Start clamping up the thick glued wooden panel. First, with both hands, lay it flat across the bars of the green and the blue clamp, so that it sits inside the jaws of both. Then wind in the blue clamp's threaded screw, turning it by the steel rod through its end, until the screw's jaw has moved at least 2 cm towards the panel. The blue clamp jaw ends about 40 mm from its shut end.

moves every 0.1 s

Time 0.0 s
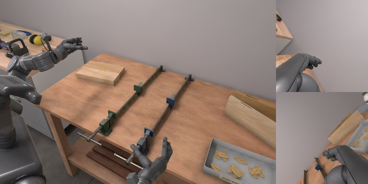C538 R508646366480504598598497521096t515488623i521606624m504606625r487607622l472604602e466696260 L427609490589507546546497411096t515512623i521394624m504394625r487393622l472396602e340640486

R499499500 L499499500
Lt507496501i500497499m500499500
Lt537473501i501491496m500491499r500496499
Lt557443487i503475486m500478495r499487495l497496497
Lt549419466i505470479m500462483r497472485l494491493
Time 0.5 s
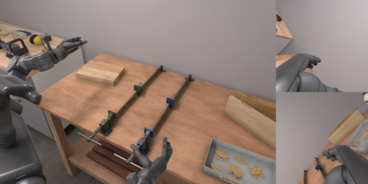C538 R508646366479504598598497521096t515488623i521606624m504606625r487607622l472604602e466696260 L427609490589507546546497411088t554486623i522384620m504383624r487388620l471395602e340640486

Lt509414453i504473478m500465480r496470480l490484486
Lt485441465i503485485m501479484l491484485
Lt479471484i501495495m501492492r498491492l495493493
Lt489492497i500500499m500499498l498497497
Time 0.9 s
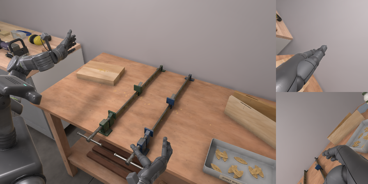C538 R507646366479504598598497521096t515488623i521606624m504606625r487607622l472604602e466696260 L427609490589507546546497411031t563401577i526361602m505349606r483358600l462380590e340640486

Lt496498499i499518510m500509506r500504504l499498497
Lt502502501i498541510m500534514r502524514l501509505
Lt504504503i498550500m500556508r503547513l504529510
Lt505505503i498536491m500551496r503549503l506544503
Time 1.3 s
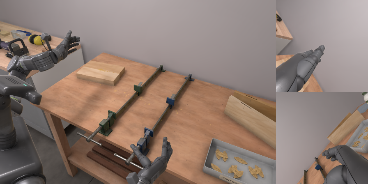C538 R507646366479504598598497521096t515488623i521606624m504606625r487607622l472604602e466696260 L427609490589507546546497411000t562401578i524403613m505386620r485384614l463394598e340640486

Lr502536493l505535495
hold
Lm500503498
Lr500503498l501503498
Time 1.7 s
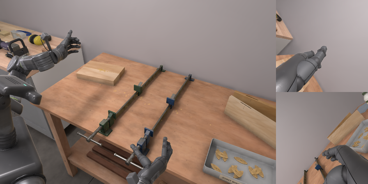C538 R508646366479504598598497521096t515488623i521606624m504606625r487607622l472604602e466696260 L427609490589507546546497411000t564404579i523419605m505415611r487420607l468429593e340640486

L501504504501501502500i500501500
L504510512502502506500
L506518522503504510500
L508524529504505513500
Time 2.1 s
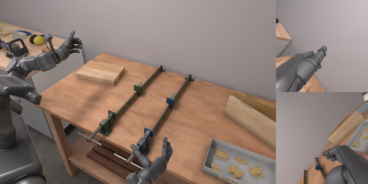C538 R508646366480504598598497521096t515488623i521606624m504606625r487607622l472604602e466696260 L429613495589513544544502410000t565404579i523420605m505416611r487422606l469431592e338643486

L510529533504506515500
L512531536505507516500
L512532538505508517500
L511532538505507517500
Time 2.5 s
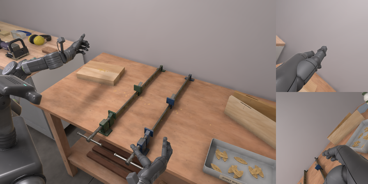C538 R507646366480504598598497521096t515488623i521606624m504606625r487607622l472604602e466696260 L434626509588530536533516407000t565404579i523420605m505416611r487422606l469431592e331649485

L510532538505507518500
L511533537505507518500e495504500
L511533538506507518500
L511532538506507517500
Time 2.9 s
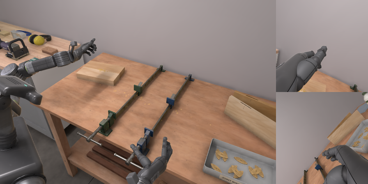C538 R507646366480504598598497521096t515488623i521606624m504606625r487607622l472604602e466696260 L438641524581549531518529406000t565404579i523420605m505416611r487422606l469431592e329652485

L510532539505507517500
L510532538505507517500
L510532538506507517500
L510532538506508518500
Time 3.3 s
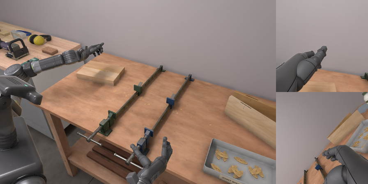C538 R507646366480504598598497521096t515488623i521606624m504606625r487607622l472604602e466696260 L441653538572564528503537407000t565404579i523420605m505416611r487422606l469431592e333653486

L510531539505507518500
L510531539505507518500e525496504
L510531539506507517500
L509530538506507517500
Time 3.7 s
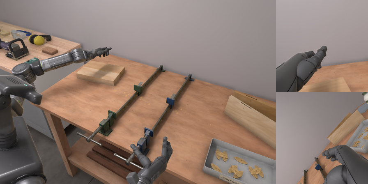C538 R508646367480504598598497521096t515488623i521606624m504606625r487607622l472604602e466696260 L445668555555579526481542411000t565404579i523420605m505416611r487422606l469431592e342652488

L508530538505507517500
L509528537505506517500
L508524533505506515500
L507522528505505513500
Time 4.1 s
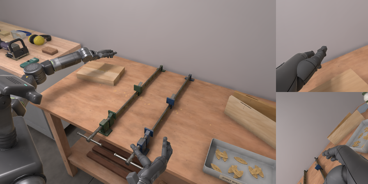C538 R508646367480504598598497521096t515488623i521606624m504606625r487607622l472604602e466696260 L447680569540588526465541416000t565404579i523420605m505416611r487422606l469431592e357653489

L505518524504504510500
L505513519503503508500
L503508513502502506500
L502503505
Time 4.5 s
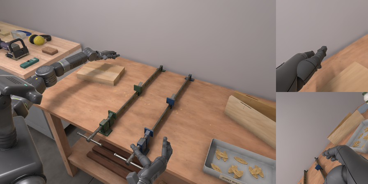C538 R508646367480504598598497521096t515488623i521606624m504606625r487607622l472604602e466696260 L449688579528592528454539420000t565404579i523420605m505416611r487422606l469431592e372656487

hold
hold
hold
hold
hold
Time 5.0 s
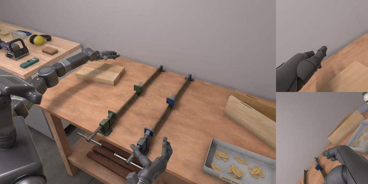C538 R507646366480504598598497521096t515488623i521606624m504606625r487607622l472604602e466696260 L449688579528592529454539420000t565404579i523420605m505416611r487422606l469431592e373656487

L499498498
L499497498
hold
hold
hold
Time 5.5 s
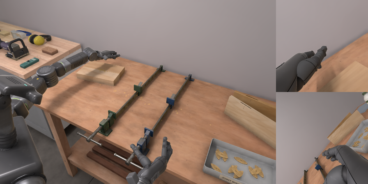C538 R507646366480504598598497521096t515488623i521606624m504606625r487607622l472604602e466696260 L449687579528592529454539420000t565404579i523420605m505416611r487422606l469431592e372656487

L499510498
L498522497
L497531497
L497530496
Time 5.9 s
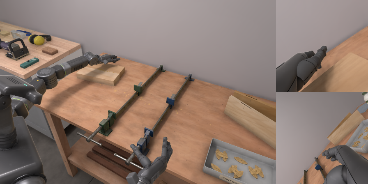C538 R508646366480504598598497521096t515488623i521606624m504606625r487607622l472604602e466696260 L449695578528592529454539420000t565404579i523420605m505416611r487422606l469431592e371659487

L496523491e488505503
L495513487e481498503
L493505483500501500500
L494501480500503500500
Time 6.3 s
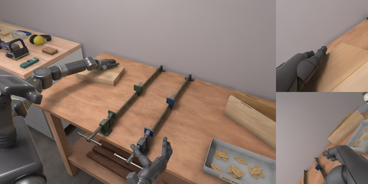C538 R507646367480504598598497521096t515488623i521606624m504606625r487607622l472604602e466696260 L447702574528592529453539421000t565404579i523419605m505416611r487422606l468429592e364660488

L493500476500504500500l500503499
L492499473500504500500i500501499
L490499468500505500500l500504499
L488499464500505500500l500504499
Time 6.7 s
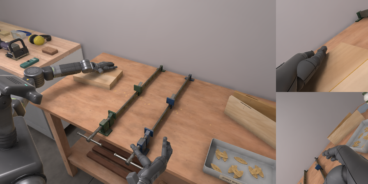C538 R507646367479504598598497521096t515488623i521606624m504606625r487607622l472604602e466696260 L444702563530592527448539424000t565404579i523419605m505416611r487422606l468430592e352659489

L486499461500506500500
L485499460500506500500l500504499
L484499460499507500500i501501500
L483499461499507500500
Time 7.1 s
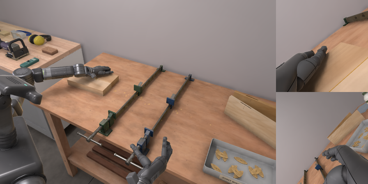C538 R507646367479504598598497521096t515488623i521606624m504606625r487607622l472604602e466696260 L438702547532592524441539429000t565404579i523419605m505416611r487422606l468431591e338659488

L482499462499507500500l501503499e467498492
L482499464500506499500e471498492
L484499468500505499500i500502500
L486499473500504500500l500502499
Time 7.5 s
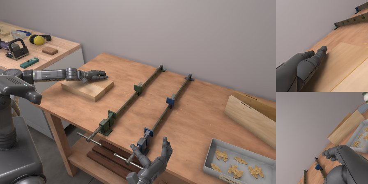C538 R507646366479504598598497521096t515488623i521606624m504606625r487607622l472604602e466696260 L432702534534591521436540434000t565404579i524420605m505416611r487422606l469432591e326659484

L488499479500504500500
L491498484500503500500
L499493496i499501500l500501500
L506485507
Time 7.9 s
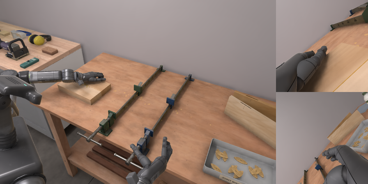C538 R507646366479504598598497521096t515488623i521606624m504606625r487607622l472604602e466696260 L430701530535592520433539437000t565404579i523420605m505416611r487422606l469433590e321659482

L508475511
L504469508i500499500l500498501
L502468503
L500472500
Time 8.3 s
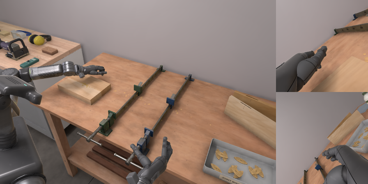C538 R508646367480504598598497521096t515488623i521606624m504606625r487607622l472604602e466696260 L432691532535592520433539437000t565404579i523420605m505416611r487422606l469432591e324658483

L499483499
L499492500
hold
hold
hold
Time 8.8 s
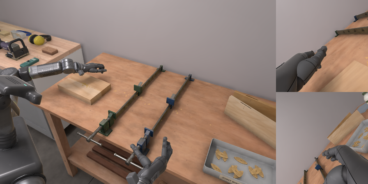C538 R507646366480504598598497521096t515488623i521606624m504606625r487607622l472604602e466696260 L432687532535592520433539436000t565404579i523420605m505416611r487422606l469431591e324657483

Li500497502m500500501
Lt498498499i501482507m500490506r500496502
Lt495495497i502463508m500468509r499480508l498491505
Lt494494497i503451496m500450502r497457506l496472507
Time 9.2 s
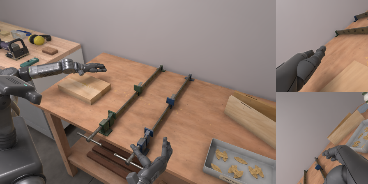C538 R507646366480504598598497521096t515488623i521606624m504606625r487607622l472604602e466696260 L432687532535592520433539437000t562401577i524390614m504392620r486408613l468425595e324657483

Lt496495496i503459485m500450489r496446492l493455499
Lt495496498i502479487m500469485r497458484l495463493
Li501490491m500486489r498479486l496477488
Li500496496m500493494r500493493l498491492
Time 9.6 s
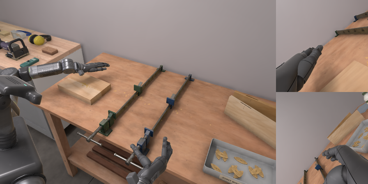C538 R507646366480504598598497521096t515488623i521606624m504606625r487607622l472604602e466696260 L432687532535592520433539437028t556397575i527357598m504351605r482357599l461380589e324657483

Ll499495495
Rt505503501i500503499 Lm500497498r500499499
Rt534524502i501513494m500508499r500503499
Rt557554489i503522488m500522494r499512496l498504497
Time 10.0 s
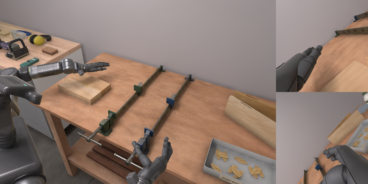C538 R507646366480504598598497521096t538501625i522614621m504612625r487609621l472605602e466696260 L432687532535592520433539437030t556396575i527356597m504346602r482355597l460377585e324657483

Rt551579468i505531477m500535486r497524488l494507495 Ll500500499
Rt513586454i504523481m500531484r496527484l491513489
Rt485564462m501520487l491515486 Ll500500499
Rt479535478i501506493m501511490r498510492l494511489
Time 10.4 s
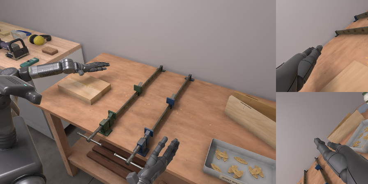C538 R507646366480504598598497521031t566597577i526638604m504648607r483638605l463616593e466696260 L432687532535592520433539437030t556396575i527356597m504346602r482355598l460377585e324657483

Rt487512494m500507493r499508492 Ll500500501
Rt493503500i501504495m500504496r499506493l498504496
R496499504500499501500t496501500l498505494
R490500513499498502500
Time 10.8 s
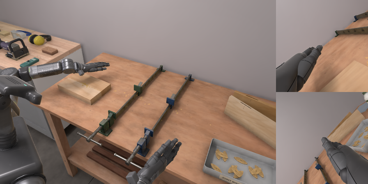C538 R507646367479504598598498521028t556603575i526639603m504654602r482644598l461620589e466696260 L432687532535592520433539437030t556396575i527356597m504346602r482355598l460377585e324657483

R484500524497497503500i500504496 Ll500500499
R480500532496497505500 Ll500499499
R477500535496496505500i500503496l500502497 Ll500500499
R478501534497497505500i500503496e526477515
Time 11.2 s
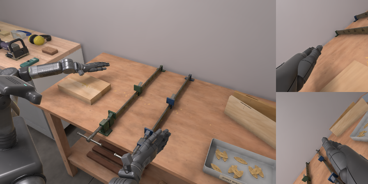C538 R500647379474507596597504525029t555604574i526641600m504654602r482645597l460621588e474684260 L432687532535592520434539436030t556396575i527356597m504346602r482355598l460377585e324657483

R479501533497497505500e529505534
R477500536496496506500i501503496e534521551
R474500540495495506500
R474500540495495506500
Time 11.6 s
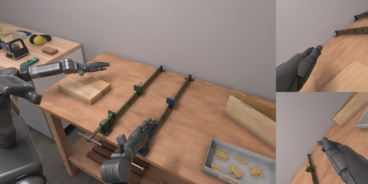C538 R489648395468511594594515530029t555604574i527641600m504654602r482645597l461621588e486688278 L432687532535592520433539436030t556396575i527356597m504346602r482355598l460377585e324657483

R475500536496496505500
R479500530497497505500
R482500524497497504500
R490499515 L500498498
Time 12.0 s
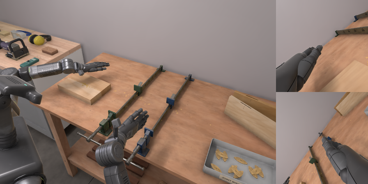C538 R481648407463513592591522534029t555604574i527641600m504654602r482645597l461621588e494690298 L432687533535592520434539436030t556396575i527356597m504346602r482355598l460377585e324657483

R496499505
hold
hold
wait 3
R500499498
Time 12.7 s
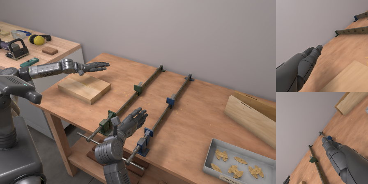C538 R481648408463513592591522534029t555604574i527641600m504654602r482645597l461621588e494690300 L432687533535592520433539436030t556396575i527356597m504346602r482355598l460377585e324657483

R500498497
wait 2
R500499499
hold
Re501494495
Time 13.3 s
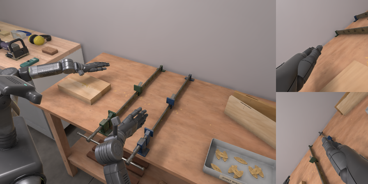C538 R481648408463513592591522534029t555604574i527641600m504654602r482645597l461621588e494690300 L432687532535592520433539436030t556396575i527356597m504346602r482355598l460377585e324657483

Re502481484
Re503470477
Re503466475
Re501467478
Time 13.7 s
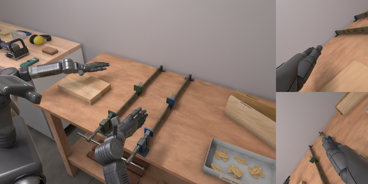C538 R481648408463513592591522534029t555604574i527641600m504654602r482645597l461621588e495680292 L432687532535592520433539436030t556396575i527356597m504346602r482355598l460377585e324657483

Re500468481
Re499469484
Re498471486
Re497471489
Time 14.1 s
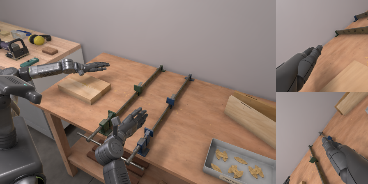C538 R481648408463513592591522534029t555604574i527641600m504654602r482645597l461621587e495667286 L432687532535592520433539436030t556396575i527356597m504346602r482355598l460377585e324657483

Rl500499500e497474490
Re497476491
Re496476494
Rl499504495e496477493
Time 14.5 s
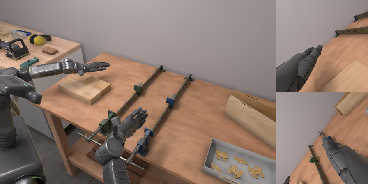C538 R481648408463513592591522534029t555604574i527641600m504654602r482645597l461618591e494657282 L432687532535592520433539436030t556396575i527356597m504346602r482355598l460377585e324657483

Re496479494
Re496481495
hold
hold
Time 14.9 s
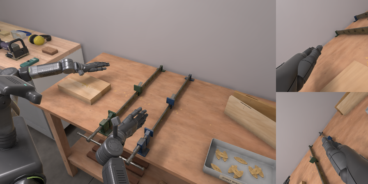C538 R481648407463513592591522534029t555604574i527641600m504654602r482645597l461621588e492650280 L432687532535592520434539437030t556396575i527356597m504346602r482355598l460377585e324657483

hold
R495500506499499501500 L496497496497498498500
R491500514499498502500e508494517 L492494493493496497500
R486500521498498504500e511490525 L487492491489493495500
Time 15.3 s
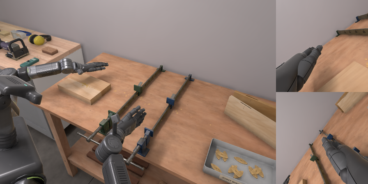C538 R479648411461513591590524535029t555604574i527641600m504654602r482645597l461621588e494649283 L430686531537592516437537432030t556396575i527356597m504346602r482355598l460377585e322657483

R484499525497498504500 L485490490487491494500
R481500529497497505500 L483488489485490493500
R481500532497496505500 L483487489485490493500
R479501535496496505500 L482487489484490493500
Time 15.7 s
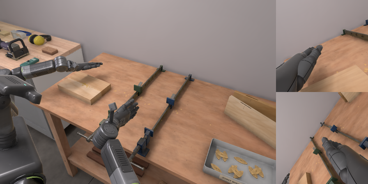C538 R472649421457514589587531538029t555604574i527641600m504654602r482645597l461621588e498646297 L425682527543590505449529419030t556396575i527356597m504346602r482355598l460377585e317657480

R479500536496497505500e506487547 L482486490484490493500
R478500536496497505500e504488545 L482485491484490493500
R479500535496496505500e501490544 L482484493484490493500
R479501535496496506500e499494545 L482485493484490493500
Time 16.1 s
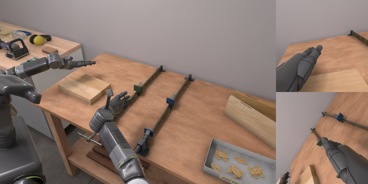C538 R463649436451516586583539540029t555604574i527641600m504654602r482645597l461621588e500641316 L418677523553585492463514408030t556396575i527356597m504346602r482355598l460377585e311658477

R480500536497496506500e496491543 L481484494484489493500
R479500536497496506500 L480484495484489493500
R479500536497496505500 L480484497484490493500
R479501536496497505500 L480485498484490493500
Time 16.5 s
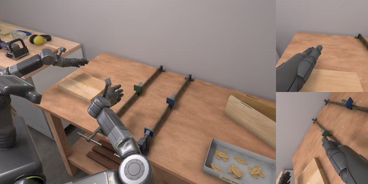C538 R454650451445516582577548542029t555604574i527641600m504654602r482645597l461621588e498639333 L411671521563576483478496402030t556396575i527356597m504346602r482355598l460377585e306659474

R480501536496497505500 L479484499484490493500
R480501536496496505500 L478485500485490493500
R480501536497496505500e485496537 L478486500485490493500
R480502536497496506500 L478488501484489493500
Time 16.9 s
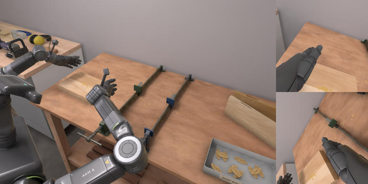C538 R445651468439516577570557544029t555604574i527642600m504654602r482645597l461621588e492638349 L401665522574563477492474404030t556396575i527356597m504346602r482355598l460377585e302660471

R481504535496497506500 L478490503484490493500
R481507535496497506500i500503496 L477493504484490492500
R482509533497497505500l500499500 L477496505484490492500e491508493
R485511529497497504500 L478499505485490493500
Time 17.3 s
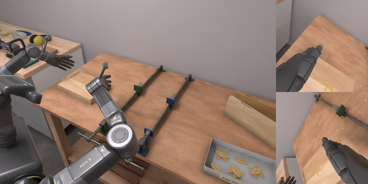C538 R437655482434515573563564544029t555604574i527642599m504654602r482645597l461620589e485640363 L393662524584549476502453412030t556396575i527356597m504346602r482355598l460377585e298662468

R487512525497497504500i500503496 L481501505486490494500
R489511521498498504500l499504495 L484503505488491495500
R490512517498498503500 L487505505489493495500
R493511514498498502500 L490505504491494496500
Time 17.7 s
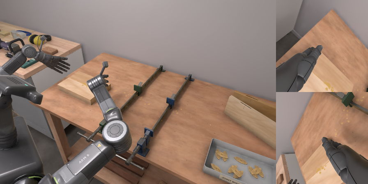C538 R433659490431515571559568543029t555604574i526642599m504654602r482645597l461620589e479644372 L387664526589539478507440420030t556396575i527356597m504346602r482355598l460377585e296664465

R495510510499499502500i500502498 L492504503493495497500
R497506505i501503496 L496502501496497498500
R499501501500500501500i500502497 L498500500
Ri500502497
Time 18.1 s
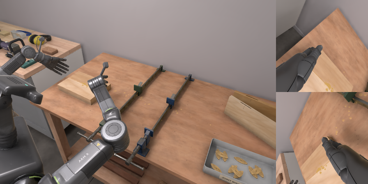C538 R432662493430514570557570543030t555604574i527643598m504654602r482645597l461621588e477647375 L385665527592535480508434425030t556396575i527356597m504346602r482355598l460377585e295664464

Ri500502497
Ri500502498
hold
Ri501502497
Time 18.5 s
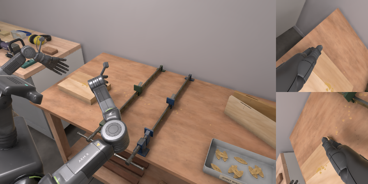C538 R432662493430514570557570543030t555604574i526644597m504654602r482645597l461621588e477647375 L385665527591535480508434425030t556396575i527356597m504346602r482355598l460377585e295664464

R499498498i501502497
Ri500500499
R499498498i500499501
hold
hold
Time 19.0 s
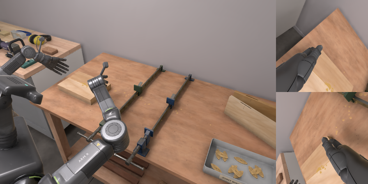C538 R431662493430514570557570543030t555604574i527644596m504654602r482645597l461621588e477647375 L385665527591535480508434425030t556396575i527356597m504346602r482355598l460377585e295664464

R499507499 L501507498
R498515499 L502515497
R497523499 L502522497
R497522500 L502522497e495505496
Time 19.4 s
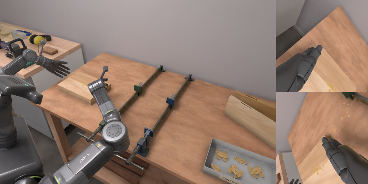C538 R431667493430514569557570543030t555604574i527644597m504654602r482645597l461621588e477649375 L386670527591535480508435425030t556396575i527356597m504346602r482355598l460377585e293665463

R496522500 L503521496
R495518501 L505517494
R492512503 L507513493
R490505505 L510506492
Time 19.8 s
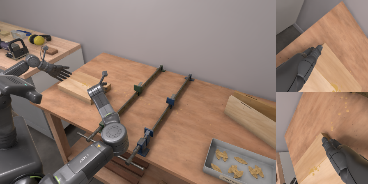C538 R429675495429514569557570543030t555604574i527644597m504654602r482645597l461621588e476653377 L388678525591535480508435425030t556396575i527356597m504346602r482355598l460377585e292666461

R489501505501499501500 L511501492499501499500
R489500505502499503500 L511500492498501497500
R487498506503498505500m500500499r500499502 L512500492497501496500m500503503
R483498507504497505500r500499502 L515501490497502495500i500501501m500503503
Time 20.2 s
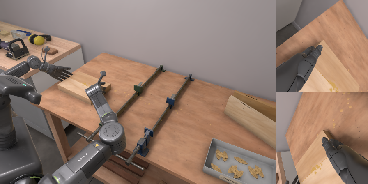C538 R426675496430513570556570544032t555604574i527644597m505658597r482648593l460623586e474654379 L391679524592533480508434426032t556396575i527354594m505344599r483352594l460375582e293666461

R481498508504496506500m499496504r500498503 L517501489496503495500m500504503l499501502
R480498508505495506500m499493509l500499501 L518501489496504495500i500504505m500505506r499504505
R481496507m499491512r500494508l500496504 L517498490i499504505m499507508r499505506
R482492505m499489514r500492511l499495505 L516495490497505496500i499508510m499508511r498506508l498504506
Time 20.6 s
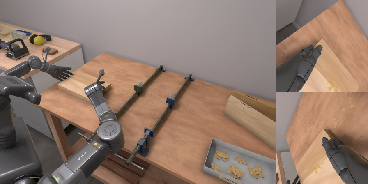C538 R425675498430514570557570543033t555604574i527644597m505661592r482652588l461626581e472654380 L392679523592534481509434425036t556396575i527351589m505340593r483349589l460371577e293665462

R484487503505494506500m499488515r500491512l499495505 L515489489m499510512r498508510l499507509
R486480501m500488515l499495505 L516483487i499510512m499511513r499509511l499507509
R490473496m501486516r501490512l501494505 L519475484i500511513r500509512l500508510
R493469492m502485517r502490513 L522471481498505494500i499510512m502512514r502510512l502509511
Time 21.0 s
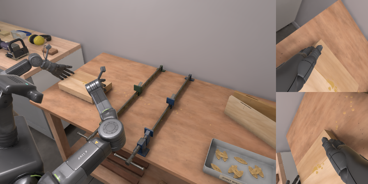C538 R427670498430515570557571542033t555604574i527644597m502660592r480651589l458626581e473651379 L394674523592534480509433426033t556396575i527355595m501341594r479350590l457373579e294665463

R496471490m503484519r503489513l502495504 L525471479m503513516r503511513l503510513
R496475491m503483520r503488514 L526476480i499508508m504514516r504512514l503511513
R492482495m504481521r504487515 L522484483i499507507m504514515r504512513l503510511
Rm504481521r504485518l501495506 Lm505513514r504512514l504509511
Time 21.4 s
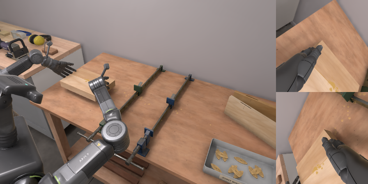C538 R433665494430514570557570542033t555604574i527644597m503660593r481651589l460626580e477648375 L399668520592534480509434426030t556396575i528359599m502344599r480353594l458376583e297663466

Rm504480522r504483519l501495507 L512493489i498505505m505513514r504512513l504510511
Rm504479523r504483519l501494507 Li498504504m505513514r505513514
Rm503478523r504482519l501494507 Lm505514514l504511511
R479491501m503476524r504481520l501494507 L514493488i497503503m505514514r505513514
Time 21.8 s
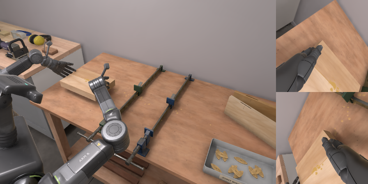C538 R433665494431515571558570542033t555604574i527644597m504659595r482650591l460624582e477648375 L398668520592535480509434426029t556396575i528359599m503345600r481354596l459377585e296663466

Rr503481520l500494507 Lm505515514l504510510
Rm503476523r503480520l500494507 Li496502502r505514514l504509509
R477493502507493507500m503475523r503478521l500494507 Lm505515514r505515514
R477492502m503474523r503477521l500494507 Li495501501m504515515
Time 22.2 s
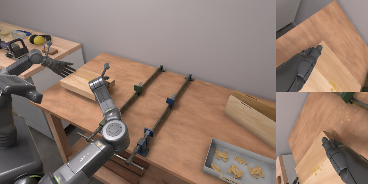C538 R433665494431515571558570541031t555604574i527644597m505656598r482648594l461623585e477648375 L398668520592535481510434426029t556396575i528359600m504345600r482354596l460377585e297663466

R480488500r503476521 L520489484r505514513l504510509
R484483498m502474522r503476521l500494507e499507501 L528484479i495500501m504516515
R491477493507492508500m502474522e502499498 L535478474i494500501
R496473490r503476520l499496504e505497494 L539474471497505493500i494500500m505517516r505516515
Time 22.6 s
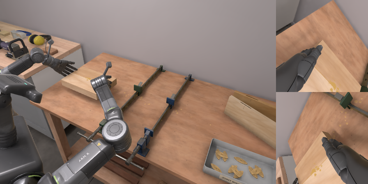C538 R438661491432516571559570541030t555604574i527644597m505655600r483646596l461621587e479644372 L403664517592536482511434425030t556396575i528358599m504344599r482353595l460376583e298662468

R501469486m502474522r503476520l499496504 L544471467i494500499m505518517
R505469484508491508500m502474522 L548469464497505492500m505519518r505517516
R510469481l499497503 L552470462497505492500
R513472480m502473522r503476520 L555473460i493499499m505520518r505518516
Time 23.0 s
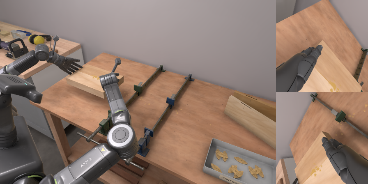C538 R451652483432516571559570541030t555604574i527644597m505654601r483646596l460621587e485641364 L415656509592536483512435425030t556396575i528359599m504345599r482353595l460376583e307658474

R515477478507490508500 L557478459r505518517
R516482478r503475520 L557482457497505492500i493499498m505521519r505519517l504512512e535484517
R516487478m502472522l499498502 L557487457i493498497
R516489478e513532487 L557490457m505521519r505519517e536482514
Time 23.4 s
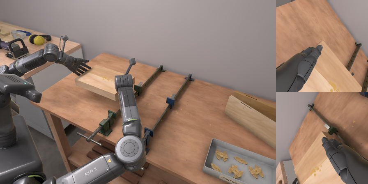C538 R465648474431516570559570541030t555604574i527644597m505654601r483645597l460621587e491642353 L430652500592537484513435425029t556396575i528359599m504345600r482354595l460376583e319652481

R516493478508490509500m501472522r502475520e512535489 L557493457496505492500i492497497m505522519r505520518
R517493479l499499501 L557492458497504491500m505522520l504512512
R517491479 L557491457m505523520l504513513
R516492479507490508500m502471522 L557492457i492497496r505521518
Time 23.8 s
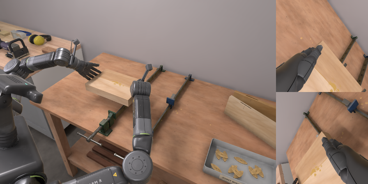C538 R485648462430516570558570542030t555604574i527644597m504654601r482645597l460621587e497648343 L449652487592537485514435425029t556396575i527359599m504345600r482354596l460376584e334645485

R516492480r503475521l499499500 L557492457i492496495m505523520r505521518l504514513
R516493481m501471523 L556493458496504491500m505524520l504514513
R515495482508490509500m501471523l499500499 L555494459i492495494r506521519l504514513e549488499
R513495482508489509500r502475521 L553494460l505514513
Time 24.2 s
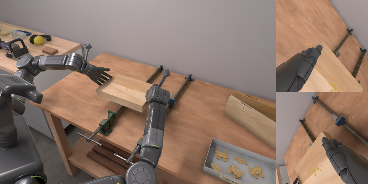C538 R500648453430516570558570542030t555604574i527644597m505655600r483646596l460622586e499652336 L464653478592537485515435426029t556396575i527359599m504346601r482354596l459377584e352639486

R510496485r502474521 L550494462i492495493m506524520r506521518
R505497488l499500500 L545495464e544506496
R501497492r502473521 L541496467497504490500i492494492r506522518l505514513e544520498
R496497495r502474521 L536496471i491494493m506524520l505514513e540529499
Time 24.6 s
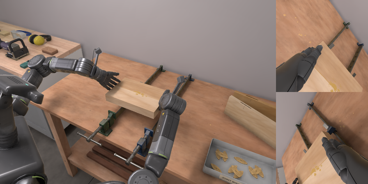C538 R514650443429516569558570543031t555604574i527644597m505655600r483646596l459622585e500654332 L478654468592538486515435425029t556396575i527358598m504346601r482355597l460377585e368639485

R492496498r502473521l501500501 L531495475e533527498
R487496501507489509500 L528495477i493496495r506521517e528523497
R481493505r502472522 L522493480496505490500i503501501e520517497
R476492509l501500500 Li505501502m502522518
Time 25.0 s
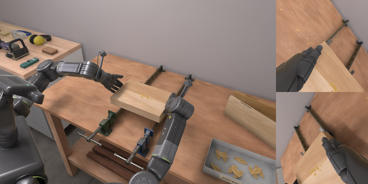C538 R520652440429516569557570543031t555604574i527644597m505655600r482646596l460622586e501655331 L483656465592538487516435426030t556396575i521354594m507348603r485356599l462378586e377645484

Li504501502r503520516l502512511
Rm500470524r502472522 L513492486i504500499m501521517
Li503500500r502519516
Li502502502m501520517r502519516l502512511
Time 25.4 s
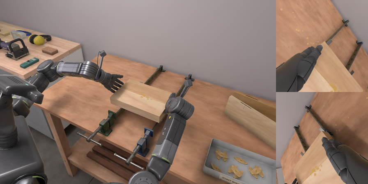C538 R519652440429516569557570543031t555604574i527644597m504655600r482646596l461623585e501655331 L483655465592537487516435426030t556396575i526355594m507348603r484356598l461378586e377645484

Lm500520517r502519516l502512511
R472491511 Lr502518516l502512511
R473493511 L514494486m500520517r502518516l502512511
R474498512 L515499486i500501501m501520516r502518516e508516500
R475505513l499500500 L516505486497505491500e510523500
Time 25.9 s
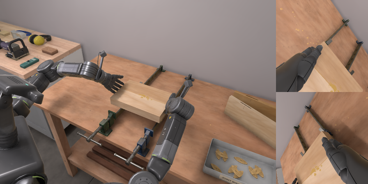C538 R520653440429516569557569543031t555604574i527644597m504655600r482646596l461623585e501656331 L484657465592537487516435426029t556396575i527356596m505348603r483356598l460378586e378646484

R475510513 L516509486m501519516r502518515e510526500
R474510512 L515510486l503511510e508527500
R473510511 L513510486i500501502e505528501
R472507511 L513508486e504525500
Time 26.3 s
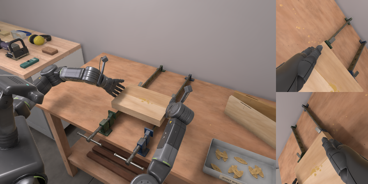C538 R520660440429516569557570543031t555604574i527644597m504655600r482646596l460623585e501660330 L484664465592538488517435426030t556396575i526356596m504347603r482356598l460378586e379654485

R472506511 L513505486m501518516r503517515e504522499
R472503511 L513503486e504521499
R472504511r503472522 L513503486496506489500e503522499
R474503511506490510500 L512503487i501502501r503517515e502522499
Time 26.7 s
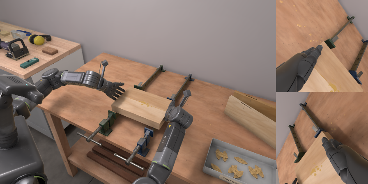C538 R520665440429516568557570543031t555604574i527644597m504655600r482646596l460623585e501663329 L484669465592537487516435426030t556396575i526356596m504347602r482355598l460377585e379659485

R478500509506491509500 L508498489496505491500m502518516e501519499
R483498507505491507500m501470524r503472522 L504498492496504493500i500501500e499518500
R489498505503492505500 L499497495497504494500i499502501e496516501
R495495502503493504500 L493495498498503495500i499500500m499516513r501515512l501509508
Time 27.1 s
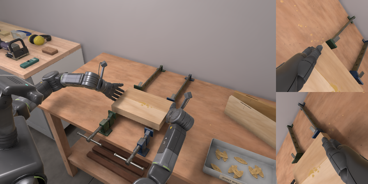C538 R521667439429517568558569543028t555604574i527644597m506650605r484641602l460623585e501663330 L483670466592537487516435425028t556396575i527357597m506350605r484358601l462380588e378663485

R501493498503495504500m499475518r502476516 L487493502498503496500m499515512r500514511l501508507
R507490494503496503500m500481512r502481512 L483490505498502497500m499513510r500513510
R510486491m501489507r502488507 L481488508i500499500m500511508r501510507
R512484490m501493503r501496502 L481486508m500505503r501504503l499495496
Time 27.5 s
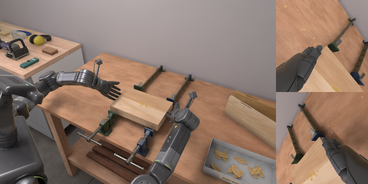C538 R526665437427517566556569545018t555604574i527644597m505630621r485619618l460623585e500661332 L476667468592537486514435426021t556396575i527357597m505364617r484373613l462389596e372664487

R514479491m500505497r500506497 L483480509m500493495r500492494l498492493
R512478493m500520485r498519488 L488478507m500487490r499487490l498492493
R506484495m500522483r498520486 L493484504m500488491r499489491l499494494
R501494497m500516487r498514488 Lm500490491r499491491l499496496
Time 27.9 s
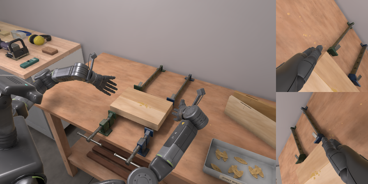C538 R530658434426514565554570546026t555604574i527644597m505646609r483636607l460623585e500657336 L471661471592535485513434426026t556396575i527356597m505353609r483361604l460379588e368662488

Rm500507493 Lm500493493r499494493l500498497
Rm500503497r500505495
Rr500504495 Ll500499498
Lr500499500l500498498
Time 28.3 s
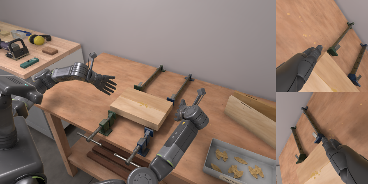C538 R530658434425514565554570547030t555604574i527644597m505653602r483644600l460623585e500657336 L471661471592535485513434426030t556396575i527356597m505347603r482356597l461379588e368662488

Rr500502497
Rm500500499r500503497
Ll499498498
R498498500m500500499r499502497
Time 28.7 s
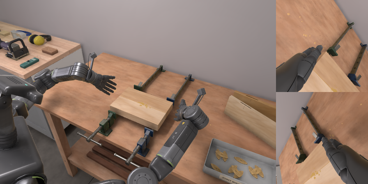C538 R530658434426514565554570547030t555604574i527644597m505653602r483645598l460623585e500657336 L471661471592535485513434426030t556396575i527356597m505347602r482355597l460377585e368662488

Rr500501498
Rr500499500
Rm500500501
R499495498r500500501 L499499500e498497500
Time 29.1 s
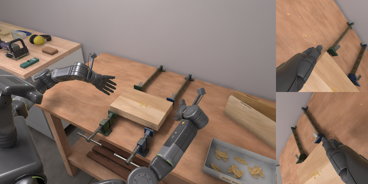C538 R530658434426514565554570547030t555604574i527644597m505653601r482645597l460623585e500657336 L471661471592535485513434426030t556396575i527356597m505347602r482355598l460377585e368662488

R498490498e496492505 L499500500e496495499
R498484498e493486507 Le494492497
R497481498e491481509 Le494490496
R498481499e489477511 Le493489495
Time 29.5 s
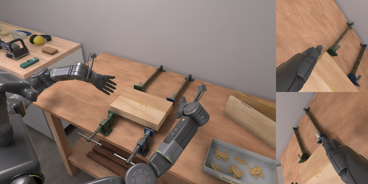C538 R530653434426514565554570547030t555604574i527644597m505653602r482645598l460623585e498652337 L471660471592535485513434426030t556396575i527356597m505347602r482355598l460377585e365658487

R498480500e488474513 Le493488495
R499481500e487474514 Le493487495
R499485499e488476514 L499499499e494488495
R500489499e489479513 L499498499e496490496
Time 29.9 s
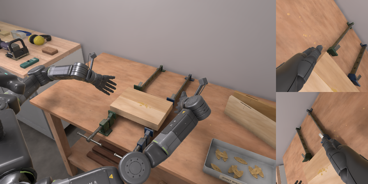C538 R530645434425514565554570547030t555604574i527644597m505653602r482645598l460623585e493642341 L471661471592535485513434426030t556396575i527356597m505347602r482355598l460377585e362653485

R500492499e492484511 Le498494497
R500498500
hold
hold
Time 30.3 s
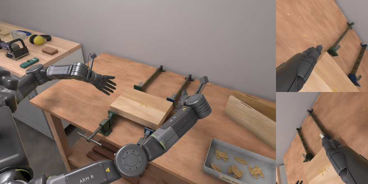C538 R530645435425514565554570547030t555604574i527644597m505653602r482645598l460623585e491638344 L471661471592535485513434426030t556396575i527356597m505347602r482355598l460377585e361652484

hold
hold
hold
Rt501500501i500499502m500499500r500502497
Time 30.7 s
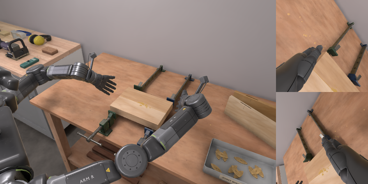C538 R530644434426514565554570547030t555604574i527644597m505653602r482645598l460623585e491638344 L471660471592535485513434426030t556396575i527356597m505347602r482355598l460377585e361652484

Rt501496506i501493508m500480515r500494505l500499501
Rt497489513i502484515m500424521r502452524l502484513
Rt489483516i502476519m500394485r506406505l510439516
Rt479482513i501480513m501417446r507405456l517418483
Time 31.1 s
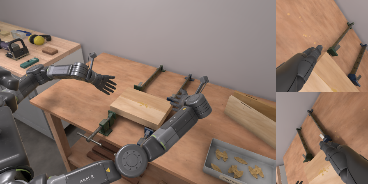C538 R531644434426514565554570547000t551593588i529628612m505574621r485590622l464598602e491638344 L471660471592535485513434426030t556396575i527356597m505347602r482355598l460377585e361652484

Rt482488506i500487507m500466444r505447437l514439455
Rt489492504i500490505l509479458
Rt496497501m500500491l503499483
Rt500497501r500501496l501501495
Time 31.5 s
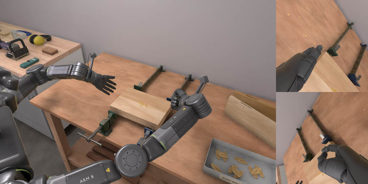C538 R530644434426514565554570547000t532580595i529612621m505540565r490537560l478537558e491638344 L471660471592535485513434426030t556396575i527356597m505347602r482355598l460377585e361652484

R498498496500500502500l500500496 L500499498502501500500
R499497491499501506500l500500498 L503499496503502501500
R499497485499503510500t500499500l500500498 L506499493505504501500
R500496480499504514500 L508498491506505502500
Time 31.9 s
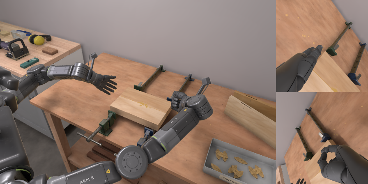C538 R530643432426510566550574545000t533579595i529610622m505540564r490538558l478537555e492639342 L472660470592537484512437423030t556396575i527356597m505347602r482355598l460377585e363652484

R501496475498505517500 L509499489508506503500
R501495473498505519500 L510499488509506503500
R501497473498505520500 L511500488510507503500
R502496473498505521500 L512500488510507503500
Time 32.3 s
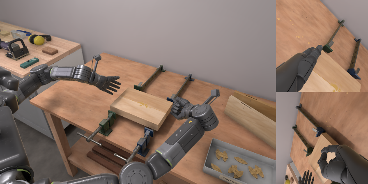C538 R532642422430493572533586540000t533578595i529610622m505540564r490538558l478537554e495644331 L476661466588543481507447416030t556396575i527356597m505347602r482355598l460377585e368651483

R503496473498505520500 L512500488510508504500
R503497473498505520500 L512500488510508504500e515492496
R502499473498505520500 L511500488511508504500
R503498473498505520500 L511499488511507503500
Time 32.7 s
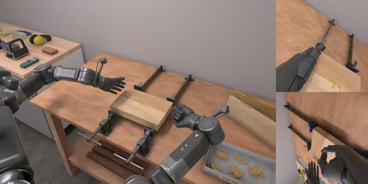C538 R534640414439479576513593535000t533578595i529610622m505540564r490538558l478537554e497648322 L481662462584549478501458409030t556396575i527356597m505347602r482355598l460377585e374648482

R503499473498505520500 L511500488510508503500
R504499474498505520500 L511500489510508504500
R503501474498505520500 L511500490511508504500
R503501473498505520500 L511500490511507503500
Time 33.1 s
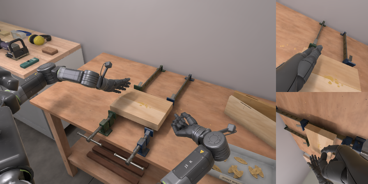C538 R537640402454465582486594532000t533578595i529610622m505540564r490538558l478537554e497653313 L486662457578558477492473404030t556396575i527356597m505347602r482355598l460377585e380646480

R503502472498505520500 L510502490510507503500
R502502473498505520500 L510502490510508503500
R501503474498505520500 L510503490510508504500
R499505474498505520500 L511503490511508504500e513493494
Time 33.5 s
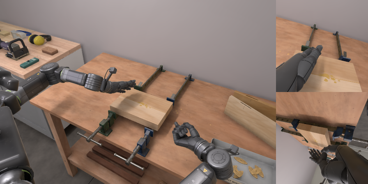C538 R539641391472458586462587531000t533578595i529610622m505540564r490538558l478537554e495657303 L491664452572565478482487403030t556396575i527356597m505347602r482355598l460377585e385645477

R497506474498505520500 L510504491511507504500e512493494
R495507475498505520500 L510505491510508503500e511495494
R494507475498505520500 L510505492510508503500
R492509476498505520500 L510506493510508504500
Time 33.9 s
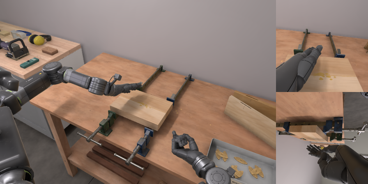C538 R539644381491455589442575532000t533578595i529610622m505540564r490538558l478537554e492661290 L495667449567572480472499404030t556396575i527356597m505347602r482355598l460377585e389643475

R491509477498505520500 L510506493511508504500
R489510478498505520500 L510507493510508503500
R488512479498505520500 L509508493510507503500
R486513479498505519500 L509509493510507503500
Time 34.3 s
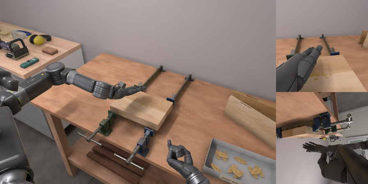C538 R536649372510458590425557535000t533578595i529610622m505540564r490538558l478537554e486663276 L500670446560578484461511408030t556396575i527356597m505347602r482355598l460377585e393642473

R485513480498504519500 L509509494511508504500
R485513480498504520500 L509510495511508504500
R484513480498505520500 L508510495510508503500
R484514479497505520500 L508510495510507503500e509497493
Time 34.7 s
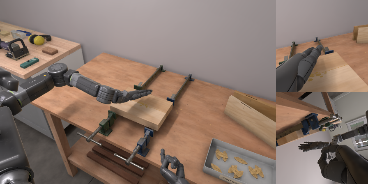C538 R531655364527466590415536539000t533578595i529610622m505540564r490538558l478537554e478661264 L504675444555583490451522416030t556396575i527356597m505347602r482355598l460377585e397642470

R482514479497505520500 L508511495510508503500
R482514480498505520500 L508510496511508503500
R480515482498505520500 L508512496510508504500
R478515484498505520500 L508512497510507504500
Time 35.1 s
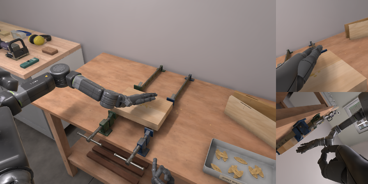C538 R525662355541479589411512544000t533578595i529610622m505540564r490538558l478537554e470650253 L507680443549587496440531426030t556396575i527356597m505347602r482355598l460377585e400642467

R476516488498505519500 L508511496510507503500
R474516491498505519500 L507511496511508503500
R473516496497505520500 L508510496511508503500
R472515501497505520500e490482494 L508510497510508504500
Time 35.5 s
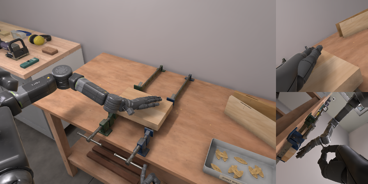C538 R517669351550493586414493550000t533578595i529610622m505540564r490538558l478537554e464638249 L510684441545589503433537436030t556396575i527356597m505347602r482355598l460377585e404642465

R471515505498505520500 L508510497510507504500
R472513509498505520500 L507509498509507503500
R473513511498505520500 L506509498509506502500
R475511514498505519500 L506507498508506502500
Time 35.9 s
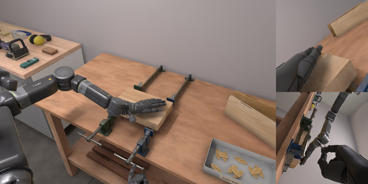C538 R507676353556511582423471557000t533578595i529610622m505540564r490538558l478537554e462634247 L514689441541590511425541448030t556396575i527356597m505347602r482355598l460377585e407642462

R477510513498504517500 L505505498507505502500e508498493
R480508511498504515500 L505504499506505502500e506496494
R483506509498503512500 L504503499505504502500
R485504508499502509500 L503502499504503501500
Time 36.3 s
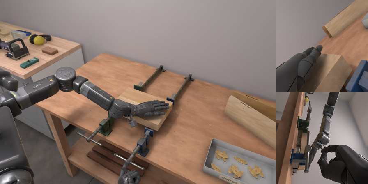C538 R498681358557528578436455563000t533578595i529610622m505540564r490538558l478537554e462634247 L517691440539590517419543459030t556396575i527356597m505347602r482355598l460377585e409642459

R489503506499501507500 L501502500503502501500
R494501503 L500501500
hold
hold
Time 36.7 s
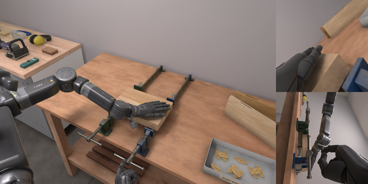C538 R495682360556532577440452564000t533578595i529610622m505540564r490538558l478537554e462634247 L517692440538590519418543461030t556396575i527356597m505347602r482355598l460377585e410642458

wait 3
R500499501 L498499501
hold
R499499501 L499500501
hold
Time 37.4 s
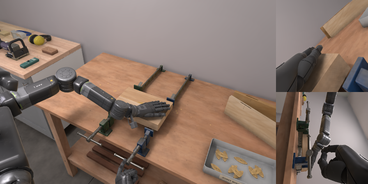C538 R496682360556532577439452564000t533578595i529610622m505540564r490538558l478537554e462635247 L517692440538590519418543461030t556396575i527356597m505347602r482355598l460377585e410642459

hold
hold
R503497506 L498504500
R508496511 L498510500
R511497514 L499513501
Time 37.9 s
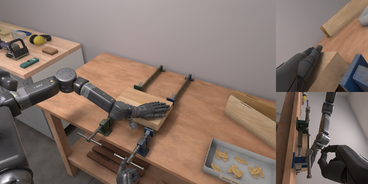C538 R497682362555532577439452563000t533578595i529610622m505540564r490538558l478537554e463637248 L517695440538590519418543461030t556396575i527356597m505346602r482355598l460377585e410643459

R512498513 L500510501m500501501
R512499510 L500511501499500501500i500500499m500502501
R513500507500501500500 L499513501i500500499
R513502503 L499516501i500501501m500502502l500501501
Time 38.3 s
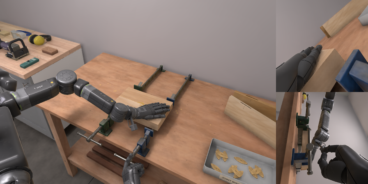C538 R502682366556532577440452564000t533578595i529610622m505540564r490538558l478537554e466643249 L517696440540590519419544461030t555395573i527356595m504345599r482353596l460376584e410645458

R515505499 L500519501m500502502r500502502l501500500
R516509495 L500520501499500503500l501501501
R518515494 L499521501m500502503r500503503l501500500
R517528494 L499522500t501502502i500502502m500503504r501503503l500501501
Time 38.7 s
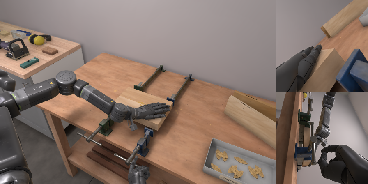C538 R508685364556531577440452564000t533578595i529610622m505540564r490538558l478537554e467646250 L518696441541589518420545461030t555395573i527356596m504345599r482353595l460376584e410646458

R513539496 Lm500502503l500501500
R500544503 Lm500504505r501503504l500502501
R488543510i501498500 Lt502502502l500501500
R474533519 Li499502502m500504505r500504504l500502501
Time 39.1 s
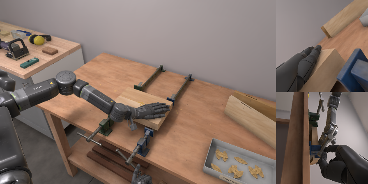C538 R508700364556531577440451563000t533578595i527612621m505540564r490538558l478537554e469656253 L518696441542589518420545461029t553395574i527357596m505345600r482353595l460376585e410647459

R465518524 Lt502502503m500505505r500504505l500500499
R461496526i504500500 L499522499t503502503i499502503m500505506r500505505l500501499
R464479524 Lt504503502i500501502l500499497
R474463518i504504498 Lr501505505l500499497
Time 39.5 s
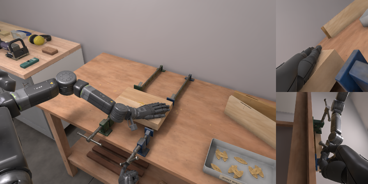C538 R495702372556532576440452564000t533578595i529605623m505540564r490538558l478537554e469661254 L518696441542589518420546460029t554395574i527357597m504345601r482354596l460377585e410647459

R486454510i502505498 Lt504503502l500498495
R504451500i500506498 L499522499l500498496
R519457492i500507498m500501501 Li499501501r501505506l499497494
R532471484i499507497 Ll499498494
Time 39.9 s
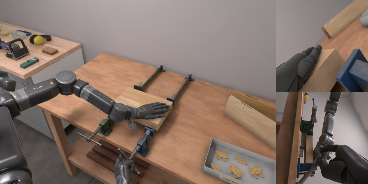C538 R494685373556532576439453564000t533578595i534609622m505540564r490538558l478537554e468650251 L518696441542589518420546461030t554396574i527357597m505345600r483354596l460375583e409647459

R540487480i498505498 Ll499498495
R542508480i496501500 Lm500506507r500506507l500502502
R538525482i495500501 Li498501502m499507507
R526541489i494495503 Lr500507508
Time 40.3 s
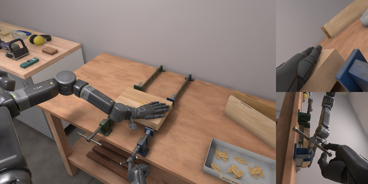C538 R508685365556531577439452563000t533578595i533619617m505540564r490538558l478537554e467647251 L518696441542589518420546461030t554396574i527356597m505345601r483354596l459375582e410647459

R513549496i494493503 Li498501501l501502503
R495549507i496492504
R481543515i499490504 Lt504503502
R468529522i501490504 Li499502502m500507507l500501501
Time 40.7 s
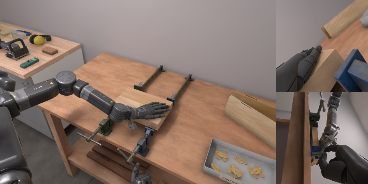C538 R508701366556531577440451563000t533578595i523614620m505540564r490538558l478537554e469659253 L518696441543589518421546461030t554396575i526356597m504346601r482355597l460376584e409647459

R462513526i503493503 Li499501501l500501502
R462492525i504497501 Lt505503502i499502501m500507507r500507507
R467475521i505500500e500495499 Li500501500m500507508
R480461513i503505498 Li500501500l500501501e504502495
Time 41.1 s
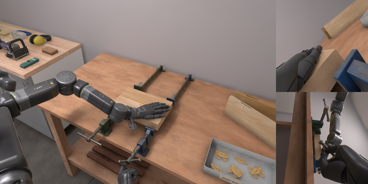C538 R496701373556531577440452564000t533578595i526600624m505540564r490538558l478537554e468662254 L518696441543588518421547461029t555396575i526357597m504347602r482355597l460376585e409647459

R494454506i503507498 Li500501499r501507507
R512454497i501509497 Lt505503501i500501499
R525463489i500509497 Li500500498m500507507l500500499
R537480481i499507498 Li500499497l501500500
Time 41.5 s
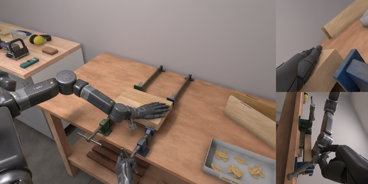C538 R496683373556531577439453564000t533578595i533608621m505540564r490538558l478537554e468650251 L518696441543588519421547461030t555396575i527357597m505347602r483355597l460377585e410646459

R542499478i498504499 Li500498496l500501501
R540519480i497502500 Lt506503501i500498495
R533535485i496499501 Li500498495
R519547493i495498501 Li500497494
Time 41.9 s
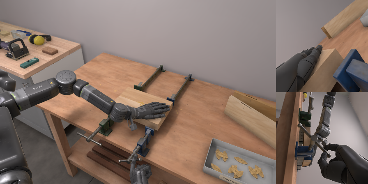C538 R508685366556531577439452563000t533578595i532617618m505540564r490538558l478537554e468649251 L518696441542589519420546461030t555396574i527356596m505346601r483355597l460377585e410646459

R505552501i496497502 Lt503502501i500497494m499507508
R487547511i498495502 Li500496492r499507508
R474538519i500494503 Li500499498
R464521525i501492503 Lt505503501i501500500l500502502
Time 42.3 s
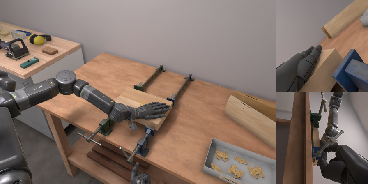C538 R507702368556531577440451563000t533578595i523613620m505540564r490538558l478537554e468662254 L518696441542589518420546461031t554396574i527354594m505346601r482354597l460377584e410646459

R460504526i503493503 Lt504503501i500500501m499507507
R464483523i504497501 Lr500507507
R472468518i504501500 Lm499507508
R487457510i505506498 Lt507503501i500502502m498508508r499507507
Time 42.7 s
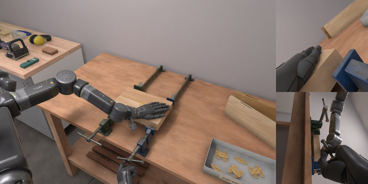C538 R494698375556532576440452564000t533578595i527600625m505540563r490538558l478537554e467664253 L518696441542589518420546461031t553396574i527355595m505346601r483355597l460377585e409646459

R502454502i504508497 Lt505502502r499508508l500502502
R520460492i502510497 Lm498507507l500502503
R532471484i501508497 Lt500501501m499508508l501502503
R540491480i497505498 Lt497500501
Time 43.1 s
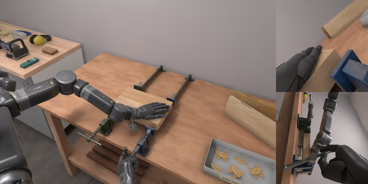C538 R497683374556531577439453564000t533578595i534609621m505540564r490538558l478537554e468650251 L518696441542589519420546461030t555396574i527357597m503346601r481355597l459377585e410646458

R542509479i495502499 Lr501508508l501502502
R536528483i494499501 Lt499500501
R528539488i496498501 Lt498500501m500508509l501502502
R516533494i496496502 Lr501508508
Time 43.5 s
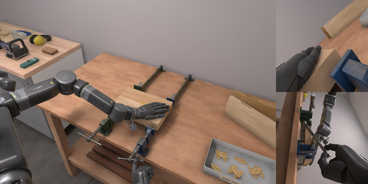C538 R511688366556531577439452563000t533578595i529618617m505540564r490538558l478537554e468653252 L518696441542589519420546461029t552395574i527357597m503346601r481355597l460377585e410646458

Ri498494503 Lm501509509
Ri499492504 Lm501508509r502508509l502502502
R502505501i500492504 Lm501509509
Ri501491504 Lm501509509r502508509
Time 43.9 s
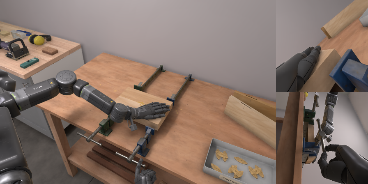C538 R513691365556531577439452563000t533578595i527616619m505540564r490538558l478537554e468655252 L518696441542589519420546461028t551395574i527357597m503346602r481355597l460377585e410646458

Ri501490504 Lm502509509l501502503
R502505501499500500500i501489504 Lr502507508l501503504
Ri501490504 Ll501502503
Ri502492503 Lr502507507
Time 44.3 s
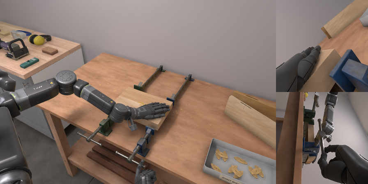C538 R513691365556531577439452563000t533578595i527609622m505540564r490538558l478537554e468656252 L518696441542589519420546461028t551395574i527357597m504346602r482355597l461377585e410646458

Lr502508508l501502502
Ll500501502
hold
R500512503 Lr502508508
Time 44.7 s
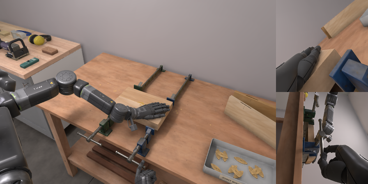C538 R513691365556531577439451563000t533578595i528607623m505540564r490538558l478537554e468656252 L518696441542589519420546461028t551395574i527357597m504346602r482355597l460377585e410646458

R495528506i501496501 Lm502509509l501503503
R486540511 Lr503508508l501504504
R474538518 Ll501503503
R465524524i502499500 Lm502509509l500501501
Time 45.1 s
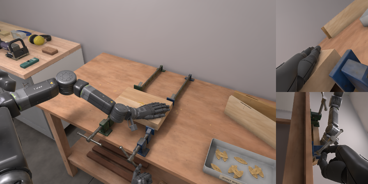C538 R509701367556531577439451563000t533578595i527604624m505540564r490538558l478537554e467664254 L518696441542589519420546461028t551395574i527357597m504347602r482355597l461378586e410646458

R460505526i503500500
R463486524i503502499
R471469519i503505498e498495496
R484458511i501508498
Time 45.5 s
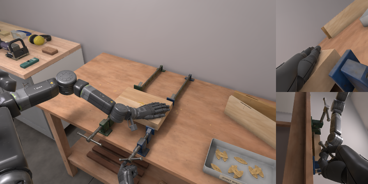C538 R494699376556531577440452564000t533578595i530597625m505540564r490538558l478537554e465669253 L518696441542589519420546461028t551395574i527357597m504346602r482355597l460377585e410646459

R500454502i501510497
R516457494i499511497 Lr502509508
R530470486i498510497 Lm502510509
R540486481i496510496
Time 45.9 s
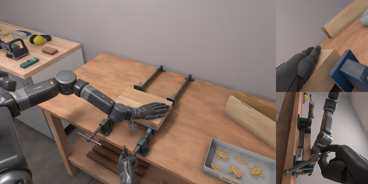C538 R498682374556531577439453563000t533578595i534610621m505540564r490538558l478537554e467654251 L518696441542589519420546461028t551395574i527357597m504347602r482355597l460377585e410646458

R542506479i495506498 Lr502508508
R538523482i494502499 Lm502511511
R528539488i495497502 Ll499502502
R515548495i495494503
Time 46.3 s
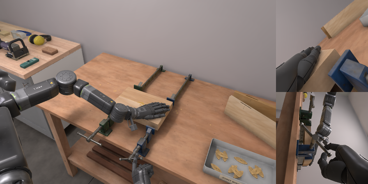C538 R510685367555531578439452563000t533578595i530621616m505540564r490538558l478537554e468655252 L518696441542589519420546461028t551395574i527357597m504347601r482355597l460377585e410646458

R499552505i498491504
R483545514i499491504
R469533522i501492503 Lr503508509
R462516526i502497502
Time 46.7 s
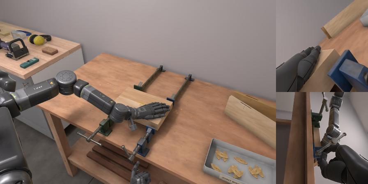C538 R507703370555530578439451563000t533578595i522610621m505540564r490538558l478537554e466668254 L518696441542589519420546461028t551395574i527357597m504347601r482355597l460377585e410646459

R461497526i504497502 Lm502511511r503509510
R466479523i505500500
R477463516i505502499
R491456507i505504499 Ll500502501
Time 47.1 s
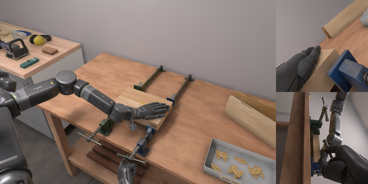C538 R494697377556532577440452564000t533578595i528601624m505540563r490538558l478537554e464671254 L518696441542589519421547461028t551395574i527357597m504347602r482355598l460377585e410646459

R508454498i503507498
R523464490 Lr503508509l500502502
R536477483i498507498 Lm502510511
R542496480i497507498 Lr503510509
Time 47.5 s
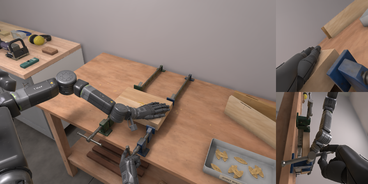C538 R500681374556531577439453563000t533578595i534610621m505540564r490538558l478537554e467657251 L518696441542589519420546461028t551395574i527357597m504346602r483355598l460378585e410646458

R542516480i495504499 Lr503512512
R535532484i495502499 Lm502509510r502511510l500502503
R522545491i496498501 Lr502508507
R507551500i497497501 Lr502509508l500501502
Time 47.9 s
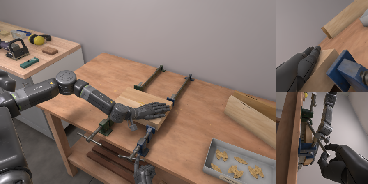C538 R513689367555530578439452563000t533578595i529620617m505540564r490538558l478537554e467659252 L518696441542588520421547461028t551395574i527357597m505347602r483355598l460378586e410646458

R490550510i499494503 Lm502511511r502508508l500501501
R475541518i501493503 Lm502510510
R464525524i501493503 Ll501502502
R460507527i504493503 Lm502509508r502508508l500501501
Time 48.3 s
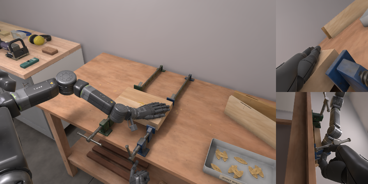C538 R507703371555530577439451563000t533578595i524613620m505540564r490538558l478537554e465672255 L518696441542588519421547461028t551395574i527357597m504347602r483355598l460377585e410646459

R462487525i505495502 Lt500500501m502509509
R470471519i504500500 Lt500500501m502509509
R484459511i504505498 Lt500501500m502510509
R500456503i502507497 Lt499500500m502511510
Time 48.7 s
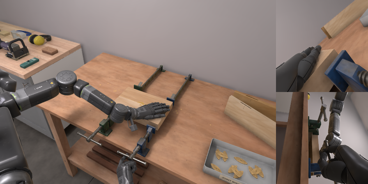C538 R494694378556531577439452564000t533578595i530601624m505540564r490538558l478537554e463673254 L518696441542589519421546461028t552395574i527357597m504346602r482355597l460377585e410646459

R517459494i500508497 Lt498500500l501501501
R530470486 Lt500500501
R540487480i496506499 Lm502511511
R542506479i495502500
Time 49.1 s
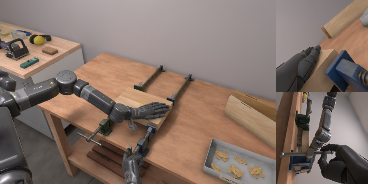C538 R501681375556531577439453563000t533578595i534610620m505540564r490538558l478537554e467658252 L518696441542589519420546461028t552395574i527357597m504347601r483355597l460377585e410646458

R538525482i494500501 Lt499501501
R529539487 Lt498500501m502511511
R514550496 Lt500501501
R498551505i498495502 Lt500501501
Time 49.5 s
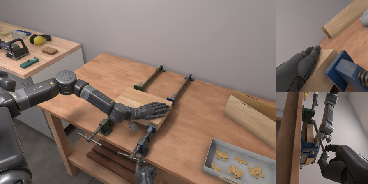C538 R513692368555530578439452563000t533578595i527617618m505540564r490538558l478537554e467663253 L518696441542589519420546461028t551395574i527357597m504346601r483355597l460377585e410646458

R482546515i500494503
R470534522i501493503
R461516526i502493502 Lt500500501l500501502
R460497526i503496501 Lt501500501r501508509
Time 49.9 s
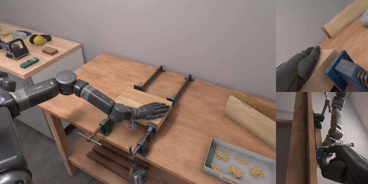C538 R504704374556531577440451563000t533578595i524605623m505540564r490538558l478537554e464675255 L518696441542589519421546461028t550395574i527357597m505347602r483355597l460377585e410646459

R466478522i504500500
R477465516i504504499 Lt500501501l500501501
R492456507i504507497 Lr502508508
R508455499i502510497 Lr502507508l500502502
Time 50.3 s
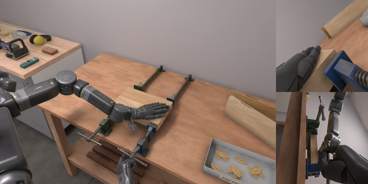C538 R495692379556531577439453564000t533578595i530600624m505540564r490538558l478537554e464673254 L518696441542589519421546461028t551395574i527357597m504347602r482355598l460377586e410646459

R524464490i501510497 Lt498500501m502511511l500501500
R535479483i500507498 Lr502509508
R541497479i498504498 Lr502512511
R538509481 Lr502510509
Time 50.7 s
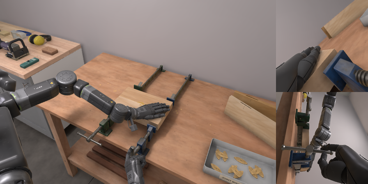C538 R503681375556531577439453563000t533578595i534613620m505540564r490538558l478537554e467659252 L518696441542589520421547461028t550394574i527357597m505347602r483355598l460378586e410646458

R525511489i496499501 Lr502508507l499500499
Ri495495503 Lt499500500l500500499
Ri495493503 Ll500500498
Ri494492504 Lr502509509l499499497
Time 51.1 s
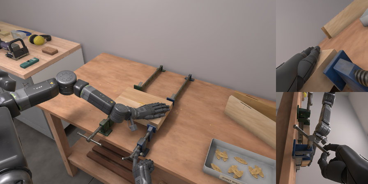C538 R511683370555531577439452563000t533578595i530616619m505540564r490538558l478537554e467659252 L518696441542589520420547461027t549394574i527357597m504347602r483356597l460378586e410646458

Ri495492503 Ll499499496
R505508501i497495502 Lt500500501l499498495
R511522498i499494503 Lr501509509l499498495
R515538495 Ll500500501
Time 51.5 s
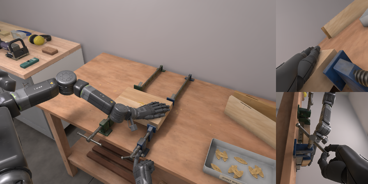C538 R511683370555531577439452563000t533578595i527613620m505540564r490538558l478537554e467660252 L518696441542589519420546461027t550394574i527357597m504346602r482355597l460376582e410646458

R508550499i500493503 Lm502511511
R494551508i501493502e496532508 Lt500501501l501501502
R478543517i501494502 Lm503511511r503509510l501501502
R467530523
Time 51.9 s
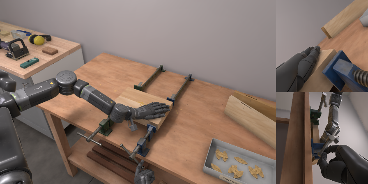C538 R512699370555530578439451563000t533578595i524607622m505540564r490538558l478537554e466672255 L518696441542589519420546461028t549394574i527357597m504346602r482355597l460376584e410646459

R460511526 Lt500500501
R460493526i505500500
R468474521i504503499 Lr502508509
R479462514i504506498 Lt500501501l499500500
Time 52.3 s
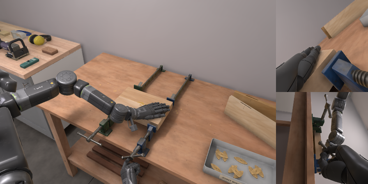C538 R497699379556531577440452564000t533578595i528598625m505540564r490538558l478537554e463677256 L518696441542589519421546461028t551394574i527357597m504346602r482355597l460376585e410646459

R496456505i503508498 Lt501502501r502507508
R511455497i501509497 Lr503508508
R527467487i501510497 Lt500500501m503512511r502509509l500501501
R537481482i498509497 Lr501508508
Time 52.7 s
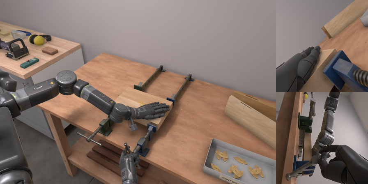C538 R499683378556531577439453563000t533578595i534607622m505540564r490538558l478537554e466665253 L518696441542589519421546461028t550395574i527357597m505347602r484355597l459376585e410646458

R542501479i496507497 Lt499500501m501511511r500508507l500499499
R541519480i495504499 Lt499501501l501500500
R532536486i496501500 Lt500501501r502509508l501501501
R520547493i495499501 Lt502501501m502512512r502509509
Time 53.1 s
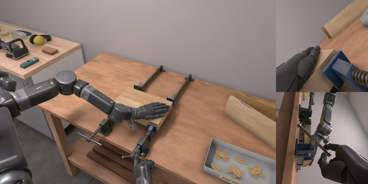C538 R513686370555530578439452563000t533578595i531621616m505540564r490538558l478537554e468662253 L518696441542589519420546461028t550394574i527357597m505346602r483355597l460376584e410646458

R502552503i496495502 Lt501501501r501510510
R487549512i499494503 Lt501501501
R472538520i500492503
R463522525i502492503 Lt501501501
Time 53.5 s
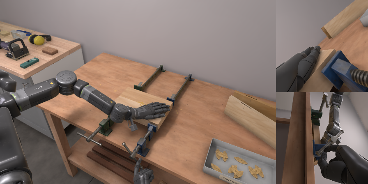C538 R510702373555530577439451563000t533578595i523615619m505540564r490538558l478537554e465674256 L518696441542589519421546461028t550394574i527357597m504347602r482355597l460377585e410646459

R459502527i503494503 Ll500501501
R463484525i504495502 Lr502510510
R473467518i504501500
R486458510i505504498
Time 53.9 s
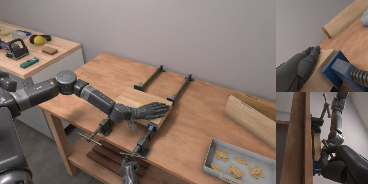C538 R496698381556532577440452564000t533578595i527600624m505540563r490538558l478537554e464678256 L518696441542588519421547461028t550395574i527357597m504347602r483355597l460377585e410646459

R504454500i504506498
R520461492i501507498 Lr501510510
R533475484i500506498 Ll500501501
R541490480i499505498 Lm502512511
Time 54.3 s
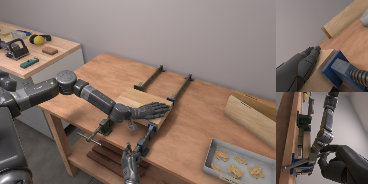C538 R501682378556531577439453563000t533578595i534608621m505540564r490538558l478537554e467665254 L518696441542589519421546461028t550395574i527357597m505347602r483355598l460377585e410646458

R542511479i498504499 Lt501500500r501509510
R538528482i496502500
R526543489i495498502
R512551497i495494503 Lr501510510
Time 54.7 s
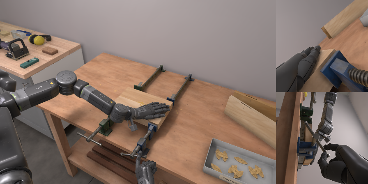C538 R514688371555530578439452563000t533578595i531619617m505540564r490538558l478537554e468665254 L518696441542589520421546461028t551394574i527357597m505347602r482355598l460377585e410646458

R494551508i496491504 Lt500501501r501511511
R479545516i498490504 Lm502511511
R467529523i500493503 Lr501511510l500501501
R461514526i501495502
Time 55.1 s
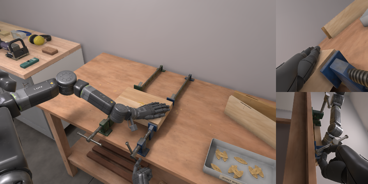C538 R508703375555531577439451563000t533578595i523608622m505540564r490538558l478537554e465677257 L518696441542588520421547461028t549394574i527357597m504347602r482355598l460377585e410646459

R462493525i503499501 Lr501510509
R467476521i504502500 Lr501509509l500501502
R480461514i504506498
R494456506i505509497 Lr501509509l500501501
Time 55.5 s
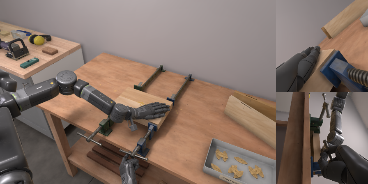C538 R497698381556531577440452564000t533578595i527600625m505540563r490538558l478537554e464678257 L518696441542588519421547461028t550394574i527357597m504347602r482355598l460377585e410646459

R513457496i502510496 Ll500502502
R526466488i500509497 Ll500501501
R538483481i499505498
R542500479i498502499 Lm501511511
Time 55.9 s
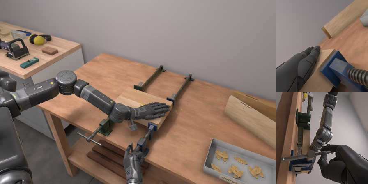C538 R502682379556531577439453563000t533578595i534612620m505540564r490538558l478537554e468664254 L518696441542589520421546461028t550394574i527357597m505347602r483355598l460377585e410646458

R540521481i495500500
R532531486i496498501
R516521493i495494503 Lr500509509
R501502501i496491504 Ll500501501
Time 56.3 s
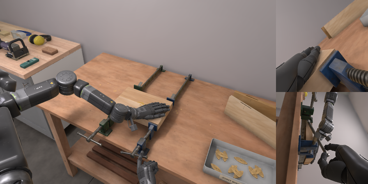C538 R515687372555531577439452563000t533578595i530618617m505540564r490538558l478537554e468665255 L518696441542589520421546461028t550394574i527357597m505347602r483355598l460377585e410646458

R489489505i497491504e499486495
R483485504 L498520499
R480488496i501499500 L497510499499501505500
R479495488i502501500 L496498498m501511510r500509508
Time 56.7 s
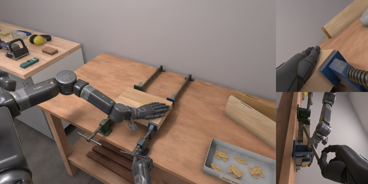C538 R509682371556531577440452564000t533578595i527608622m505540564r490538558l478537554e467658252 L518696441542589519420546461028t550395574i527357597m504347602r482355598l460377585e410646459

R481498483e503436497 L495487499e499485502
R483498482i501501500e509427506 L493478500r501507507l500500499e497480503
R487497479e505436510 L491472503500500502500t503500500m501507506r501503503l500499499e495479504
R490496473e499446510 L489465506m500499499r500495496e491478507
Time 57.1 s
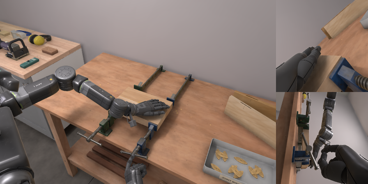C538 R504682365556532577439452563000t533578595i529610622m505540564r490538558l478537554e469633253 L516690441539590519418543461023t551395575i527357597m505357611r483363605l460378586e408639460

R496494467 L486464507t504501500m499493494r500493493e488478509
R500494474 L489473506m499492493r500493493
L494488503m499493494
Lt501500500m500496496
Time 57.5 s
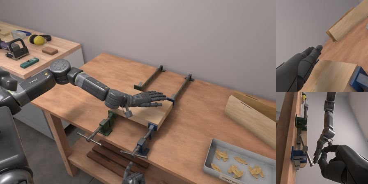C538 R502680355556531577439452563000t533578595i529610622m505540564r490538558l478537554e467619255 L512678443539590519418543462028t556396575i527357597m504350606r483356598l460377585e404633463

hold
Lt499500500
Lt497499500m500499499
hold
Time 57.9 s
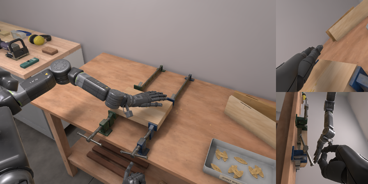C538 R502680355556531577439452564000t533578595i529610622m505540564r490538558l478537554e467619255 L512678443539590519418543462030t556396575i527357597m504347602r483355597l460377585e404633463

R498500500 Lt499499500
Lt501500500
R498500500
Lt501500500
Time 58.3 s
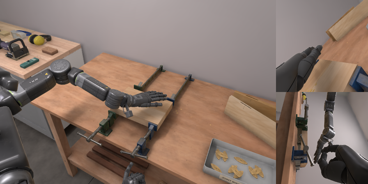C538 R502681355556531577440452564000t533578595i529610622m505540564r490538558l478537554e467620255 L512679443539590519418543461030t556396574i527357597m504346602r483355597l460377585e404633463

Lt502501500
Lt499500500
hold
Lt499500500
hold
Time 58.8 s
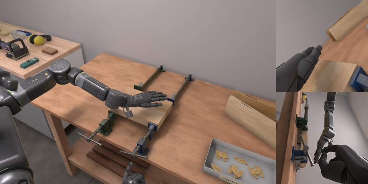C538 R502681355556531577439452564000t533578595i529610622m505540564r490538558l478537554e467620255 L512679443539590519418543461030t555396574i527357597m504346602r483355597l460377585e404633463

Lt501500500
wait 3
Lt501500500
hold
Lt499500500
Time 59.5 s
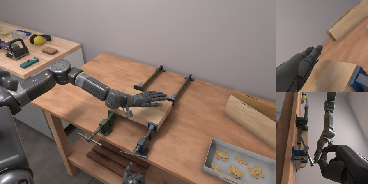C538 R502681355556532577440452564000t533578595i529610622m505540564r490538558l478537554e467620255 L512679443539590519418543461030t557396574i527357597m504346602r483355597l460377585e404633463

Lt497499500
hold
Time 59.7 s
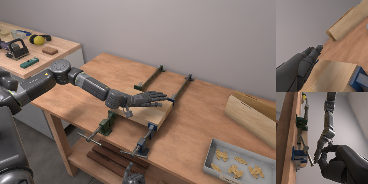C538 R502681355556532577440452564000t533578595i529610622m505540564r490538558l478537554e467620255 L512679443539590519418543461030t556396574i527357597m504346602r483355597l460377585e404633463

Lt499499500
Lt501500500
hold
Lt501500500
Lt501501500
Lt499500500
Lt497499500
Lt494498500
Lt498499500
Lt502501500
Lt503501500
done
